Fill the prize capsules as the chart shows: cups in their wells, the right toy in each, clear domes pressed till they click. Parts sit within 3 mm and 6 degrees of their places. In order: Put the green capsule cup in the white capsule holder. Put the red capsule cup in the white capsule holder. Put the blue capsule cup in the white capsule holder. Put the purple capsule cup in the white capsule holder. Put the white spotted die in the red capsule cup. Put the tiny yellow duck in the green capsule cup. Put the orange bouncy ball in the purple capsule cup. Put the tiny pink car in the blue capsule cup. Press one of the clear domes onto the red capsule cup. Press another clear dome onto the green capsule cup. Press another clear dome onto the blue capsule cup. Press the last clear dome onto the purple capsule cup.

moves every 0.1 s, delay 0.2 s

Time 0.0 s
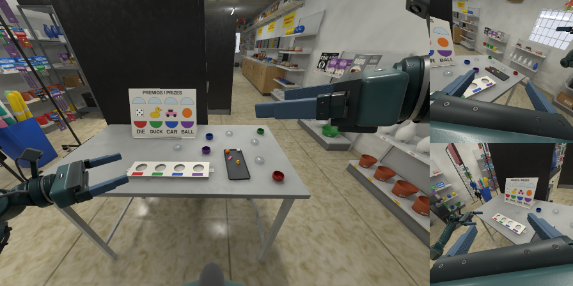C534 R527520310428529563566503575110e621556279 L439568325580506560560494420110e395603227 E499534

hold
R500497500 L500497500
R500491500e500491500 L500491500e500491500
R500483500e500482500 L500482500e500482500
R500477500e499477501 L500477500e499478501
R500475500e499477503 L500476500e498478502
R500478500e499478502 L500478500e499479501
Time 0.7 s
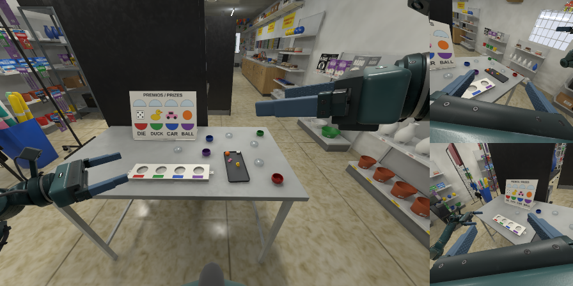C534 R527519310428529563566503575110e621557279 L439567325580506560560495420110e395604227 E499534

R500480500e500480500 L500480500e500480500
R500484500e501483498 L500484500e502482498
R500491500e502489496 L500491500e504487497
hold
hold
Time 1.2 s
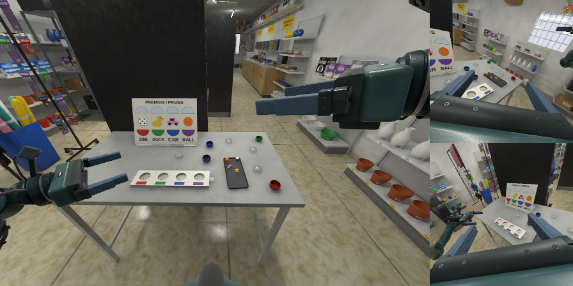C534 R527519310428529563566503575110e621556280 L439567325580506560560495420110e395603227 E499534

hold
hold
hold
B503501500
B512504500
B524509500
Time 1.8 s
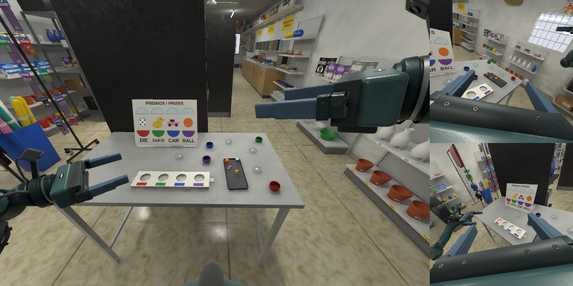C534 R527520310428529563566503575110e621556279 L439568325580506560560494420110e396603227 E499534

B535513500
B544516500
B551519500
B555520501
B558521501
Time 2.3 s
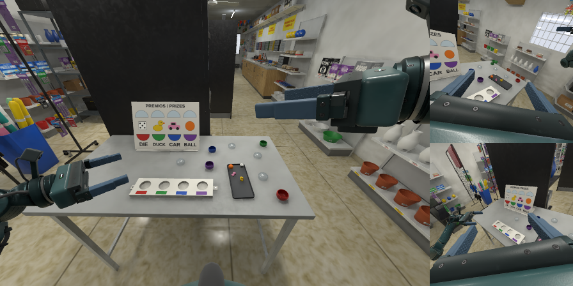C534 R527520310428529563566503575110e621556279 L439568325580506560560495420110e395603227 E499534

B559521500
B555520500
B550519500
B543516500
B534512500
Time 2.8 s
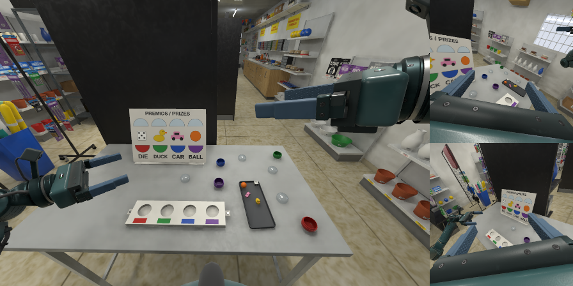C534 R527520310428529563566503575110e621556279 L439568324580506560560494420110e396603226 E499534

B524509501
B512505500
hold
hold
hold
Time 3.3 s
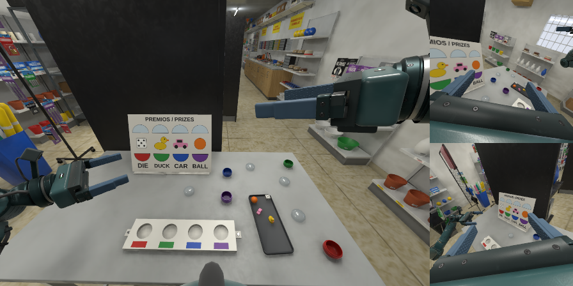C534 R527520310428529563566503575110e621556278 L439568324580506559560494420110e396603226 E499534

hold
hold
hold
hold
E496507
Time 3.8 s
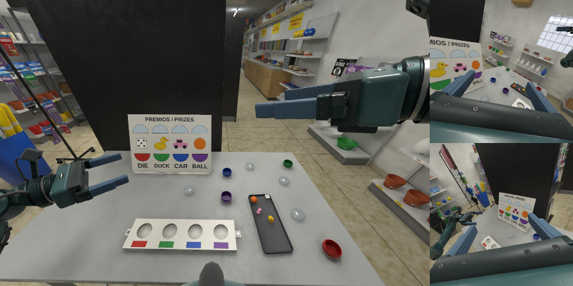C534 R527520310428529563566503575110e621556279 L439568325580506560560495420110e396603227 E499534

E487524
E478540
E476541
hold
hold
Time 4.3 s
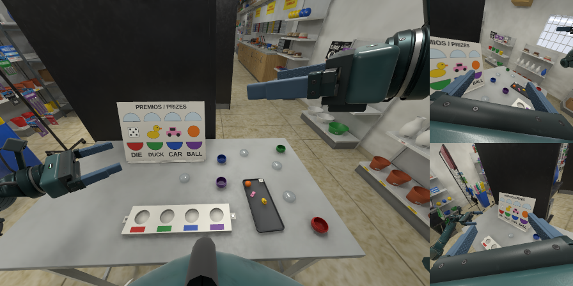C540 R522518312424529559562503579110e618554287 L434565322576506564565495424110e396600222 E496540

hold
hold
hold
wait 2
R505506507500503500460 L490500496500497500500
R511512516500506500460 L479500492500493500500
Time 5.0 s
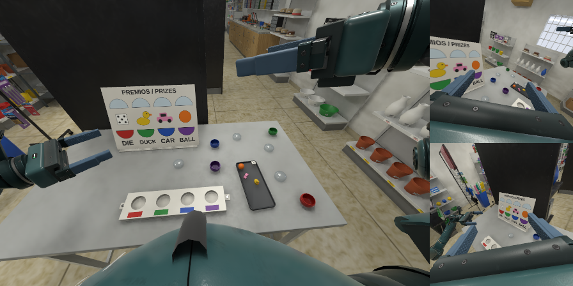C544 R519516314422529555558503581110e615553293 L430564319574506567568495427110e396599218 E493544

R517518524500508500460 L468500487500489500500
R522523530500510500500 L460500484500486500500
R525526535500511500500 L456500483500485500500
R526528537500511500500 L455500483500485500500
R527530537500511499500 L459500485500486500500
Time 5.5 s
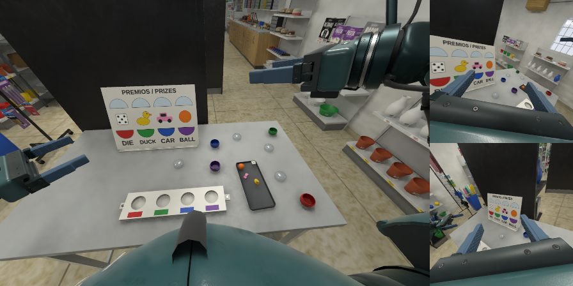C544 R527525326430529565569503572076e621558284 L414564313560506580580494441110e399599209 E493544

R527530537500511499500 L466500487500488500500
R527529536500510500500 L475501491500492500500
R526530536500509500500 L483501494500495500500
R526531535500508500500 L492500497500497500500
R525531534500507500500 L498500499
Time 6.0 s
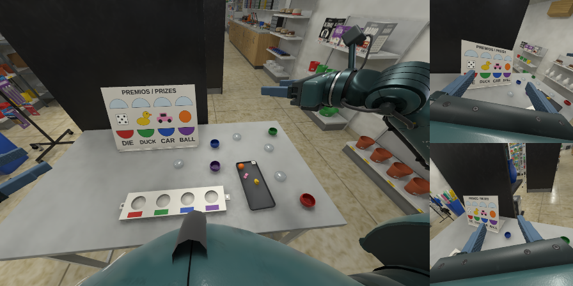C544 R542541346444529577581503558068e626565270 L395564306542506591591494459110e405600200 E493544

R525532534500507500500
R524533533500507499500
R524533532499507499500
R524534532497508499500
R524535532496509498500
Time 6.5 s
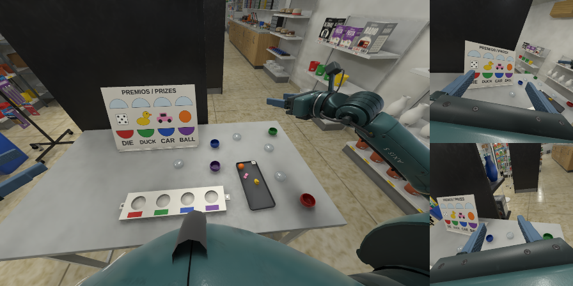C544 R555558365455530584588503547068e624572266 L394564305540506592592494460110e405600200 E493544

R523535531495509497500
R523536531494510497500
R524536531493510498500
R523537529493510498500
R523538528493510497500
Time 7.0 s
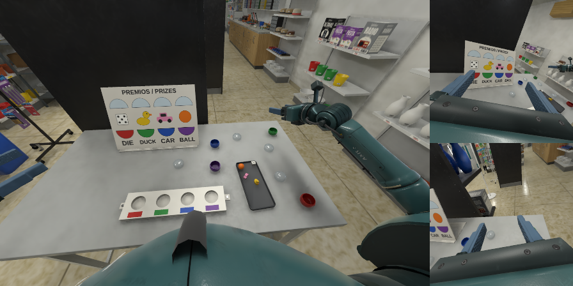C544 R569578383471539587595503531068e618580271 L394564305540506592592494460110e405600200 E493544

R522539527493510497500
R520540526494509498500
R518540523494508498500
R516539519495507498500
R512535514496506499500
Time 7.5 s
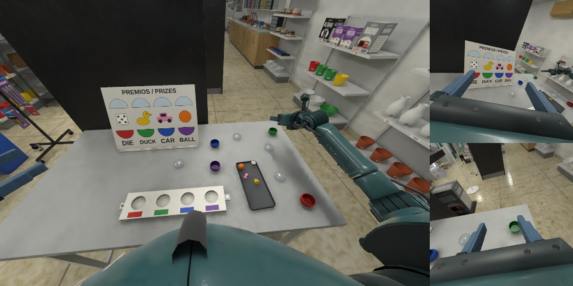C544 R581600399488551585599501513068e608585280 L394564305540506592592494460110e405600200 E493544

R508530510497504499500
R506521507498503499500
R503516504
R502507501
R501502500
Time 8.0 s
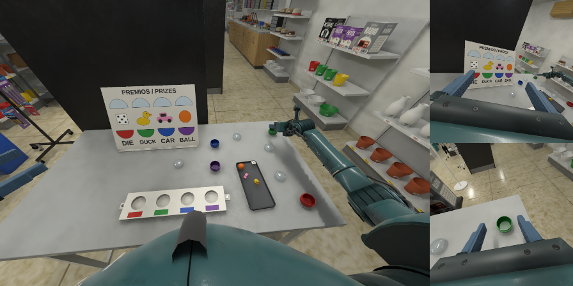C544 R587616406496556582600500505068e600587286 L394564305540506592592494460110e405600200 E493544

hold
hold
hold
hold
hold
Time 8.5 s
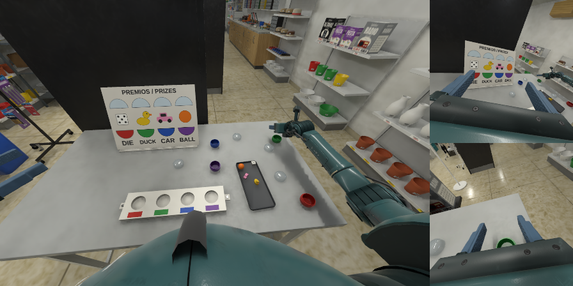C544 R587618406496556582600500505068e599588286 L394564305540506592592494460110e405600200 E493544

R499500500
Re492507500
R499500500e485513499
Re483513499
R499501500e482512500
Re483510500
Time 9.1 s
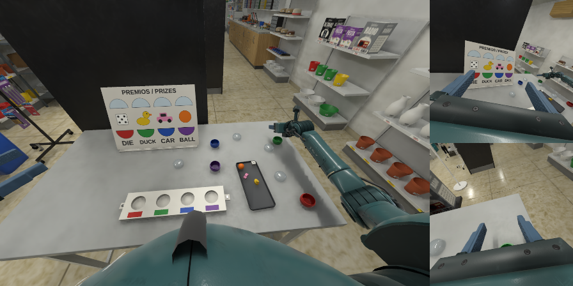C544 R587617406496556583600500505068e596590286 L394564305540506592592494460110e405600200 E493544

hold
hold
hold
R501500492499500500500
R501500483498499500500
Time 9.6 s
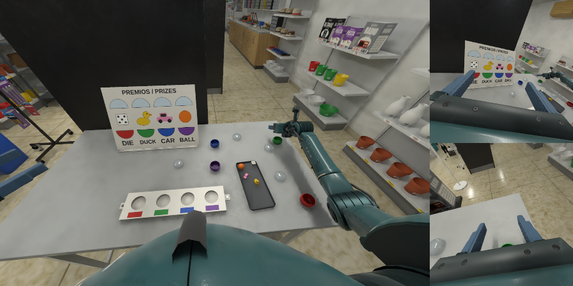C544 R587618406497556583600500504068e590594286 L394564305540506592592494460110e405600200 E493544

R501500474496499500500
R501500470495499500500e512508478
R501500472496498500500e510507479
R502500477497499500500
R501501483498499500500
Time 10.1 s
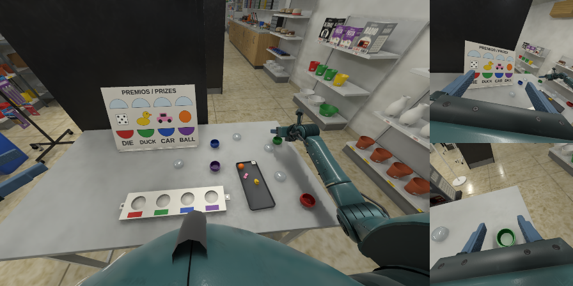C544 R587618395496561579600500506068e594597278 L394564305540506591592494460110e405600200 E493544

R500501489
R500500494499500500500
hold
hold
hold
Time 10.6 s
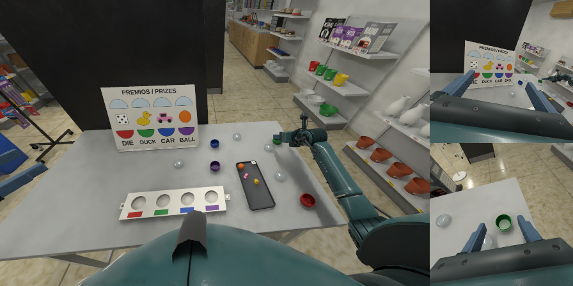C544 R587618387495563577600500507068e598599271 L394564305540506592592494460110e405600200 E493544

hold
R501505505500499500503
R501511510500498500500
R499515513500497500495
R499517512
R499515509501499500500
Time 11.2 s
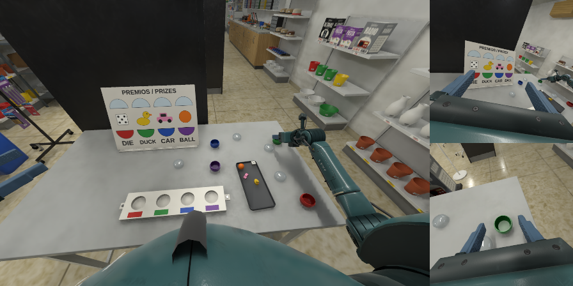C544 R588621390493563577600500509070e597599273 L394564305540506592592494460110e405600200 E493544

R499514506
R500510504
R500507502500500500479
R500504501
R500502500
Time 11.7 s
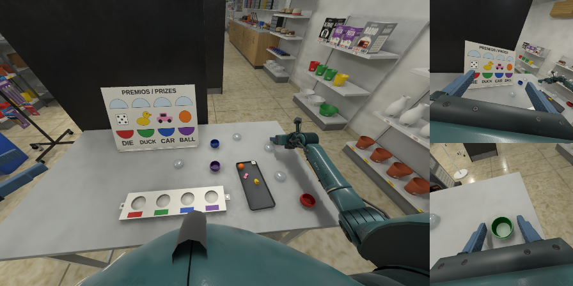C544 R587628394492563577599500511061e594598276 L394564305540506592592494460110e405600200 E493544

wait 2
R500501500500500500495
R500499500
R500491500
R499481499
R491473495500498500500
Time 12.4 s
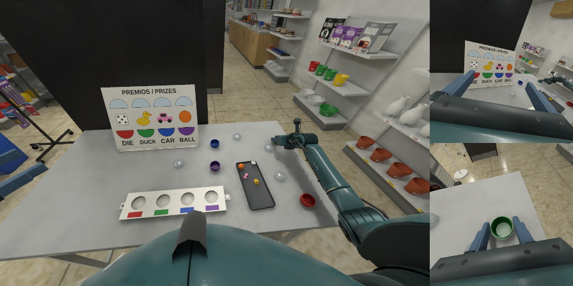C544 R587628394492563577599500511049e594598277 L394564305540506592592494460110e405600200 E493544

R480471489500496500500
R467479482500494500500
R458489476500491501500
R455496474499489501500
R454499473499488500500
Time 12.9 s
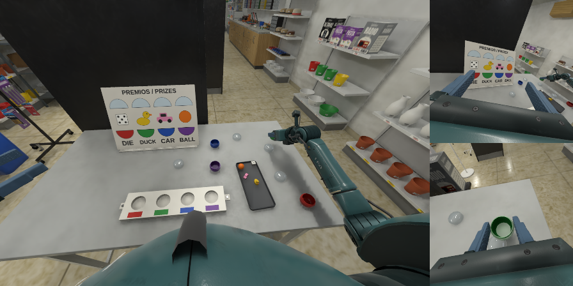C544 R576616388486563577598500518049e596598274 L394564305540506592592494460110e405600200 E493544

R453500473500487500500e496509488
R453501473500486501500
R453500473500485501500
R453499472500485500500
R454500472500485500500
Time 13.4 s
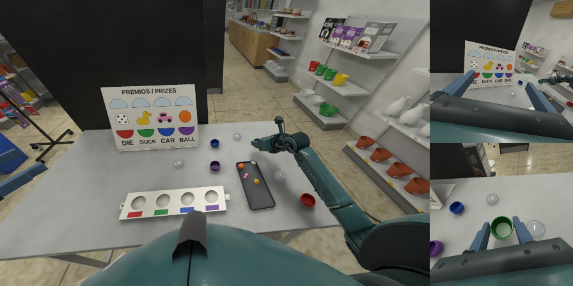C544 R550615372468563571591500541049e595602267 L394564305540506592592494460110e405600200 E493544

R454500472500484501500
R453500472500483501500
R453500471500483500500
R454499471500483500500
R455499471500482500500
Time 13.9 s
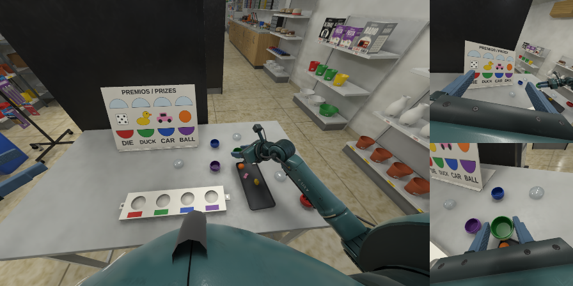C544 R524615357448563558575500567049e593604266 L394564305540506592592495460110e405600200 E493544

R454499471499482500500
R454500471499482501500
R455500471500482501500e482504508
R455500470500482500500
R455499470500483500500
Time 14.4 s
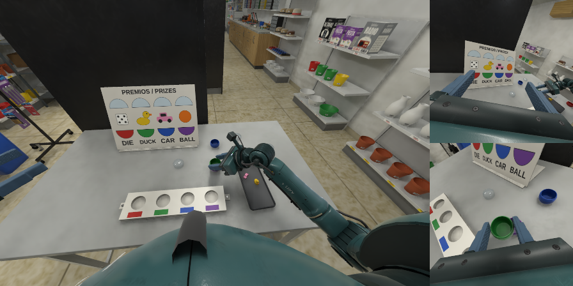C544 R499615340432563537548501588049e588605270 L394564305540506592592494460110e405600200 E493544

R456499470500483500500
R456500470500483500500
R456501471500485500500
R458504471500486500500
R462507473500488500500
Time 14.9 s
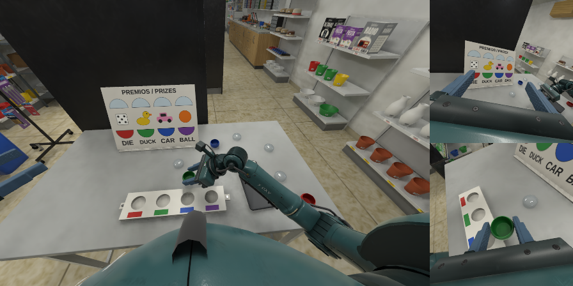C544 R474615324424563513517500599049e575607276 L394564305540506592592494460110e405600200 E493544

R467508478500490501500e476502500
R474508482500493501500e480502498
R481508486499495500500e486502498
R488506491500497500500
R494503496500498500500
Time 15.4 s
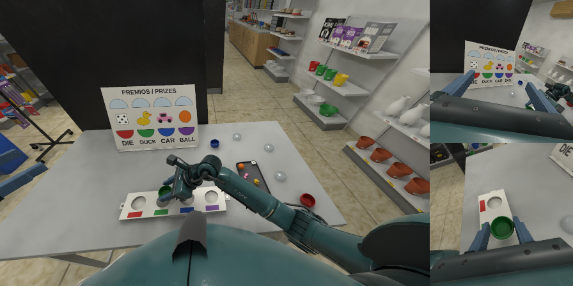C544 R455619311422563498498500600049e562608278 L394564305540506592592494460110e405600200 E493544

hold
hold
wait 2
R499505499
R499511498
R499513498
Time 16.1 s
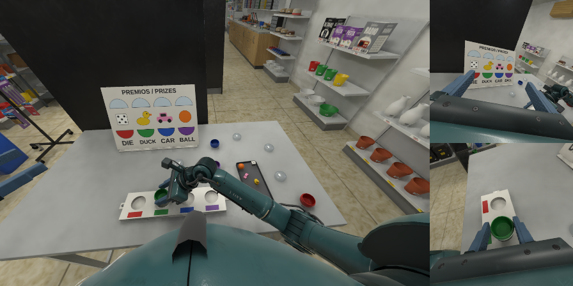C544 R453620310422563496496500600049e559608278 L394564305540506592592494460110e405600200 E493544

R500512499
R500509499
R500506500
R500504500
R500502500500500500515
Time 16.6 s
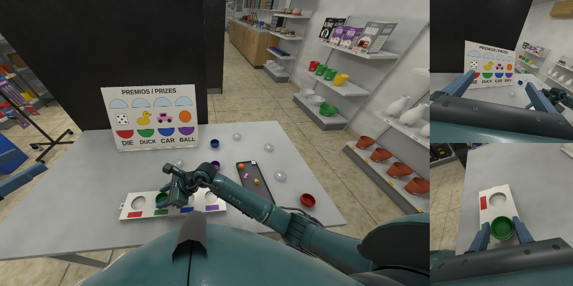C544 R452626309422563496495500600049e559609276 L394564305540506592592494460110e405600200 E493544

R500501500500500500513
hold
hold
hold
hold
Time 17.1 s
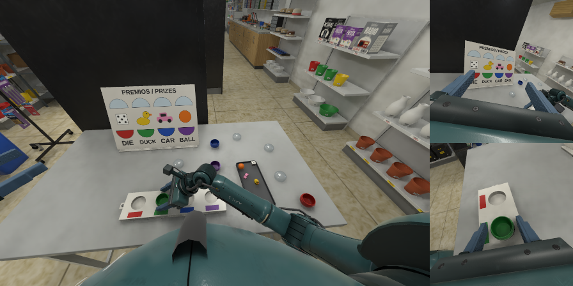C544 R452627309422563496496500600062e559609276 L394564305540506592592494460110e405600200 E493544

R500490500
R502479501500501500500
R511471505500503500500
R522470509500505500500
R535476514500507500500e524499499
R545485517500509500506e532500493
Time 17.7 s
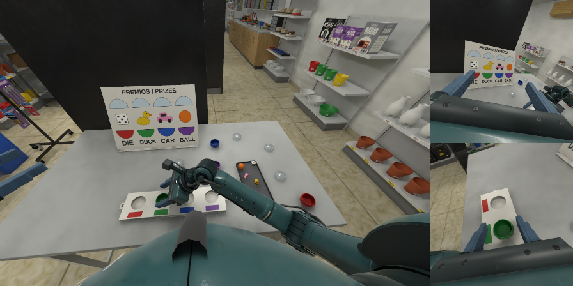C544 R455620310422563498498500600062e561608278 L394564305540506592592494460110e405600200 E493544

R548493518500511500500
R550496519500512499500
R550499519500512499500
R550500520500513500500
R551500520500514500500e532494481
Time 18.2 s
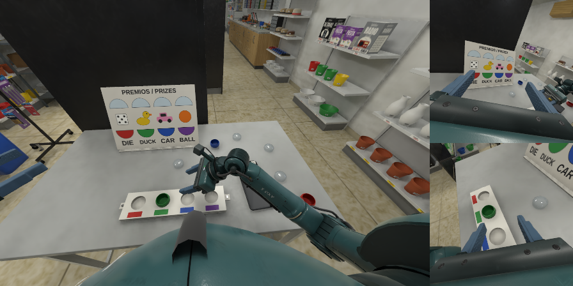C544 R479611319424563513516500599068e578607274 L394564305540506591592494460110e405600200 E493544

R551500520500514499500
R551501519499515499500
R551501519499515499500
R551501519500515499500
R552501518500515499500
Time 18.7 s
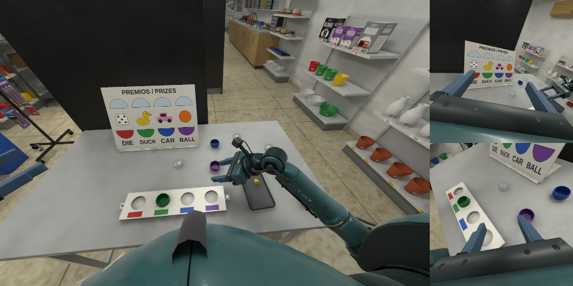C544 R507611329430564532542500591068e597603264 L394564305540506591592494460110e405600200 E493544

R553501516500516500500e521489477
R554500512500516500500e519489474
R554500504500516499500
R553500495500516499500
R550501483500515500500
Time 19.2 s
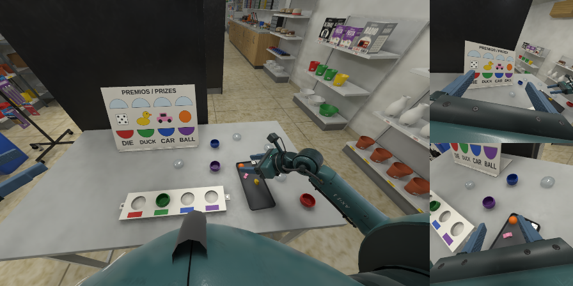C544 R536612338443565550566500575068e610596252 L394564305540506591592494460110e405600200 E493544

R544501473500514500500e509487446
R537501464500512499500e499490439
R531501458500512500500e490489434
R530502456500513500500
R531504457500515499500
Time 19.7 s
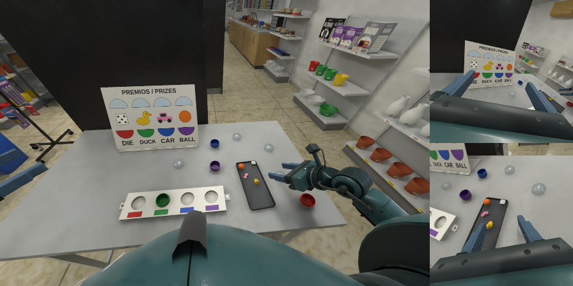C544 R562612327458565564584500555068e617588225 L394564305540506591592494460110e405600200 E493544

R533506463500516499500e464489440
R533508471500516500500e456498452
R530510482500514500500e458508470
R526510490500512500500e465512484
R520508495499509500500e475512494
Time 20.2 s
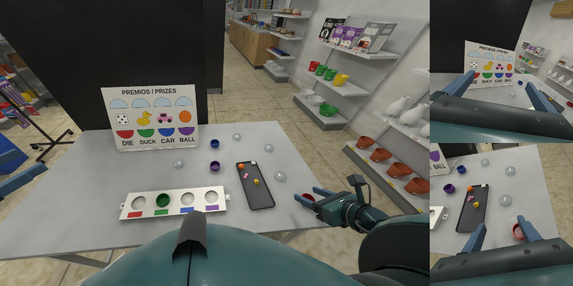C544 R579614307478565573596500529068e601582192 L394564305540506592592495460110e405600200 E493544

R515506498499506500500e483510498
R508504500500503500500e491506500
hold
hold
hold
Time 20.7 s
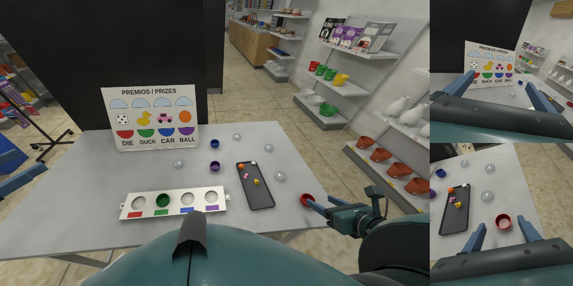C544 R589617304489565575599500515068e589587188 L394564305540506592592495460110e405600200 E493544

hold
R499506505500500500503
R498513510
R497517512500500500495
R497517512
R498515511
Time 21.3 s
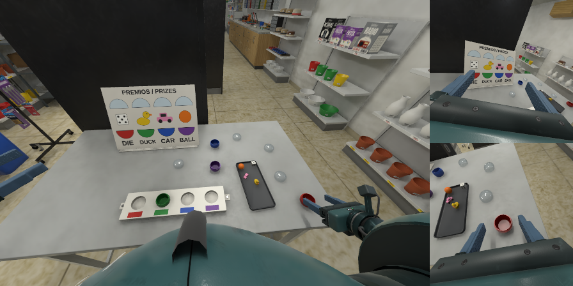C544 R589621307489565575599500515071e588589190 L394564305540506592592494460110e405600200 E493544

R499513508
R499511505
R499508503500500500479
R499505501
R500502500
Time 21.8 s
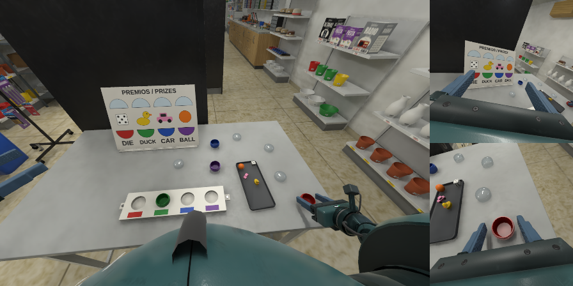C544 R588628312489565576599500515061e587595195 L394564305540506592592494460110e405600200 E493544

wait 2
R501501500500500500495
R501499500
R500490500
R498480500500499500500
R487473500499495500500
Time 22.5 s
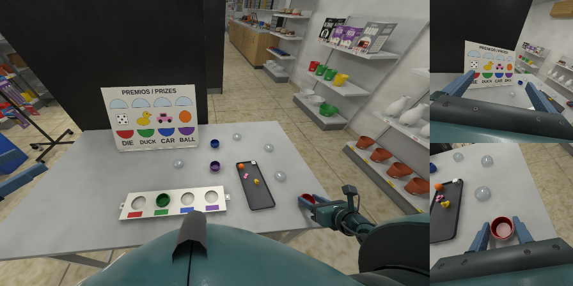C544 R588629312489565576599500515049e587595195 L394564305540506592592494460110e405600200 E493544

R475471501500491500500
R464479501500487501500
R456490500500483501500e518497510
R454496500500481500500
R455498500500481500500
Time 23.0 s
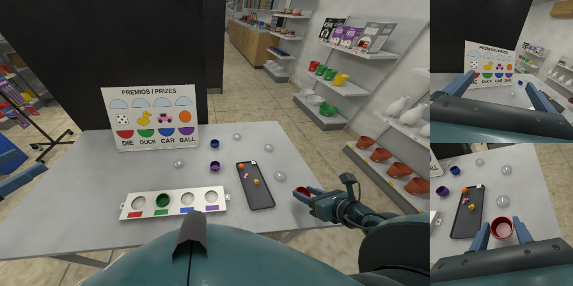C544 R575616312477565572595500530049e592594197 L394564305540506592592494460110e405600200 E493544

R457500499500481501500
R457500498500482501500
R457500498500482500500
R457499498500481500500
R456499498500481501500
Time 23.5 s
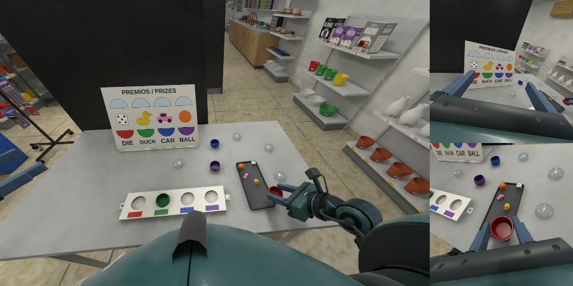C544 R551616311453565560579500562049e600595207 L394564305540506592592494460110e405600200 E493544

R456500498500482501500
R454500498500482500500
R452499498500482500500
R449500497499481500500
R447500497499481501500
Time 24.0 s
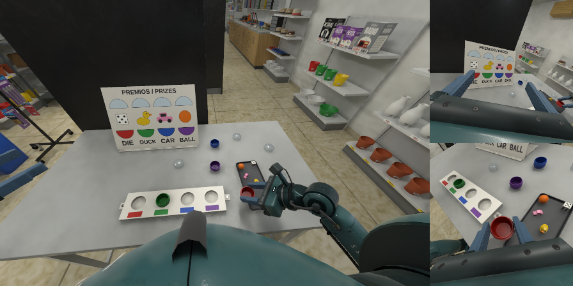C544 R526616310435565540553500585049e602602226 L394564305540506592592494460110e405600200 E493544

R446499497500483501500
R445498497500484501500e463515537
R446499498500486500500
R446499498500487500500
R447499498500489500500
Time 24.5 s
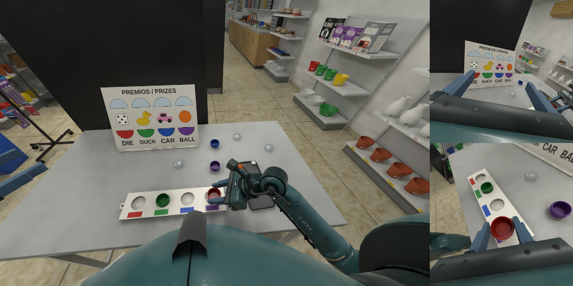C544 R497616308426565516522501598049e589610249 L394564305540506592592495460110e405600200 E493544

R447499498500490501500
R446499498500490501500e456501522
R447499499500491500500e455498520
R447500499500493500500e456494518
R447501499500493501500e458492516
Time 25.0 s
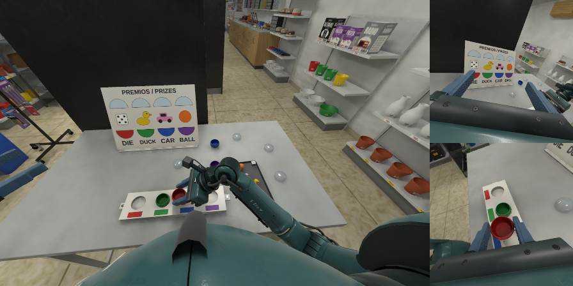C544 R467616307424565500501501600049e566613266 L394564305540506592592494461110e405600200 E493544

R449503499500494501500e460490513
R453506499500495500500e463489510
R460508499501496500500e468490507
R468509500500497501500e476491505
R476507500e486491507
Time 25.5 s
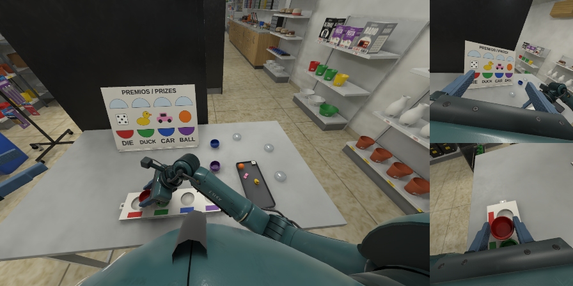C544 R440618307425565491488501599049e543608275 L394564305540506592592494460110e405600200 E493544

R484505500500499501500e494492510
R492503501e498496507
R498501501e500499502
hold
hold
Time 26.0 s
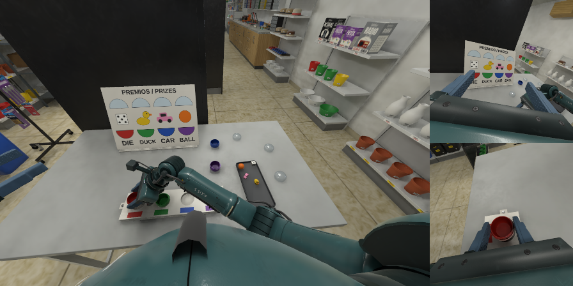C544 R430621307424564488485500599049e536603279 L394564305540506592592494460110e405600200 E493544

hold
R500505501
R500511501
R500513500
R500511500
R500509500
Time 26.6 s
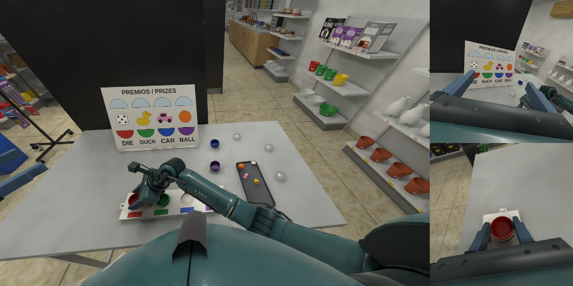C544 R430624307424564488485501599049e536604279 L394564305540506592592494460110e405600200 E493544

R500506500
R500504500
R500502500500500499514
R500501500
hold
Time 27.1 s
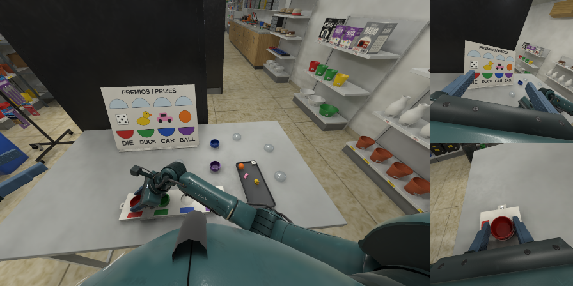C544 R430628307424565488485501599049e536604278 L394564305540506592592494460110e405600200 E493544

hold
hold
hold
R500490500
R501480502
R508473509500503501500
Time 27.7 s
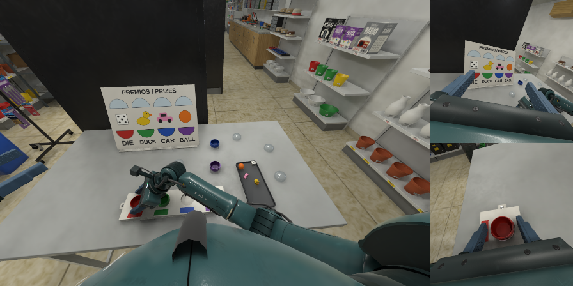C544 R430628307425565488485501599063e536604278 L394564305540506592592494460110e405600200 E493544

R516472517500505501500
R525480526500508500500e515501506
R531490533500511501505e519504502
R535496536500512501500e523505501
R536499538500512501500
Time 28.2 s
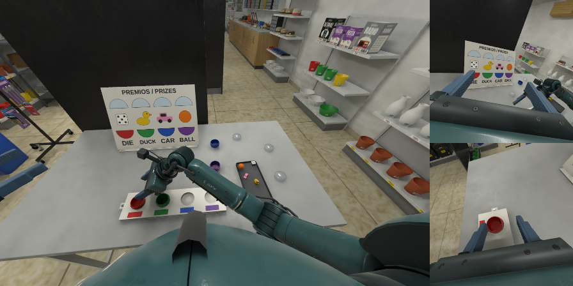C544 R439615316424564496495500600064e540603281 L394564305540506591592494460110e405600200 E493544

R536500538500513502500
R536500537500514502500
R536500537501513501500
R536500538501513502500e516502498
R536501538501514502500
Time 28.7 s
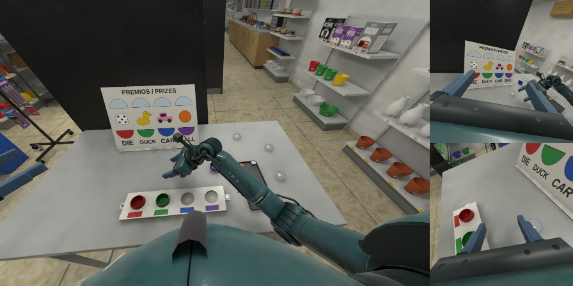C544 R459614337423562515520501598068e554605282 L394564305540506592592494460110e405600200 E493544

R537501537501514501500
R537500538500514501500
R537500538500513501500
R537500537501513501500
R536502536501512501500e508498502
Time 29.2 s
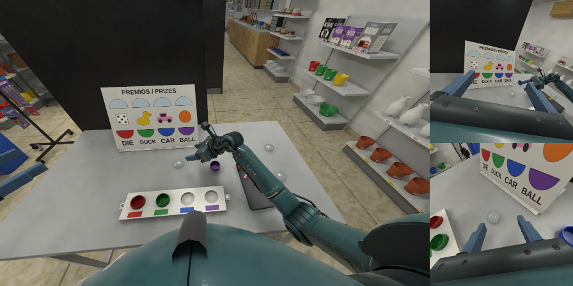C544 R480614358428560535544501590068e562605282 L394564305540506592592494460110e405600200 E493544

R535505535501511501500
R533507533501510501500
R529509528501509500500
R523509522500507500500
R516507515500504500500
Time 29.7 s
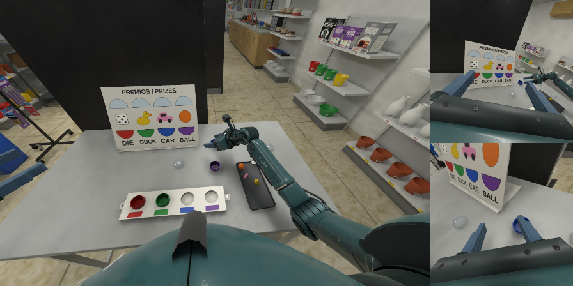C544 R499616377436558551562500578068e568603284 L394564305540506592592494460110e405600200 E493544

R511506510500502500500
R506504505
R502501502500501499500
hold
hold
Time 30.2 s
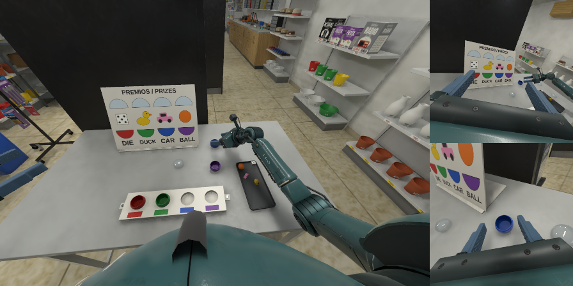C544 R506620383439558554567501575068e569602286 L394564305540506592592494460110e405600200 E493544

hold
R496507504500500500503
R492515508
R491517509500500500496
R493515507
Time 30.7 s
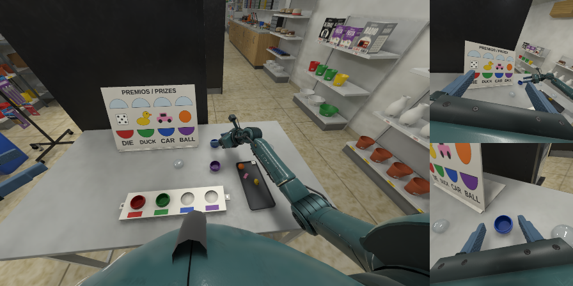C544 R505622385439558554567500574071e568602287 L394564305540506592592495460110e405600200 E493544

R495512504
R496508503501500500479
R498505501
R500503500500500500500
hold
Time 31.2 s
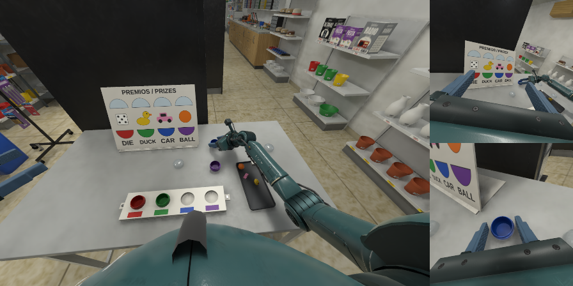C544 R501629388439558555567500574053e564601289 L394564305540506592592494460110e405600200 E493544

hold
R501491500500500500495
R500480498500499500500
R495472487500498500500e503502496
R490473473499496500500e504507489
R485482460500493500500
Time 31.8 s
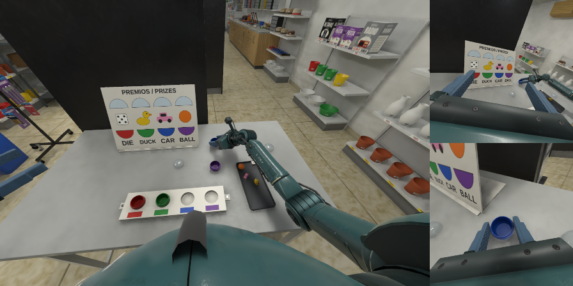C544 R502624387439558554566500575049e565600289 L394564305540506592592494460110e405600200 E493544

R482492451500490500500
R481498447499489500500
R481500446499488501500
R480501445500487501500
R481500446500487500500e506510479
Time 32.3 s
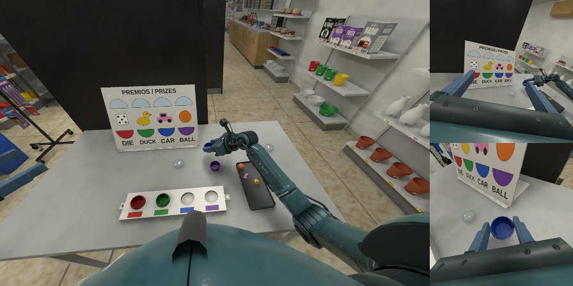C544 R494616365433558545556500583049e569606279 L394564305540506591592494460110e405600200 E493544

R481500445499486500500e504508481
R481501445499486500500e505506483
R482503447500486500500e505505484
R484505451500487500500e504504485
R486507458499489500500e503503487
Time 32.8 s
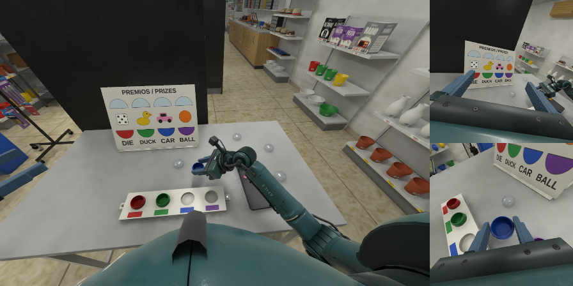C544 R483616334423558527534500594049e573611268 L394564305540506591592494460110e405600200 E493544

R489508467499491500500e502503489
R492508476500493500500
R495506484500496500500
R497503491500498500500
hold
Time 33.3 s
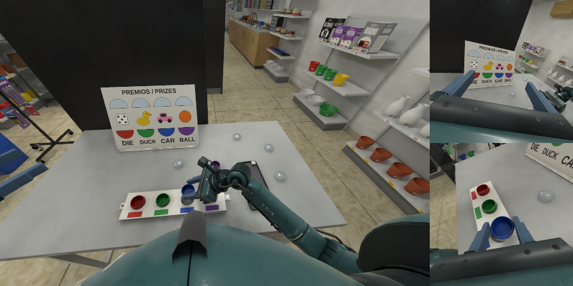C544 R476620314420558512515500599049e574613261 L394564305540506592592494460110e405600200 E493544

hold
hold
hold
R500505501
R499510501
R499511500
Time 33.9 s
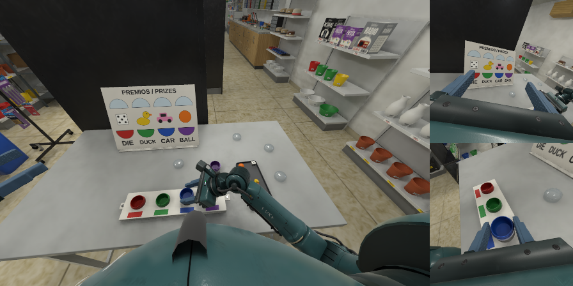C544 R475621311420558511513500599049e575613260 L394564305540506592592494460110e405600200 E493544

R500510499
R500509499
R500506500
R500503500
R500502500500500500514
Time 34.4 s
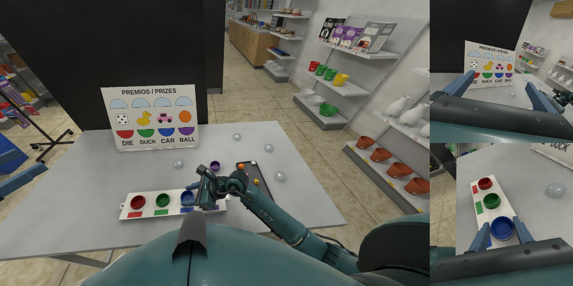C544 R475626311420558511513500599049e575613259 L394564305540506592592494460110e405600200 E493544

R500501500500500500513
hold
hold
hold
hold
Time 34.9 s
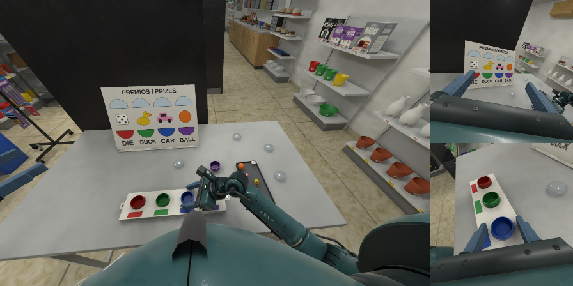C544 R475627311419558511513500599062e575613259 L394564305540506592592494460110e405600200 E493544

R500491500
R501481502
R508477511500502500500
R517477521499505500500
R526484529499507500500
R531493535500508499506e512495508
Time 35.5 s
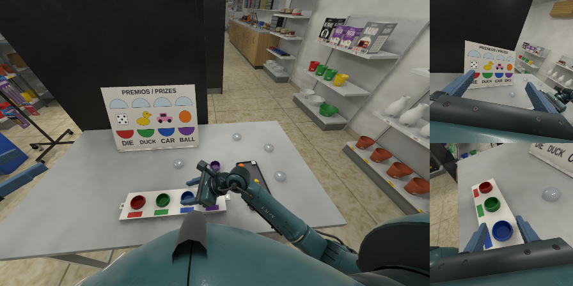C544 R477621313420558512515500599062e576612261 L394564305540506592592494460110e405600200 E493544

R532498537500508499500e511495507
R532500537500508499500
R531502536500507500500
R530504534500507500500
R526505529500507499500
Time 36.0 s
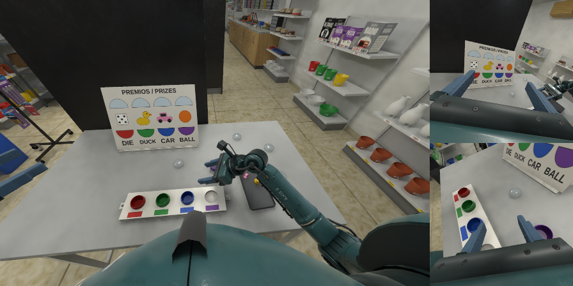C544 R493616332423560523529500596068e582609266 L394564305540506592592494460110e405600200 E493544

R520505523500506499500
R514506516500504500500
R510506511500503500500
R505503506
hold
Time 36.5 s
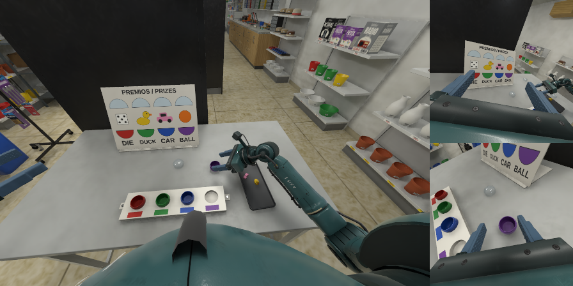C544 R506619346426560531539501592068e586606269 L394564305540506592592494460110e405600200 E493544

R500500500
hold
hold
R496505501500501500503
R493511502
R491514503501500500495
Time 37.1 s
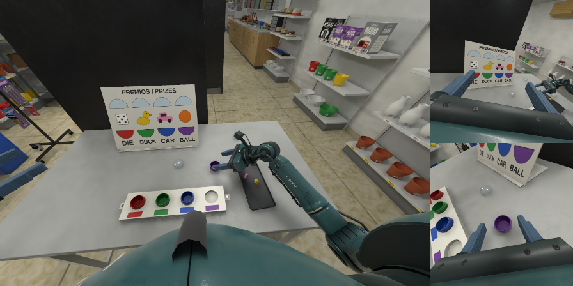C544 R507620348427560532540500592069e586606269 L394564305540506592592494460110e405600200 E493544

R490514503
R491513503
R494512502
R497509501e493503498
R498506501500500500479
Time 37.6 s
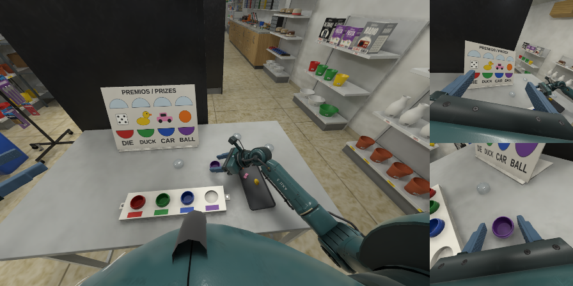C544 R502627350427560533541500591066e582608269 L394564305540506592592494460110e405600200 E493544

hold
R500502500
hold
hold
R500492500500500499495
R500482498
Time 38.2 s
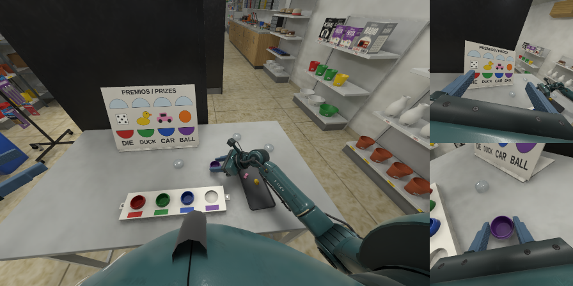C544 R501629350427560533541500591049e580608269 L394564305540506592592494460110e405600200 E493544

R498475488
R497476475500499500500
R496484463500498500500
R495493456500497500500
R495499454499497500500e508505471
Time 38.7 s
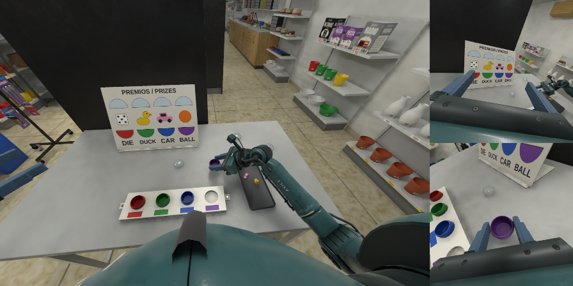C544 R501620344427560533540499591049e583608268 L394564305540506592592494460110e405600200 E493544

R496502456499496501500e507504471
R496504463500496501500
R497505470500496500500
R497505478500496500500
R498505485500496500500
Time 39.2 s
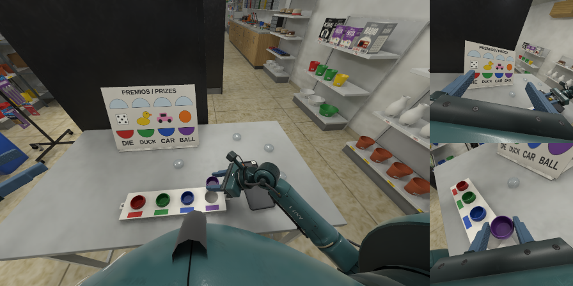C544 R498619321425560528535500594049e588610253 L394564305540506591592494460110e405600200 E493544

R499503492
hold
hold
hold
hold
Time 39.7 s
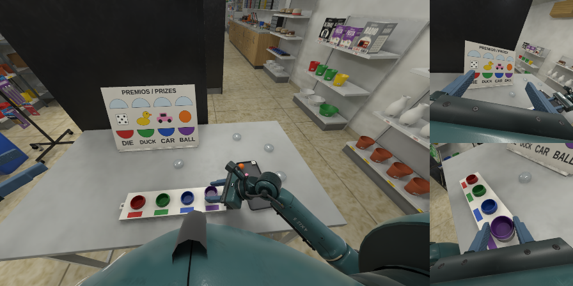C544 R497621313424560524530500595049e590610249 L394564305540506592592494460110e405600200 E493544

R500505500
R501510500
R501512500
R500511500
R500508500
R500505500
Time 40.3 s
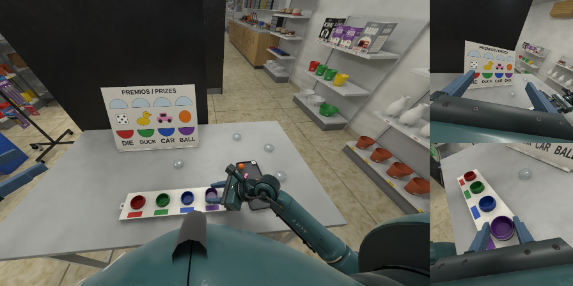C544 R497625313424560524530500595049e590610248 L394564305540506592592494460110e405600200 E493544

R500504500
R500502500500500500514
R500501500500500500513
hold
hold
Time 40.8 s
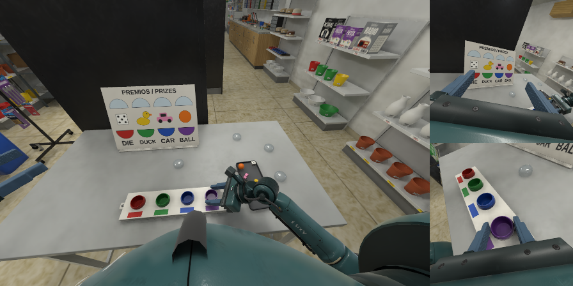C544 R497627313424560524530500595055e590610247 L394564305540506592592494460110e405600200 E493544

hold
hold
R500490500
R501480501500501500500
R509475507500505500500
R518473514500508500500
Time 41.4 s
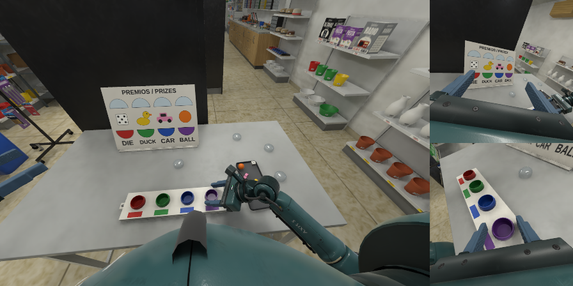C544 R497625313424560525530500595062e590610248 L394564305540506592592494460110e405600200 E493544

R526480519500512500500
R531490523500515500480e506498491
R533496524500517501500e504499487
R533499524500517501500e503500487
R534501524501517500500
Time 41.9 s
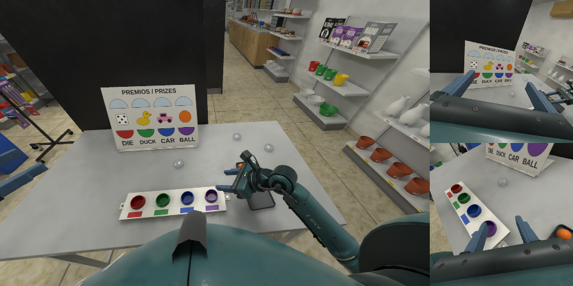C544 R510615323431560540550500587055e593608248 L394564305540506592592494460110e405600200 E493544

R534501524501517500500
R535501524500517500500
R536501524500516500500
R536502524501516500500
R535504524501515500500
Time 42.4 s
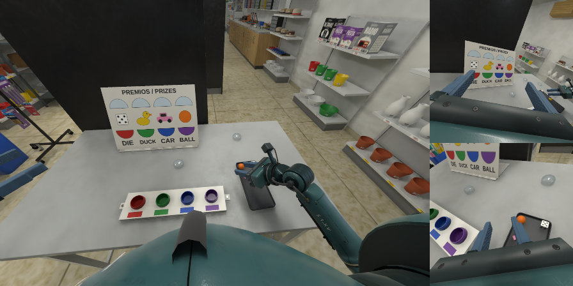C544 R530615336446559560575500566042e594608242 L394564305540506592592494460110e405600200 E493544

R532505521500512500500
R526506517500509500500
R519506512500507499500
R513505508500504499500
R507503504500502500500
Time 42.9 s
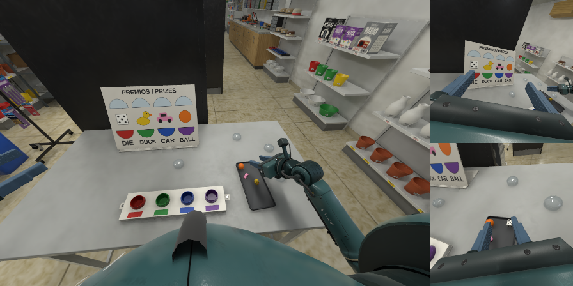C544 R547617347461559571588500548042e593609241 L394564305540506592592494460110e405600200 E493544

hold
hold
hold
hold
R498506504500500500493
R496511508
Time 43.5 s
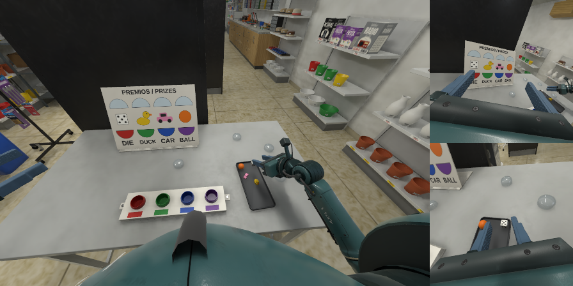C544 R549618349464559572589500545042e593609242 L394564305540506592592494460110e405600200 E493544

R495514511501500500500
R495515511
R496514509
R497512506
R498509504
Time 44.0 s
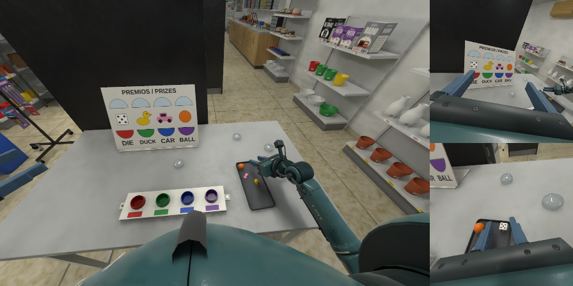C544 R547625354463558573589500545035e591610244 L394564305540506592592494460110e405600200 E493544

R499506502500500500479
R499504501
hold
hold
hold
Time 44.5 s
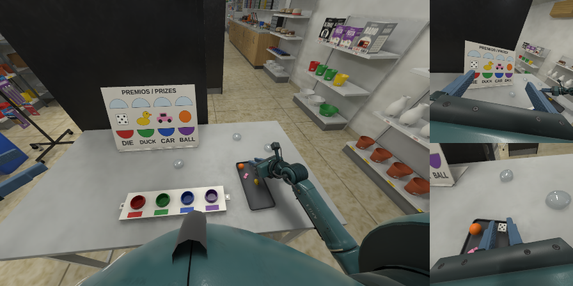C544 R546629355463558573589500545020e589611245 L394564305540506592592494460110e405600200 E493544

hold
R500500500500500500496
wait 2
R500490500
R499479500500499500500
R491470497500497500500
R479467493500495500500
R465476487500490500500
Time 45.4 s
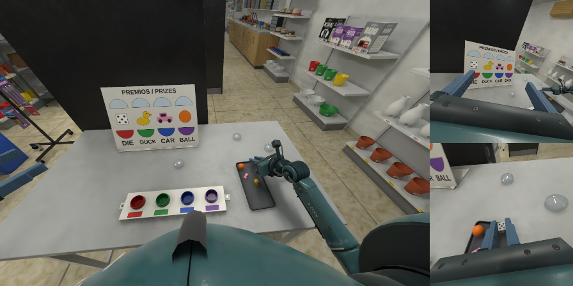C544 R546624355463558573589500546017e590610246 L394564305540506592592494460110e405600200 E493544

R454487482500485500500
R448494480500483500500
R447499479500483500500
R448500479500483501500e486504510
R448500478499482501500e484503512
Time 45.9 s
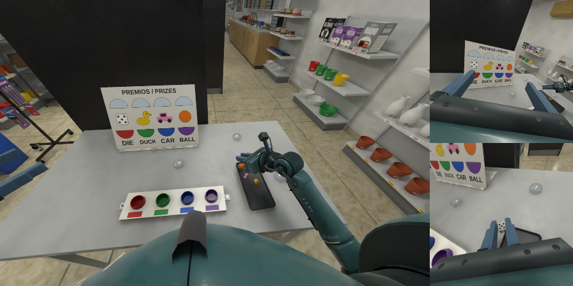C544 R525613347449558563577499563017e588610252 L394564305540506592592494460110e405600200 E493544

R448500478499482500500
R449500478500482500500
R449500478500482500500
R449500478500483500500
R448499478500484501500
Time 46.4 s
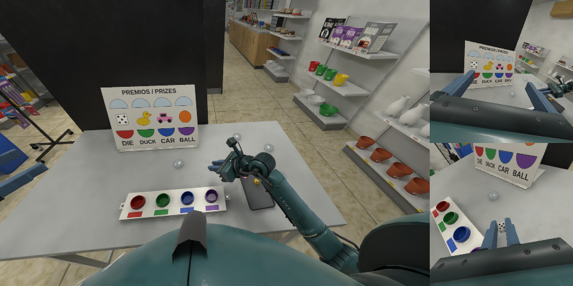C544 R496614335431559542552500585017e579612260 L394564305540506592592495460110e405600200 E493544

R449499477500484501500
R450499477500484500500e469499515
R451500478500485500500e466498514
R451500478500486500500e467496513
R451501478500487500500e466493512
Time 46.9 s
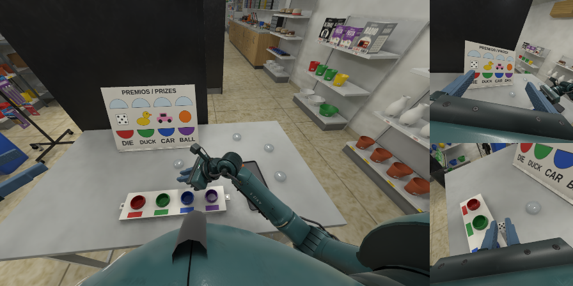C544 R468614323421558519523500597017e564611269 L394564305540506592592494460110e405600200 E493544

R453504480500489500500e467493509
R456506481500490500500e468493506
R463508484500492500500
R471509488500495500500
R479508491500497501500
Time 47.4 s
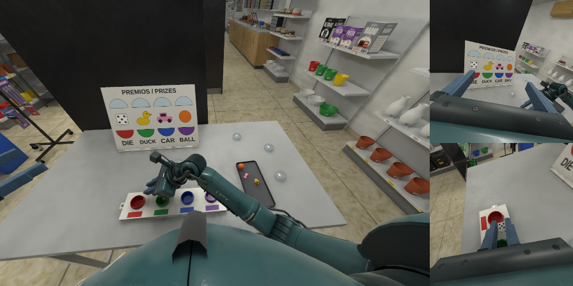C544 R441615312419559499499500600017e546608275 L394564305540506592592494460110e405600200 E493544

R486506494500498501500
R493503497
R499501499500499500500
hold
hold
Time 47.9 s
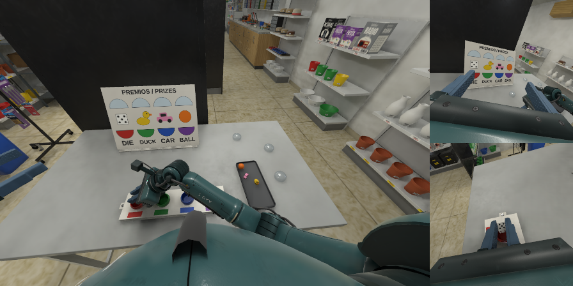C544 R430619307419558494492500600017e538606276 L394564305540506592592494460110e405600200 E493544

hold
R501504501
R501508501
R501510501
R501510500
R501508500
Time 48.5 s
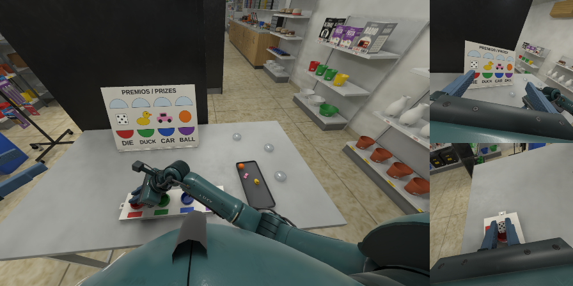C544 R431621307419558493492500600017e539606275 L394564305540506592592494460110e405600200 E493544

R500505500
R500503500
R500502499500500500515
R500501500500500500503
R500501500
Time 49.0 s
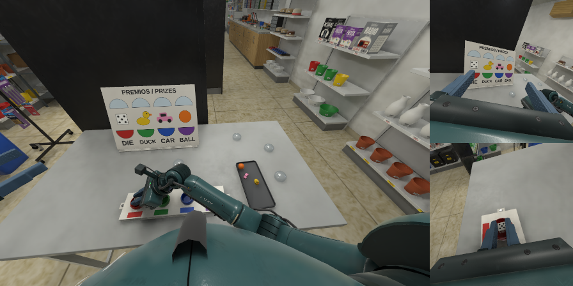C544 R431624308419558493492500600017e539607275 L394564305540506592592494460110e405600200 E493544

hold
hold
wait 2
R500490500
R502479501
R513474503500502500500e506500502
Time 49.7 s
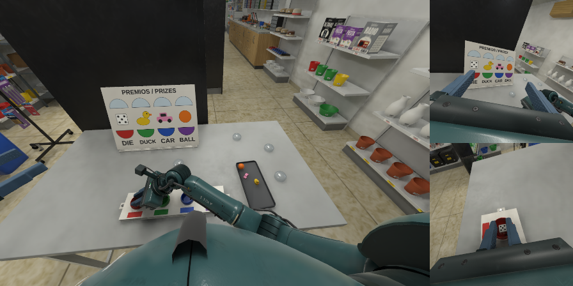C544 R431625307419558493492500600020e539607275 L394564305540506592592494460110e405600200 E493544

R525474504500504500500e515504499
R538482505500504500500e527507497
R547491507499505499522e535509495
R550497508499505500500e539508492
R550500507500505500500e541507489
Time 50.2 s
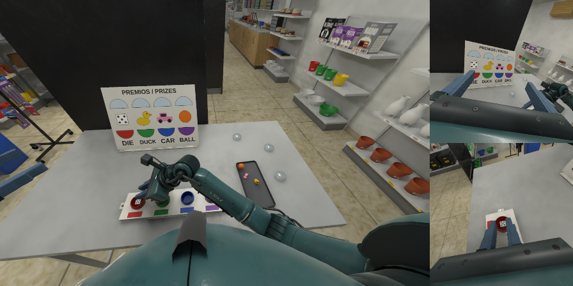C544 R442613309419558497496500600020e546608275 L394564305540506591592494460110e405600200 E493544

R551500507500506500500e541504487
R551500507500507500500e541502486
R551501508500507499500e540500485
R551501508499507499500e540498483
R551501508499508500500e540495481
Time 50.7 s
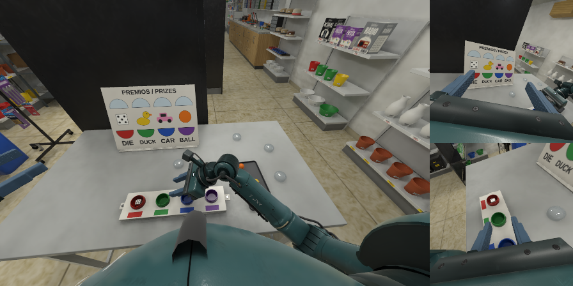C544 R470612313419559507508500600042e569611269 L394564305540506591592495460110e405600200 E493544

R552501508500509500500e539493479
R552500508500510499500e538491477
R551500508500511499500e535489475
R552501509500512500500
R552501509500513500500
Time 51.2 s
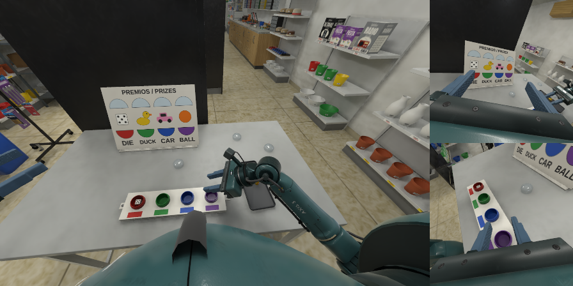C544 R498612317422560519524500597042e591608257 L394564305540506591592494460110e405600200 E493544

R552501509500514499500
R552502509500515499500
R551504508500515500500e517486467
R548507508500515500500
R540510507500514500500
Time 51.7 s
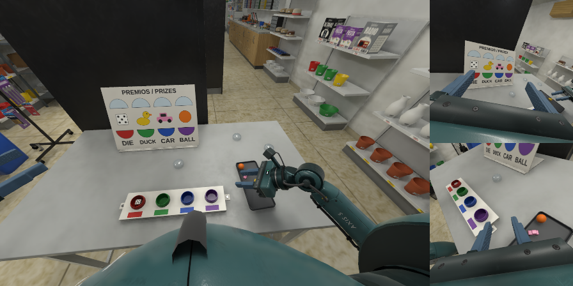C544 R527612321430560538548500588042e608599241 L394564305540506591592494460110e405600200 E493544

R532510505500511499500
R524509504500508499500
R516507503500506500500
R508504501
hold
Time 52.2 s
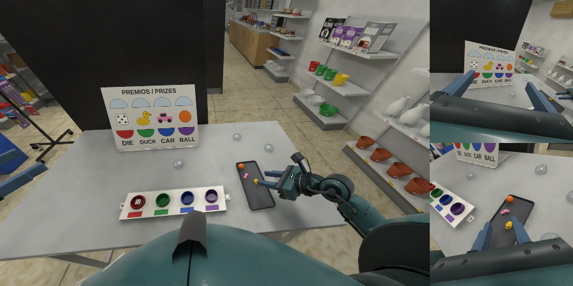C544 R547617324440560553566500575042e611595228 L394564305540506592592494460110e405600200 E493544

hold
hold
hold
R497505503500501500483
R493511506
R491514507500500500500
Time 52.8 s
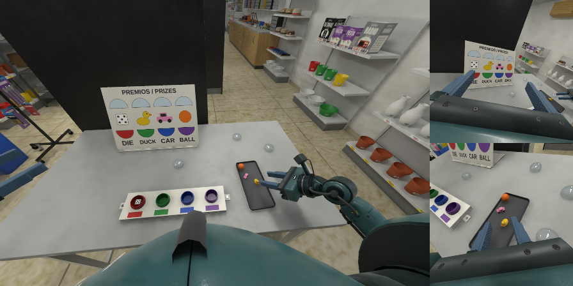C544 R549618325442560555568500573042e611594226 L394564305540506592592494460110e405600200 E493544

R491515507
R493514506
R495512505
R497509503
R498506501500500500484
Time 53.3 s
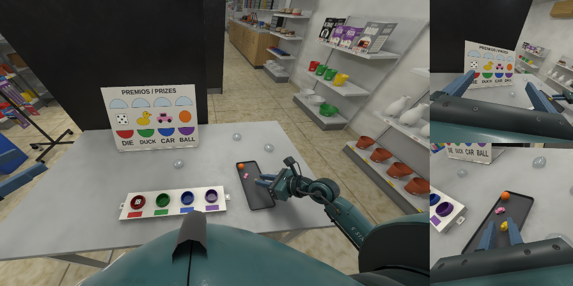C544 R545625329442560555569500573025e607599229 L394564305540506592592494460110e405600200 E493544

R499504500
R500503500
hold
hold
hold
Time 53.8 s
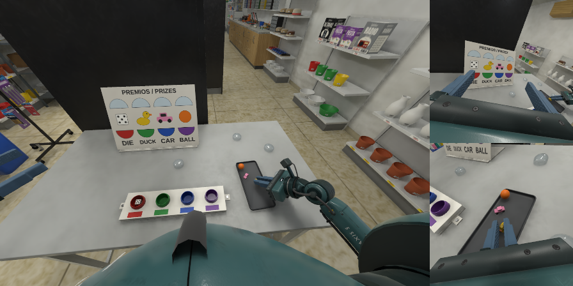C544 R545628329442560555569500573011e606600230 L394564305540506592592494460110e405600200 E493544

R500501500500500500497
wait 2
R500491500
R498480500
R491471499500497500500
R481469497500493500500
R466476493500489500500
R454486490500486500500
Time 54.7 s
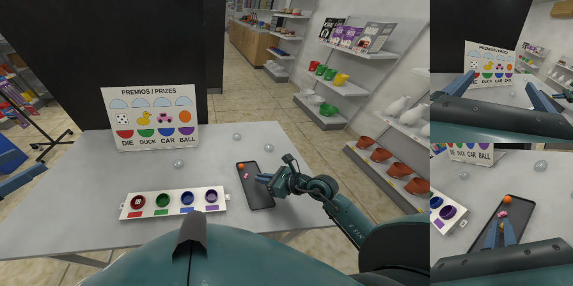C544 R543620329441560554567500574011e607599232 L394564305540506592592494460110e405600200 E493544

R450494489500485500500
R449498488500484500500
R449500487500484501500e476513526
R449500488500485501500e472514525
R450500488500486500500e470512525
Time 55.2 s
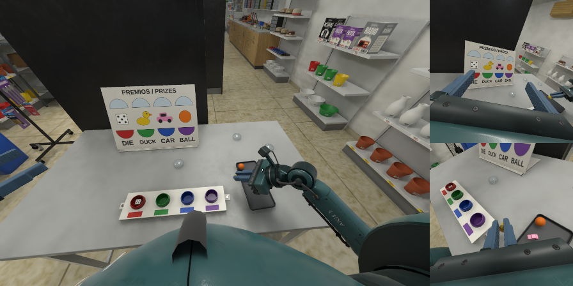C544 R519613323430561537546500589011e602603247 L394564305540506592592494460110e405600200 E493544

R450500487500487500500
R450500487500488500500
R450500488500488500500
R452500488500488500500
R452501489500489500500
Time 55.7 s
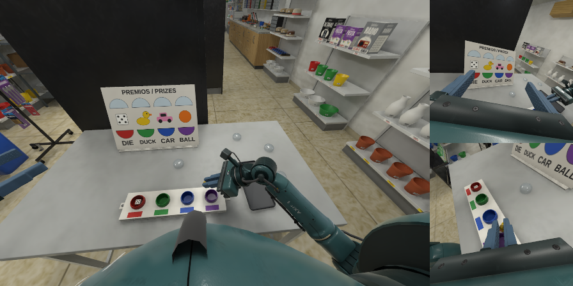C544 R491614317422560518522500598011e585610261 L394564305540506592592495460110e405600200 E493544

R453504489500491500500e463502513
R456506489500492500500e465501509
R464507491500493500500e472500507
R471508493500494500500
R480507495500496501500
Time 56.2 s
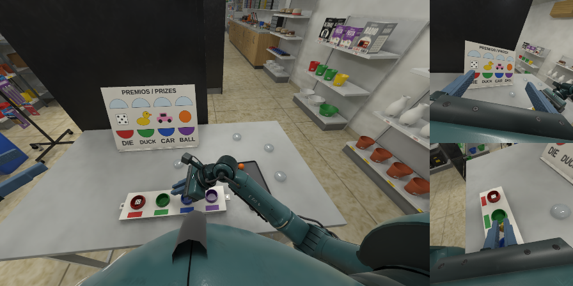C544 R465615311421561502502500600011e565611270 L394564305540506592592494460110e405600200 E493544

R486506496
R493503499500499500500
hold
R500500500
hold
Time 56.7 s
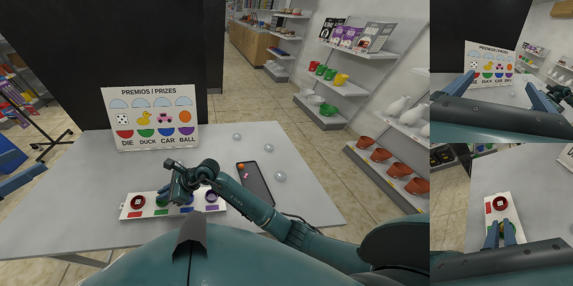C544 R454619308420560496495500600011e557610272 L394564305540506592592494460110e405600200 E493544

hold
hold
R501505500
R501510501
R501512501
R500511500
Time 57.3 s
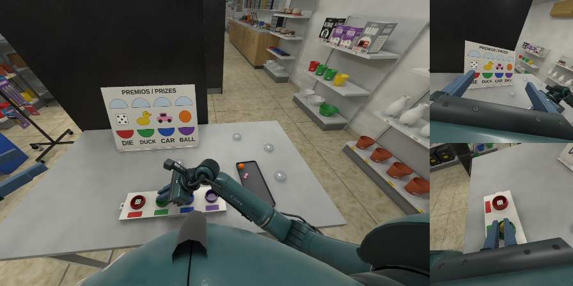C544 R454620308420561496495500600011e557610272 L394564305540506592592494460110e405600200 E493544

R500509500
R500505500
R500503500
R500502500500500500503
hold
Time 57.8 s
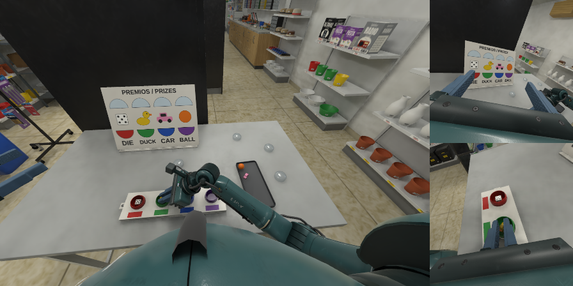C544 R454625309420560496495500600011e558611271 L394564305540506592592494460110e405600200 E493544

hold
hold
hold
R500499500
R500490500
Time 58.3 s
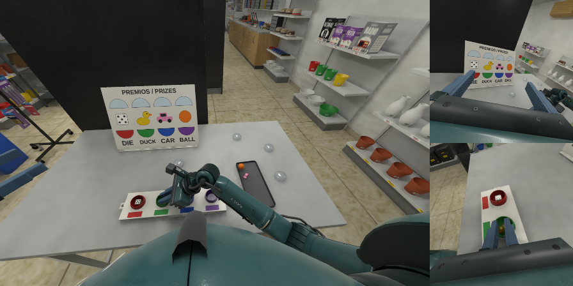C544 R454625309420560496495500600014e558611271 L394564305540506592592494460110e405600200 E493544

R502480502500501500500
R513475507500503500500
R527476512500506500500e515499501
R538484517500509500500e524501495
R545493521500511500530e531501491
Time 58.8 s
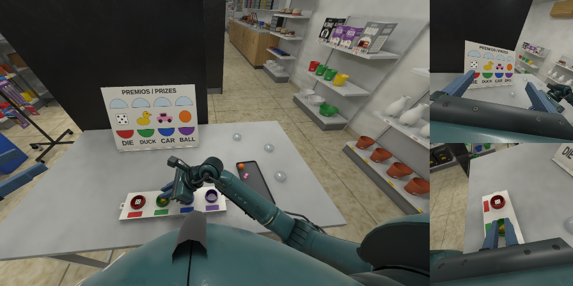C544 R458616311420560499498500600014e560610273 L394564305540506592592494460110e405600200 E493544

R548498522499512500500e533500488
R549500523500513500500
R549501523500514500500
R549501523500515500500
R549500523500515500500
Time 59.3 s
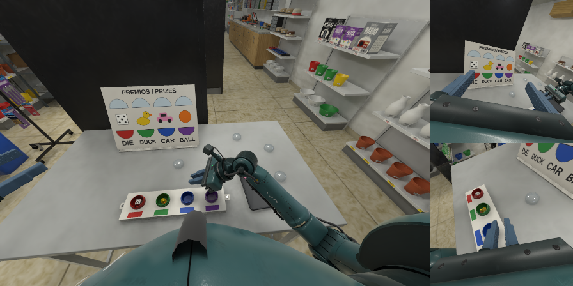C544 R484613322422561517521500598018e576610267 L394564305540506591592494460110e405600200 E493544

R549500522500515500500e523496483
R550501523500515500500e521496483
R549502523500515500500e520495484
R548504522500515499500e518494485
R546506520500514499500e514495485
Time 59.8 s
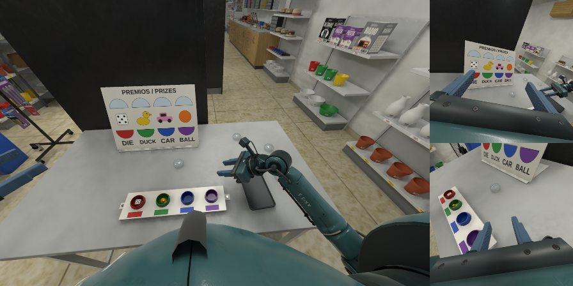C544 R512613335430560538548500588044e591608258 L394564305540506591592494460110e405600200 E493544

R539508517500512500500e510496487
R530509513500510500500
R522508509500507500500
R515507507500504500500
R508504504500502499500
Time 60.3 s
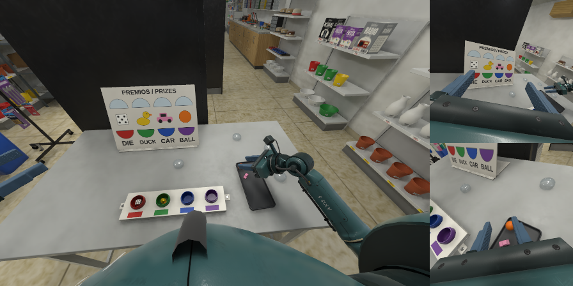C544 R533617344440560553567501575044e598605251 L394564305540506592592495460110e405600200 E493544

hold
hold
hold
hold
R496505503500500500494
R493510505
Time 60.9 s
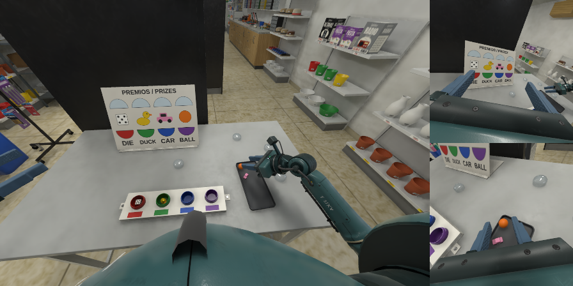C544 R536619345442561554569500573044e599605250 L394564305540506592592494460110e405600200 E493544

R492513507501500501500
R492514507
R493513506
R495511504
R497508503
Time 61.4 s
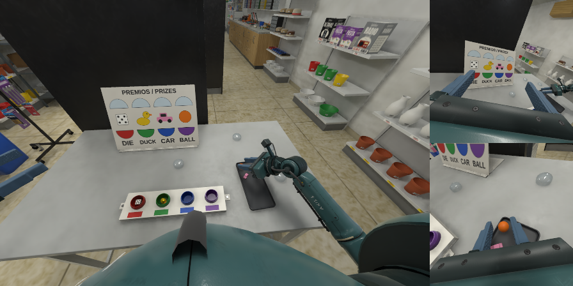C544 R532625348442560555569500573038e596607251 L394564305540506592592494460110e405600200 E493544

R498506502500500499484
R499504501
R500502500
hold
hold
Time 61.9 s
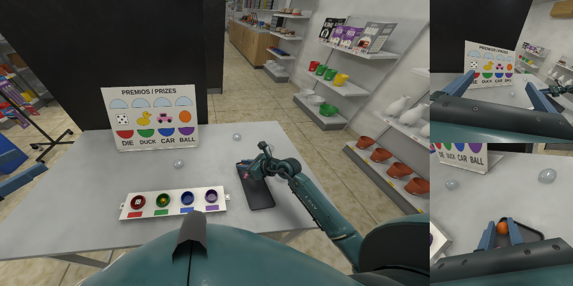C544 R531628350442560555569500573026e594608252 L394564305540506592592494460110e405600200 E493544

R500501500500500500496
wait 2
R500492500
R499481499
R493473492500498500500
R484472483500495501500
R475479474500491501500
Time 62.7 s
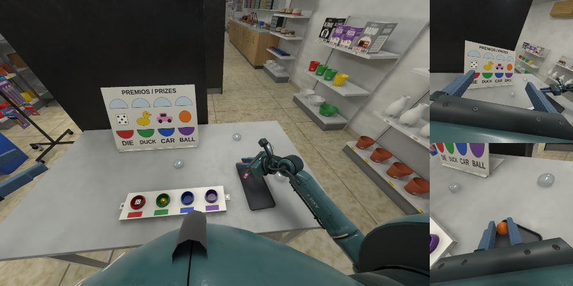C544 R530623349442560555568500573025e594607253 L394564305540506592592494460110e405600200 E493544

R468489467500488500500
R465496463499487500500
R465500462499487500500e493505495
R466502463500486500500e492505495
R468503465500486500500
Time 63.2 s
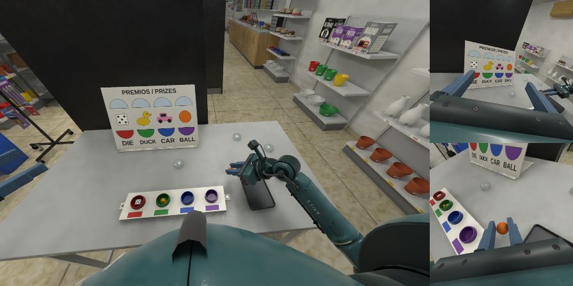C544 R515615332432560542553500585025e594607253 L394564305540506592592494460110e405600200 E493544

R473504470500488501500
R479505476500490501500
R485505482500493500500
R489505488500495500500
R494503494
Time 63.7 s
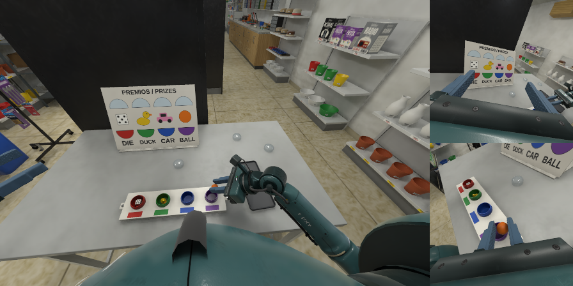C544 R500617316425560526533500594025e591609251 L394564305540506592592495460110e405600200 E493544

hold
hold
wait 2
R501504500
R500509500
R500510500
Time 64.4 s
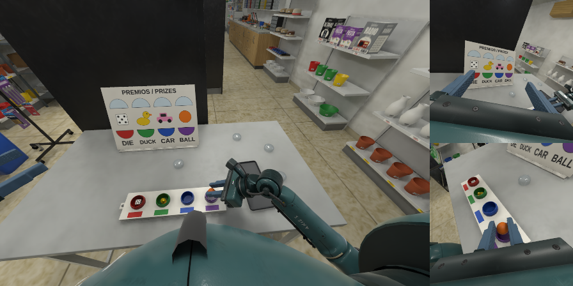C544 R498618313424560524530500595025e590610250 L394564305540506592592494460110e405600200 E493544

R500509500
R500507499
R500505499
R500503500
R500502500500500500514
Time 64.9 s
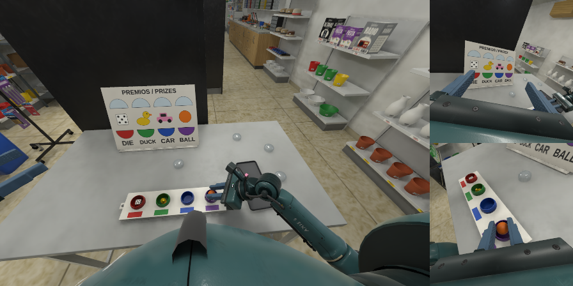C544 R498623313424560524530500595025e590610248 L394564305540506592592494460110e405600200 E493544

R500501500500500500505
hold
hold
hold
hold
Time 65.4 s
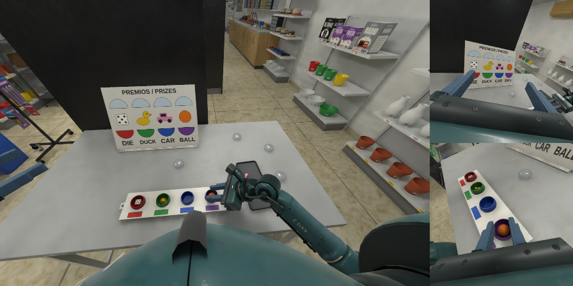C544 R498624313424560524530500595030e590610248 L394564305540506592592494460110e405600200 E493544

R500491500
R502482502
R513480508500503500500
R525481514499507500500
R535488517499508500500e516493496
R540495521500509500512
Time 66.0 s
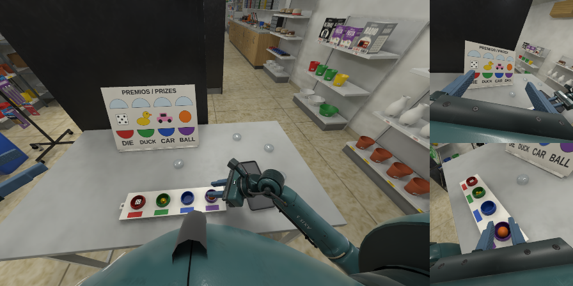C544 R500618315424560526532500595030e592609250 L394564305540506592592494460110e405600200 E493544

R541499522500509500500
R542501522500509500500
R541504521500509499500
R538506519500509499500
R533508516501508500500
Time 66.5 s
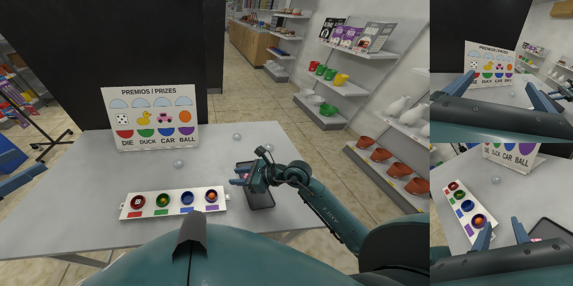C544 R522614326430560537547501588042e602603247 L394564305540506591592494460110e405600200 E493544

R526509513501507500500
R519507509500506500500
R513505506500505499500
R507503503
hold
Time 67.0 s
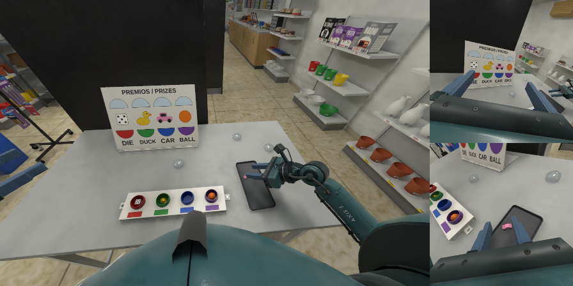C544 R538618334436560547559500581042e607600242 L394564305540506592592494460110e405600200 E493544

hold
R499500500
hold
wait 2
R496505502500500501482
R493511505
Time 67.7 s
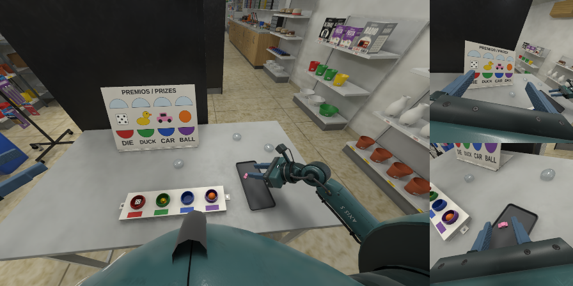C544 R539619335437561549561500579042e607600242 L394564305540506592592494460110e405600200 E493544

R491514506
R491515506
R493514505
R494512503
R497509502
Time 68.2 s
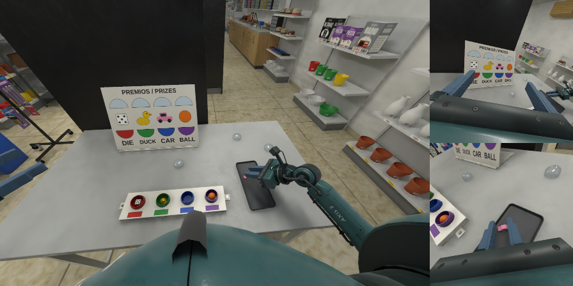C544 R536624337437560549561500579024e604602244 L394564305540506592592494460110e405600200 E493544

R498506502500500500484
R499504501
hold
hold
hold
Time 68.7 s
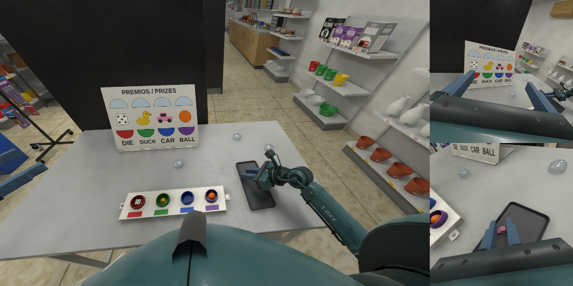C544 R534629338437560549561500579016e601604244 L394564305540506592592494460110e405600200 E493544

hold
hold
R500490500e499500501
R498479500500499500500e501499504
R488472496500497500500
R477471490500494500500
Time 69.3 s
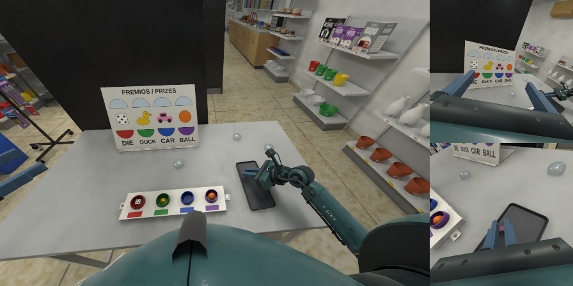C544 R534626338437560549561500579012e601604244 L394564305540506592592495460110e405600200 E493544

R463479484500490500500
R453490479500487500500
R450496477500487500500
R450499477500487500500
R450500477500487500500
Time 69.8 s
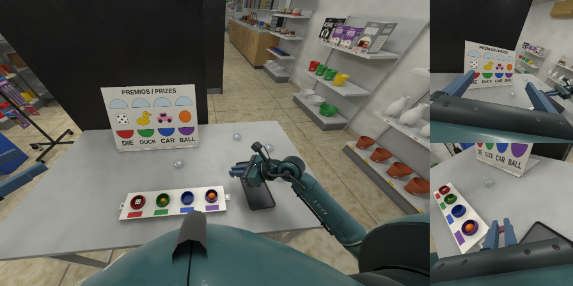C544 R516616330430561538547500588012e598605252 L394564305540506592592494460110e405600200 E493544

R450500477500487500500e470510513
R451501478500488500500
R454503479500489501500
R462506482500490501500
R470507485500492500500
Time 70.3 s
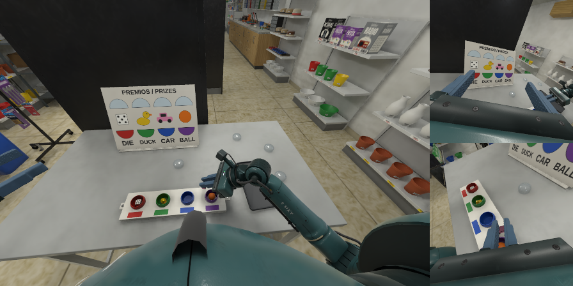C544 R488616318423560520525500597012e583611259 L394564305540506592592494460110e405600200 E493544

R479506490500494500500
R486506493500496500500
R493503496
R498500499
hold
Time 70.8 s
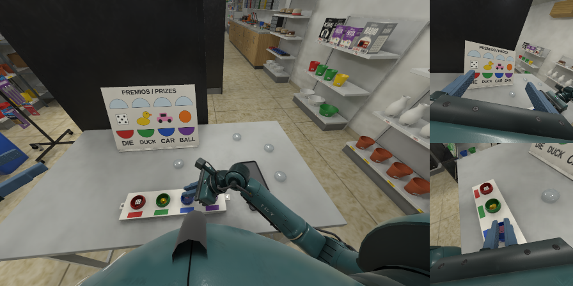C544 R475620312421560511513500599012e574612263 L394564305540506592592494460110e405600200 E493544

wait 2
R500506499
R500511499
R500512499
R500511499
R500509499
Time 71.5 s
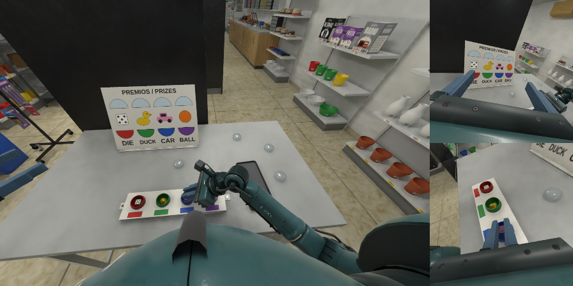C544 R475622312421560511514500599012e574612262 L394564305540506592592494460110e405600200 E493544

R500506500
R500503500
R500502500500500500515
R500501500500500500503
hold
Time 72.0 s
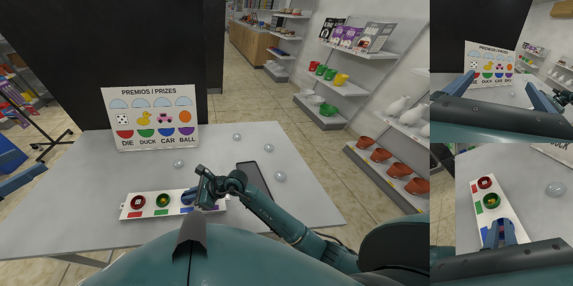C544 R475626311421560511513500599012e575613260 L394564305540506592592494460110e405600200 E493544

hold
hold
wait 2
R500490501
R499480504e494500507
R494478519500503500500
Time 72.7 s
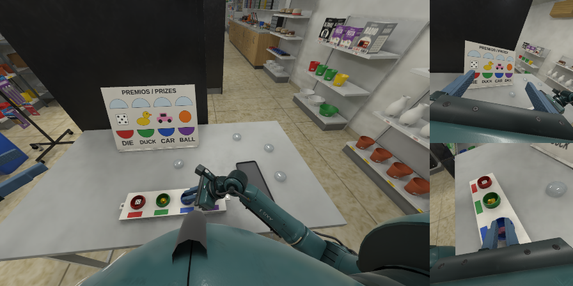C544 R475626311421560511513500599015e575613260 L394564305540506592592494460110e405600200 E493544

R489482535500507501500
R487490546500509501500
R486497551500510502540
R486501550501510502540
R488503547501509501540e476492518
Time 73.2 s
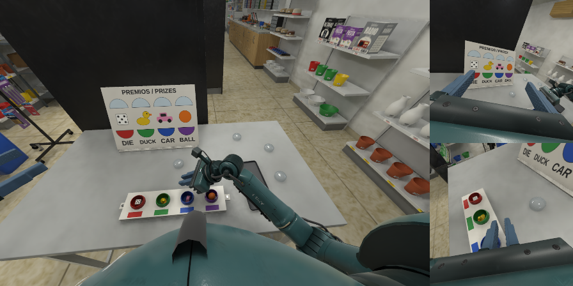C544 R471617325422559518522500598015e567611269 L394564305540506592592494460110e405600200 E493544

R490506541501507501540e479492515
R491508532501505501532e484493513
R494507524e489494510
R496506515500502500500
R498504508
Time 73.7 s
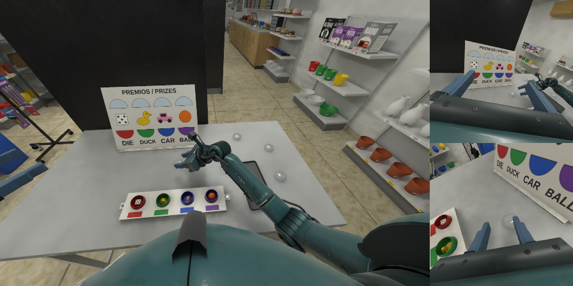C544 R464619349423557529536500593054e555607279 L394564305540506592592494460110e405600200 E493544

hold
hold
hold
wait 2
R498506501500500500503
R494512502
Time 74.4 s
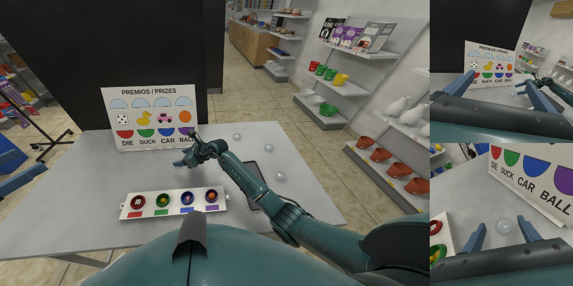C544 R463621354424557530537500593068e553605281 L394564305540506592592494460110e405600200 E493544

R492515503501500500495
R492516503
R494515502
R495513502
R496510501
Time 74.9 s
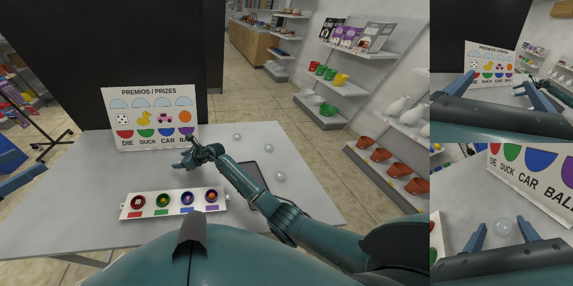C544 R460627355424557531537500593066e551605281 L394564305540506592592494460110e405600200 E493544

R498506500500500500478
R499504500
hold
R500501500
hold
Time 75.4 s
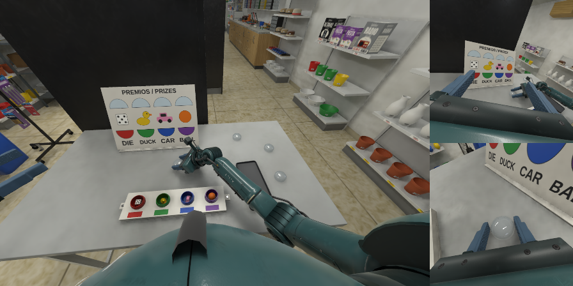C544 R458632355424557531537500593050e549605281 L394564305540506592592494460110e405600200 E493544

hold
R500492500500500500495
R500482499
R496473494500498500500
R490471486500495500500
R483476474499490500500
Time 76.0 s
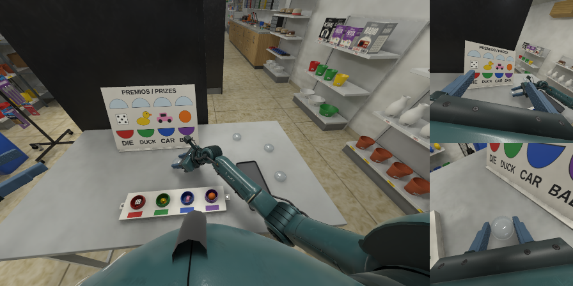C544 R458628355424557531537500593048e549605282 L394564305540506592592494460110e405600200 E493544

R478485464499487500500e492500498
R476493459500485500500e491502495
R474498457500484501500e491501496
R475500458500484500500e490500497
R476500459499484500500
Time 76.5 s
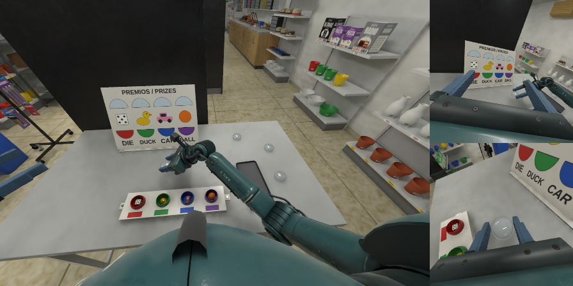C544 R449617340419557516519500598048e547604282 L394564305540506592592494460110e405600200 E493544

R477502459499485500500
R479504461500486500500
R482505467500489500500
R485505475500492500500
R489505481500495500500
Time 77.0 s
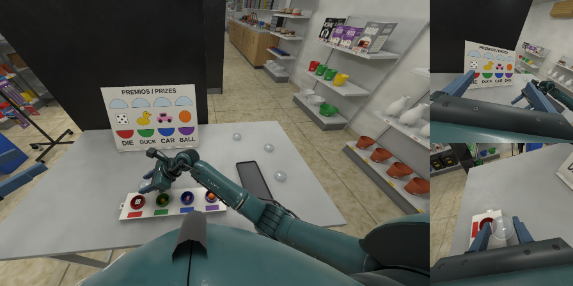C544 R435618317418557491490500599048e541604280 L394564305540506592592494460110e405600200 E493544

R493505488500497500500
R497503494
hold
hold
R500500500
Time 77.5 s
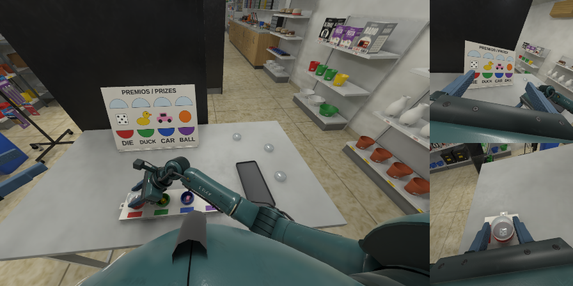C544 R430621308419557484481500598048e538604279 L394564305540506592592494460110e405600200 E493544

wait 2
R500504499
R501508499
R501508499
R500506500
R500505500
R500505500e498502496
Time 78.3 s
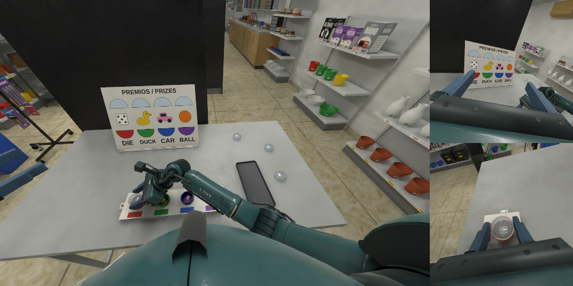C544 R430623307419557484481500598048e538605278 L394564305540506592592494460110e405600200 E493544

R501505500
R501505500
R500505500
hold
hold
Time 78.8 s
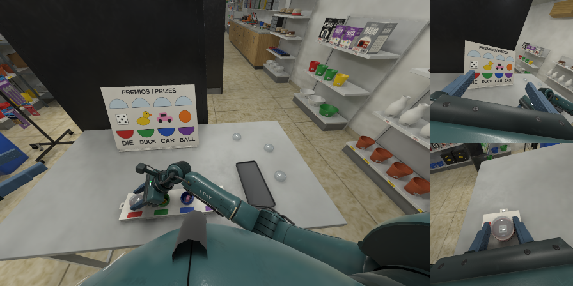C544 R430625307419556484481500598048e538605277 L394564305540506592592494460110e405600200 E493544

R501502500500500499516
R501498500
R500489500
R501478502
R510474510500503500500
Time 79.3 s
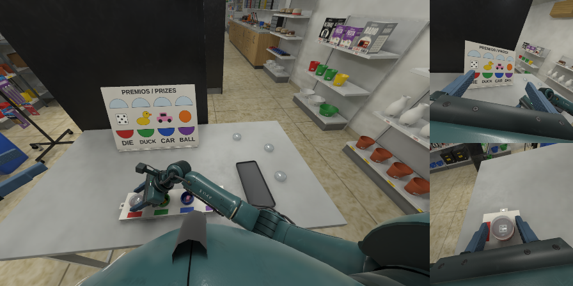C544 R431624307419557484481500598063e538605277 L394564305540506592592494460110e405600200 E493544

R521474520499506500500
R531482528499509500500e520502504
R537492534500512500504e524505500
R540499536500514500500e527506498
R540500537500515500500e526505498
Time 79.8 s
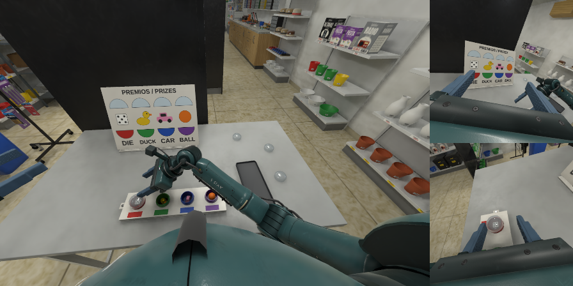C544 R441612317418557493492501600064e543605280 L394564305540506591592495460110e405600200 E493544

R541500538500515500500e524503497
R541501537500515500500e522503497
R541501537500516500500
R540501537500517500500
R541500537500517500500
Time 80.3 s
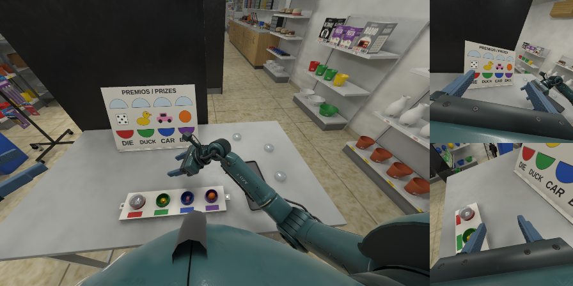C544 R464612337419557517521501598068e558607279 L394564305540506591592494460110e405600200 E493544

R542501537500517499500
R542500537500517499500e512500498
R542500536500516500500e509499498
R542501536500516500500e509498500
R543501537500516499500e509497503
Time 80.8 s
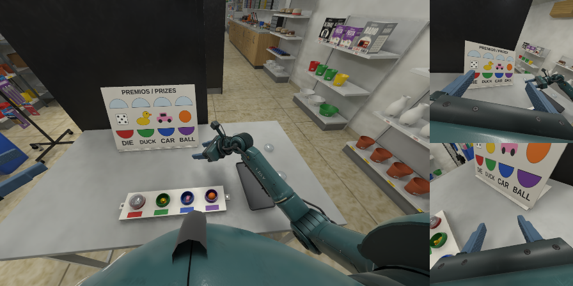C544 R488612358429557541551501586068e567607278 L394564305540506592592494460110e405600200 E493544

R543500537501515499500e508497505
R542500536501515500500
R542502535500515500500
R542504534500514500500
R540507533500512500500
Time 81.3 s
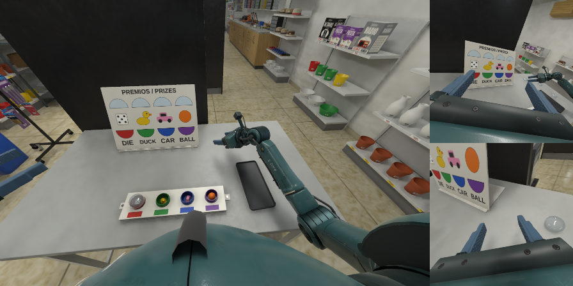C544 R512612378444557560574501567068e572605280 L394564305540506592592494460110e405600200 E493544

R538511530500510499500
R531513525500508499500
R524514519500506500500
R517512513
R512509509500502500500
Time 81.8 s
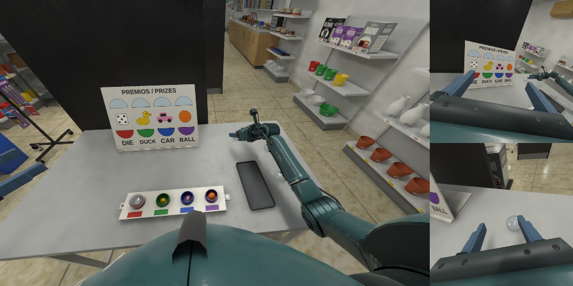C544 R532618394457557570585501552068e575601285 L394564305540506592592494460110e405600200 E493544

R506505505
hold
hold
hold
hold
R498506503501500500503
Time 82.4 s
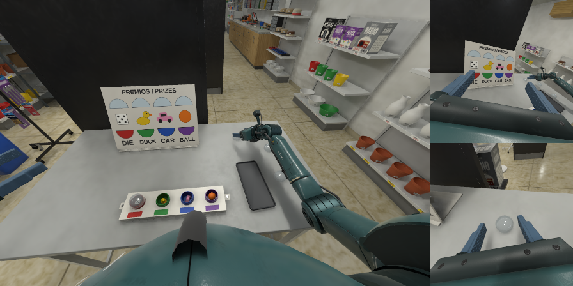C544 R536621398459557571587501550068e575600287 L394564305540506592592494460110e405600200 E493544

R497511507
R496514510500500499495
R495515510
R495514508
R497511506
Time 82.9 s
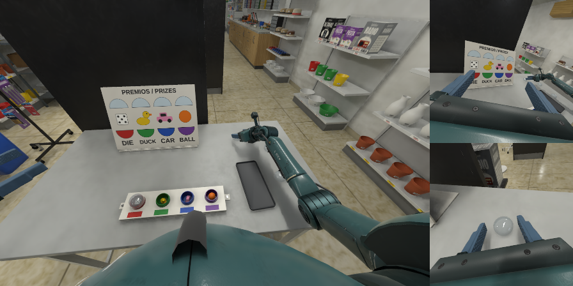C544 R534626401459557571587500550066e573599288 L394564305540506592592494460110e405600200 E493544

R498509503
R499506502501501500478
R500504501
R500502500500500500500
R500501500
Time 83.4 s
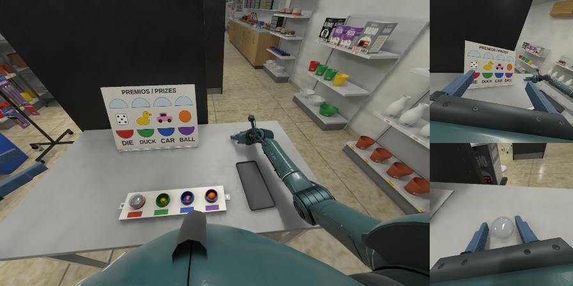C544 R533631404460557572587499549053e570598291 L394564305540506592592494460110e405600200 E493544

hold
hold
R500491500500500500494e498500500
R499480499
R494469494500499500500
R487466486500497500500
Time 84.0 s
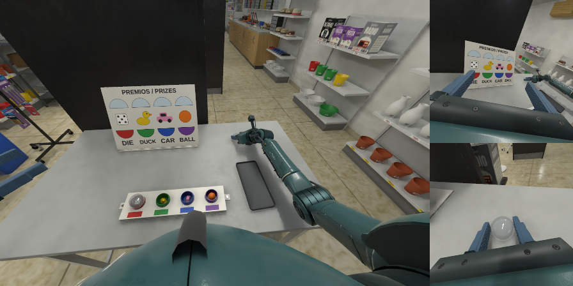C544 R533630404460557572587499549049e570598291 L394564305540506592592494460110e405600200 E493544

R477474475500494500500
R468486465499491500500
R465494461499489501500
R463498459500488501500e498513482
R463500459500487500500e497512482
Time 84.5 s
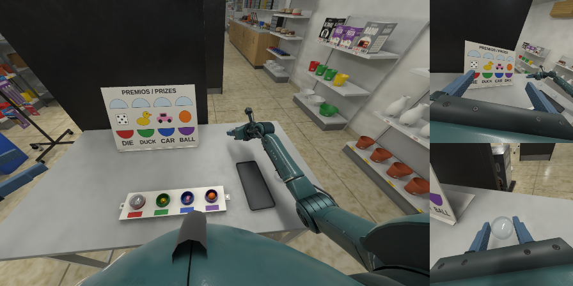C544 R524616393454557568583499556048e572601286 L394564305540506592592494460110e405600200 E493544

R462500458500487500500
R463500459500486501500
R463501458499486501500
R464500458499485500500
R464499458500485500500
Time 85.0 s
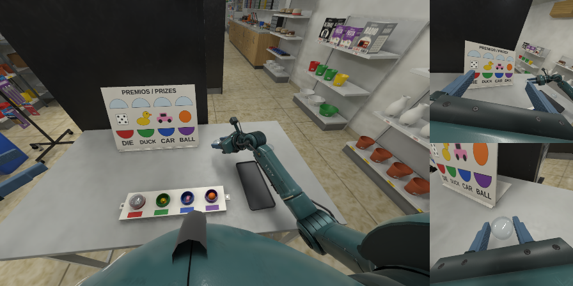C544 R503615370439557555567500574048e571607277 L394564305540506592592494460110e405600200 E493544

R465500458500485500500
R464500458500484501500e492504494
R464500457499484501500e489504495
R465500457499485500500
R465500457500484500500
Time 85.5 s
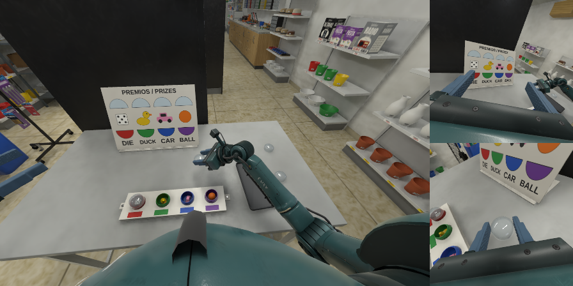C544 R483615346426557535543500590048e569610272 L394564305540506592592494460110e405600200 E493544

R465501458500484500500
R467504460500486500500
R469507462500487500500
R474509467500489500500
R479509474499492500500e488502493
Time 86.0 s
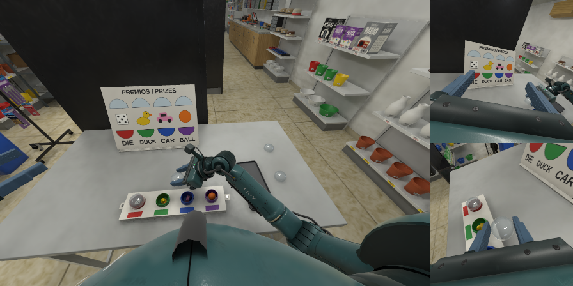C544 R463616323419557513515500599048e562611271 L394564305540506592592494460110e405600200 E493544

R485507481499495500500e490502494
R490505487500496500500e494502496
R495504494e498501498
R499501498
hold
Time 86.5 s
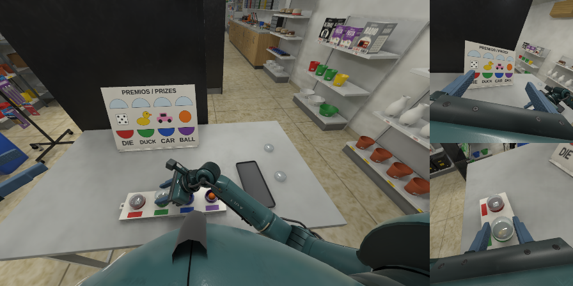C544 R453621310418557501501500600048e557612269 L394564305540506592592494460110e405600200 E493544

hold
hold
R500504500
R500508500
R500508500
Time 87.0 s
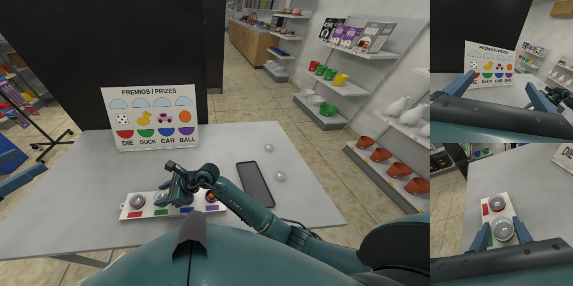C544 R453621309418557500501500600048e557612269 L394564305540506592592494460110e405600200 E493544

R501506500
R501505500
R500505500
R500504500
R500505500
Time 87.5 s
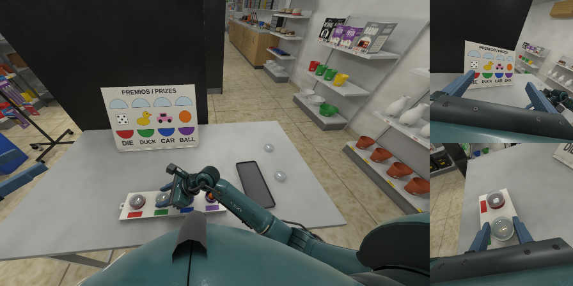C544 R453625309418557500501500600048e557612268 L394564305540506592592494460110e405600200 E493544

hold
hold
R500502500500500499516
R500498500
R499487500
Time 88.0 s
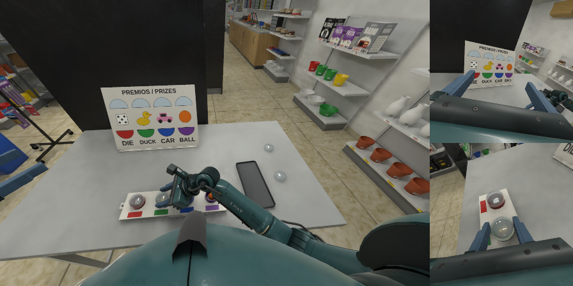C544 R453625310418557501501500600049e557612268 L394564305540506592592495460110e405600200 E493544

R502478501
R512473507500503500500
R524474515499506500500
R536482522500509500500e520500498
R543492526500512500504
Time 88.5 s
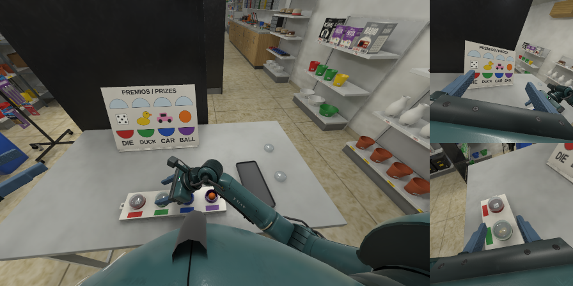C544 R457615311418557503504500600064e558611270 L394564305540506592592494460110e405600200 E493544

R547498527500513500500
R547500527500514500500
R547501527500515500500
R548501528500515500500e523499487
R548501528500515500500e520499488
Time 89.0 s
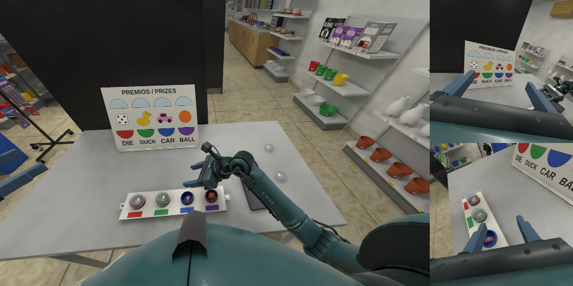C544 R481612325421557522528500596066e573611267 L394564305540506591592494460110e405600200 E493544

R548501527500515499500e519498489
R548501527500516499500
R548500528500516500500
R549501528500516500500
R549501527500516499500
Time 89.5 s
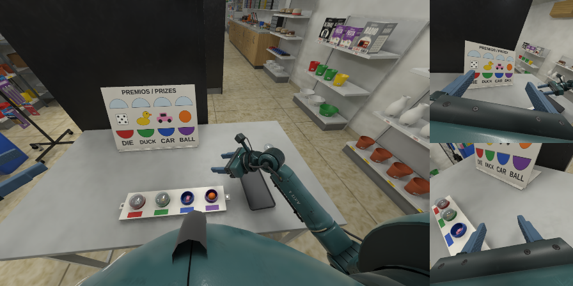C544 R508612341431558544555500584068e584610260 L394564305540506591592494460110e405600200 E493544

R549501526500515499500
R549500527500515500500
R549500527500515500500e506497499
R549501526500514499500e505497501
R549502525499513499500e506496503
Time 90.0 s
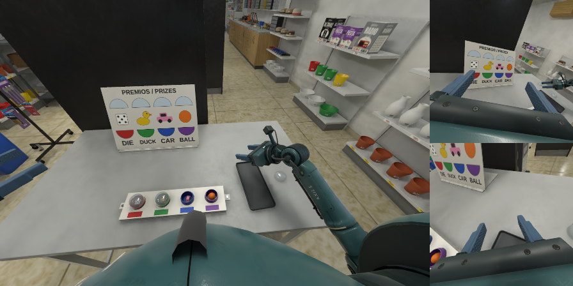C544 R535612356447558562576501564068e592607257 L394564305540506591592494460110e405600200 E493544

R549503526500513500500
R546507524500512500500
R543511522500511499500
R535514518500508499500
R527515514500506500500
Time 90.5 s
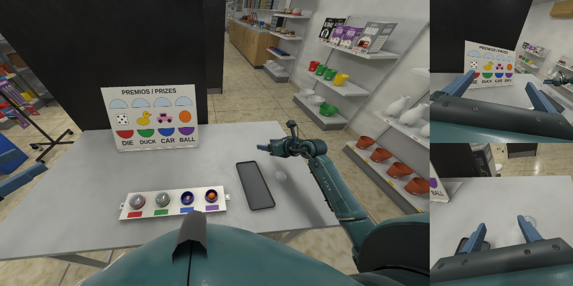C544 R562615369464559572590501544068e596605259 L394564305540506592592494460110e405600200 E493544

R520512510500504500500
R514509506500503500500
R507505503
hold
hold
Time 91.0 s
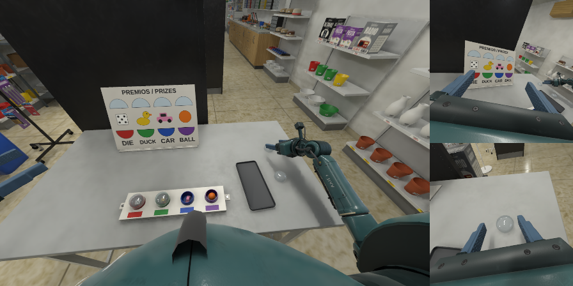C544 R574621376470559575593501536068e597604261 L394564305540506592592494460110e405600200 E493544

hold
hold
R498505503500500499503
R497511508
R496514510500500500497
R496515510501500500500
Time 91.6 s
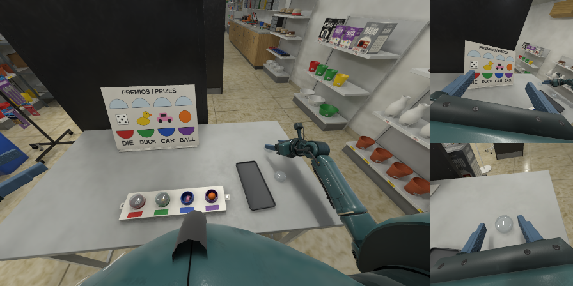C544 R574623377471559575593500536071e596604261 L394564305540506592592494460110e405600200 E493544

R497514509
R498512507
R498508504
R499506502500501500478
R500504501
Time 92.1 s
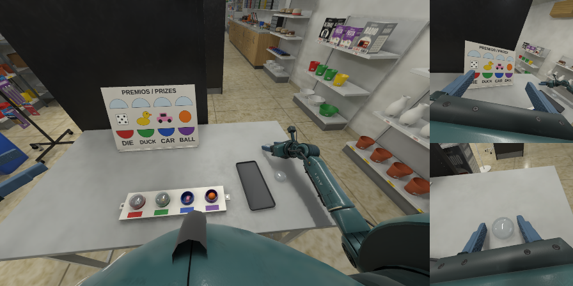C544 R572630382471558576593500536066e593605265 L394564305540506592592494460110e405600200 E493544

R500503500
hold
hold
R500491500
R499480499499499500495
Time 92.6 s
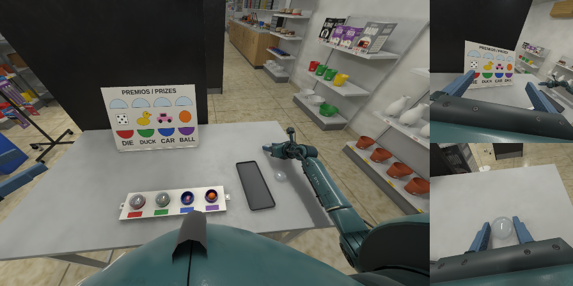C544 R572631382471558576594500535048e592605266 L394564305540506592592494460110e405600200 E493544

R494470496500498500500e503498502
R486466491500497500500
R473474482500495500500
R463485475500493500500
R458494471500491500500
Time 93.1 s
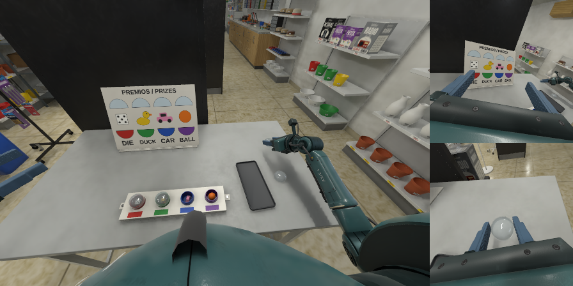C544 R568618379469559575592499539048e594604266 L394564305540506592592494460110e405600200 E493544

R457498470500490500500
R455500469500488501500
R456500469500488501500e494506489
R456500469499487500500e493505491
R456500469499486500500e495504494
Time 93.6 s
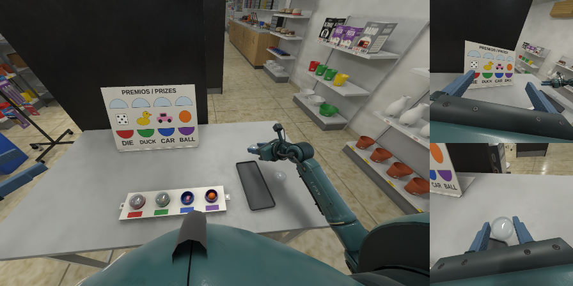C544 R544615362456558568583499555048e592607258 L394564305540506592592494460110e405600200 E493544

R456500468500485501500e496503495
R456500468500485501500
R457499468500484500500
R456500468499484500500
R456500468499484500500
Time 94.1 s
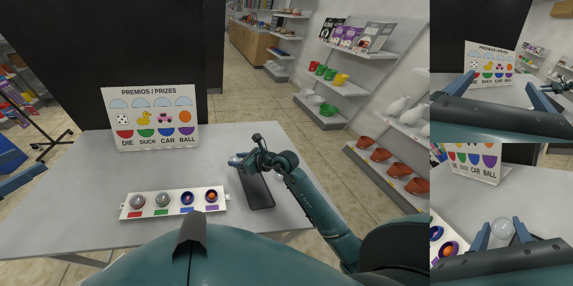C544 R520615345439559553566500575048e589609255 L394564305540506592592494460110e405600200 E493544

R457499468500483500500
R457500467500483501500
R458502467500483501500e484504505
R460504468500484500500
R462507470499485500500
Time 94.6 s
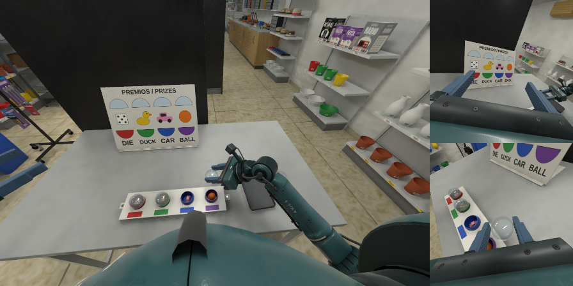C544 R495616327425559531539500592048e584611257 L394564305540506592592494460110e405600200 E493544

R468508475499488500500
R475509480500490500500
R482508485500493500500
R488506490500495500500
R494502495
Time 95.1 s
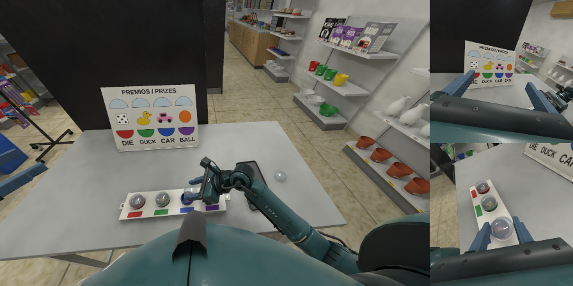C544 R478620313420559512516500599048e576613260 L394564305540506592592494460110e405600200 E493544

hold
R500500500
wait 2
R500503501
R499506502
R499507502
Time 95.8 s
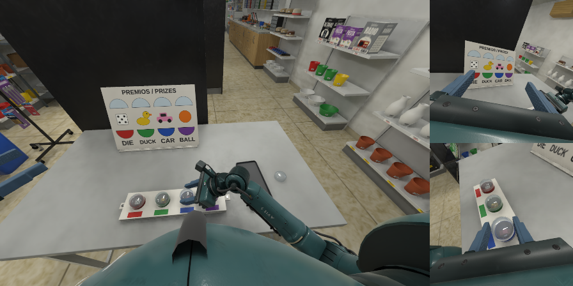C544 R475621311420559510513500599048e574613260 L394564305540506592592494460110e405600200 E493544

R500506501
R500506500
R500505500
R500504500
R500505500
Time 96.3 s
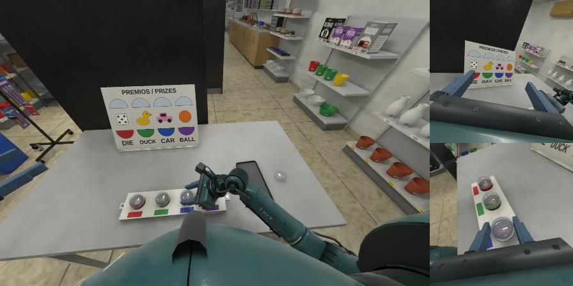C544 R475624312420559510513500599048e574613260 L394564305540506592592494460110e405600200 E493544

hold
hold
R501502499499500499516
R501498499
R500488500
R502478501e496499505
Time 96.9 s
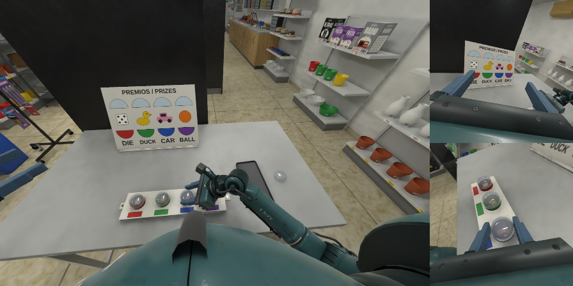C544 R475625312420559510513501599051e574613260 L394564305540506592592494460110e405600200 E493544

R514474504500503500500
R528474507500506500500
R541483509500508500500
R550492512500510499504
R553498512500511499500e535492479
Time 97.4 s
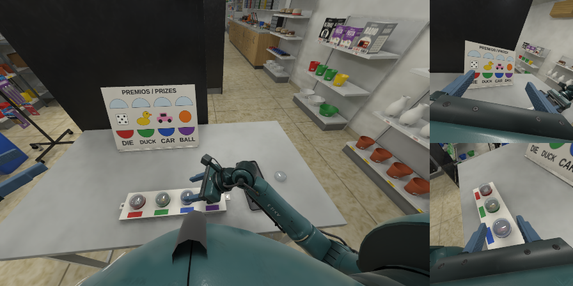C544 R481614313421559514518501598064e577612261 L394564305540506591592494460110e405600200 E493544

R554500512500513500500e533490474
R553501512500513500500e532488474
R554501512500514499500e530486474
R555501513500515499500e526485472
R555501513500516499500e522485472
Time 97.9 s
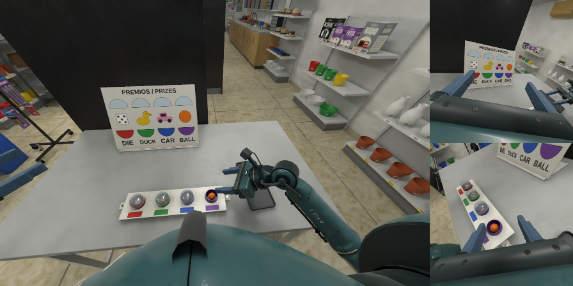C544 R510612319426560531539500592068e596607249 L394564305540506591592494460110e405600200 E493544

R555501512499517499500e517487471
R555501512500518500500
R555502512500519500500
R555504512500519500500
R553508511500518499500
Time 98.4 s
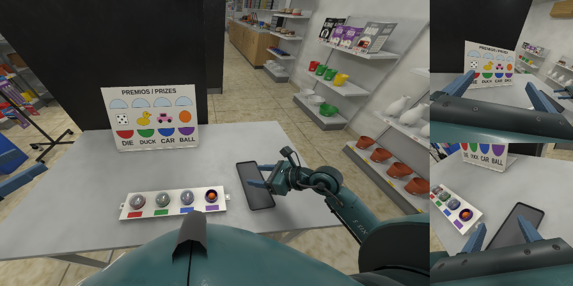C544 R541612326439561551565500576068e608599233 L394564305540506591592494460110e405600200 E493544

R549512510500517499500
R541515508500514500500
R533516506500510500500
R523513504500507500500
R515510503500505500500
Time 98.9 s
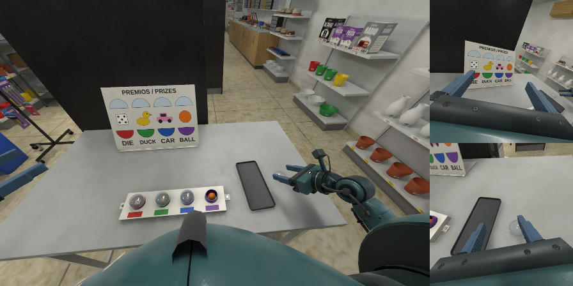C544 R568617331459561568585500552068e607596222 L394564305540506592592494460110e405600200 E493544

R508506502
hold
hold
hold
hold
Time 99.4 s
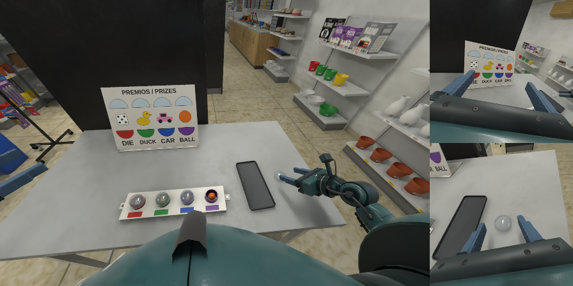C544 R575621333464561571589500546068e606597220 L394564305540506592592494460110e405600200 E493544

R497505503500500500503
R495511507
R494515510500500499496
R494516510
R495515508
R496512506
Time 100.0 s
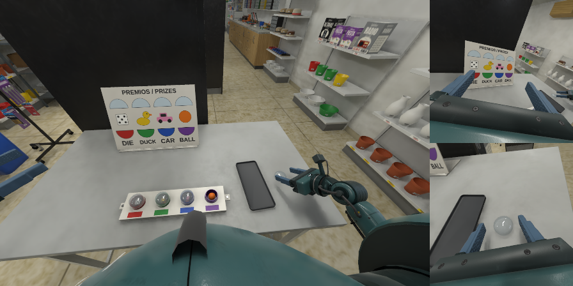C544 R573626336464561571589500545067e605599223 L394564305540506592592494460110e405600200 E493544

R497509504
R499507502500500500478
R500504501
R500502500
hold
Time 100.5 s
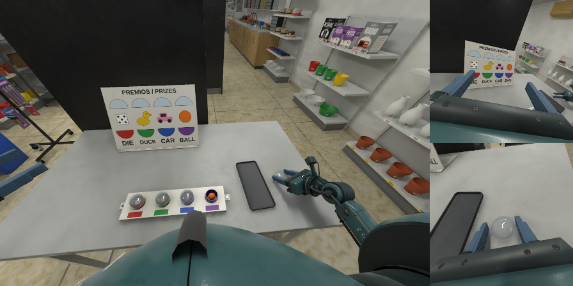C544 R572632339464561571589500545052e602601225 L394564305540506592592494460110e405600200 E493544

hold
R500490500499500500495
R498479500
R489469498500497500500
R478467494501494500500
R464476489500490500500
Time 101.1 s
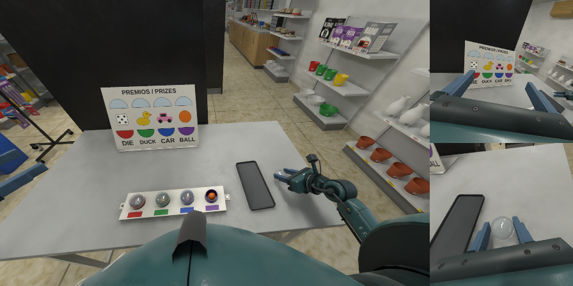C544 R572627339464562570589500545048e603601226 L394564305540506592592494460110e405600200 E493544

R451487485500486501500
R446495484500484501500
R445499483500483500500
R446500482500483500500
R445500481499483501500
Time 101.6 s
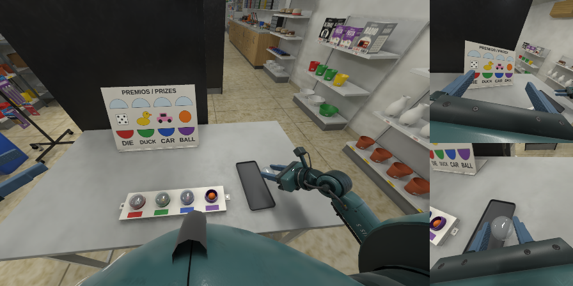C544 R550617332450561561578500563048e604601230 L394564305540506592592494460110e405600200 E493544

R445499481500482501500
R446500481500482500500e484512521
R448502481500483500500e480512520
R452504482499484501500e480510519
R459507485499487501500
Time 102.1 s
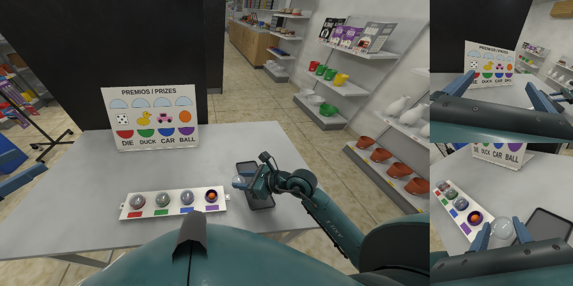C544 R520617322433561542553500585048e598606241 L394564305540506592592494460110e405600200 E493544

R467508488500489500500
R477507491500492500500
R485506494500495500500
R492503497
hold
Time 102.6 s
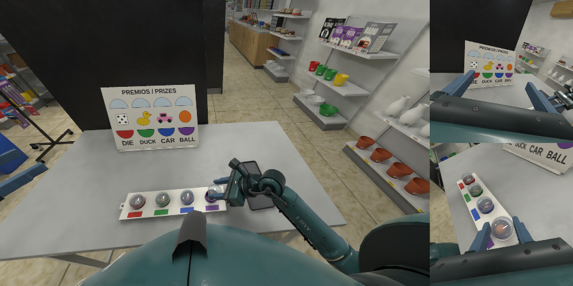C544 R499620314425561525532501595048e589610248 L394564305540506592592494460110e405600200 E493544

hold
hold
hold
R501504500
R501508499
R500508499
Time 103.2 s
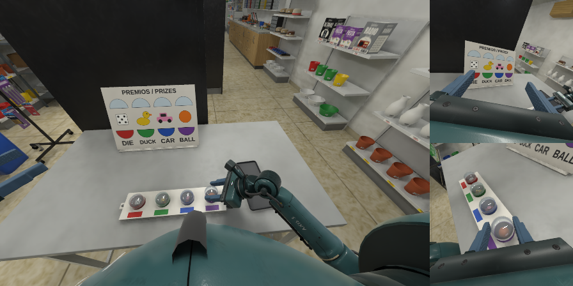C544 R497621314425561524531500595048e588611249 L394564305540506592592494460110e405600200 E493544

R500506500
R500505500
R500505500
R500504500
R500504500
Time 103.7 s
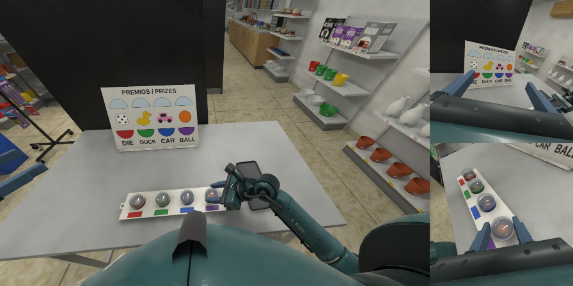C544 R497625314425561524531500595048e588611247 L394564305540506592592494460110e405600200 E493544

R500504500
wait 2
R500502500499500500516
R500499500
R500490500500500500500
R501483500
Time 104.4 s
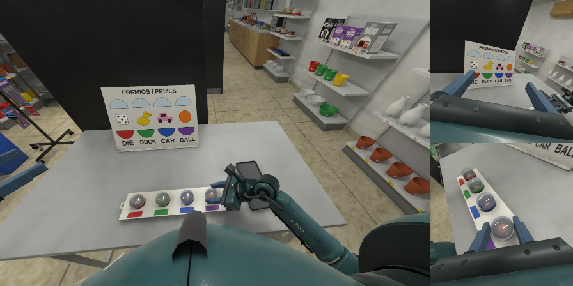C544 R498625313424561524530501595054e588611247 L394564305540506592592494460110e405600200 E493544

R503477500
R506471500500500500540
R515468499500500500540
R525467497500500500537e516492505
R532470496
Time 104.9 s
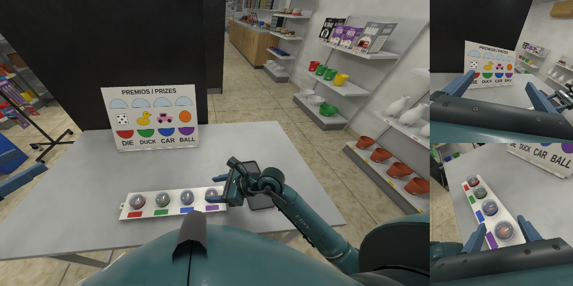C544 R499615313424561524530501595072e589610251 L394564305540506592592494460110e405600200 E493544

R535475495
R535478495
R533480495
R526485497
R517490498
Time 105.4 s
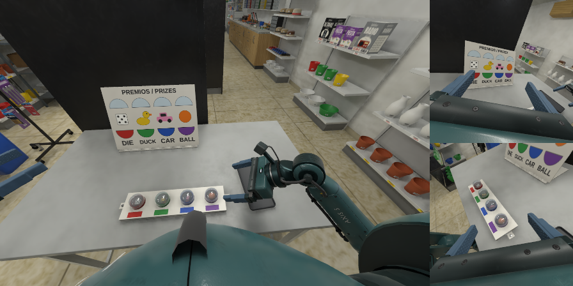C544 R516599310425561524530500595109e603602250 L394564305540506591592494460110e405600200 E493544

R508495499
R502498500
hold
hold
hold
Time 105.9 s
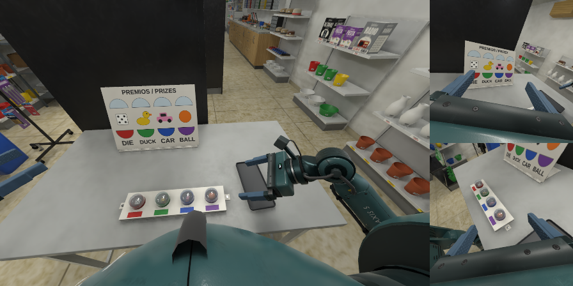C544 R524595309425561523530500595109e609598247 L394564305540506592592494460110e405600200 E493544

hold
hold
hold
hold
hold
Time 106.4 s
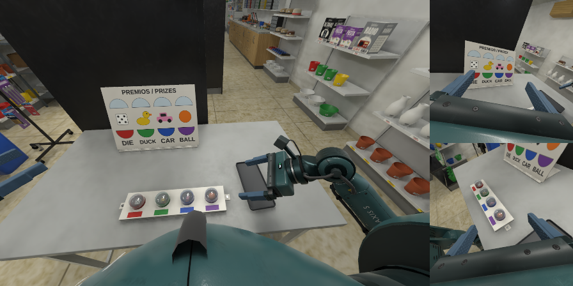C544 R524594309425562523530500595109e609598247 L394564305540506592592494460110e405600200 E493544

hold
hold
hold
hold
hold
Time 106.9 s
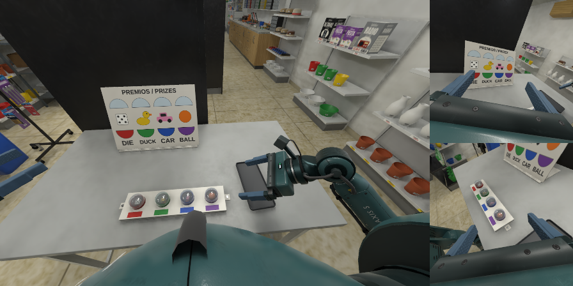C544 R524594309425561523530500595109e609598247 L394564305540506592592494460110e405600200 E493544

done
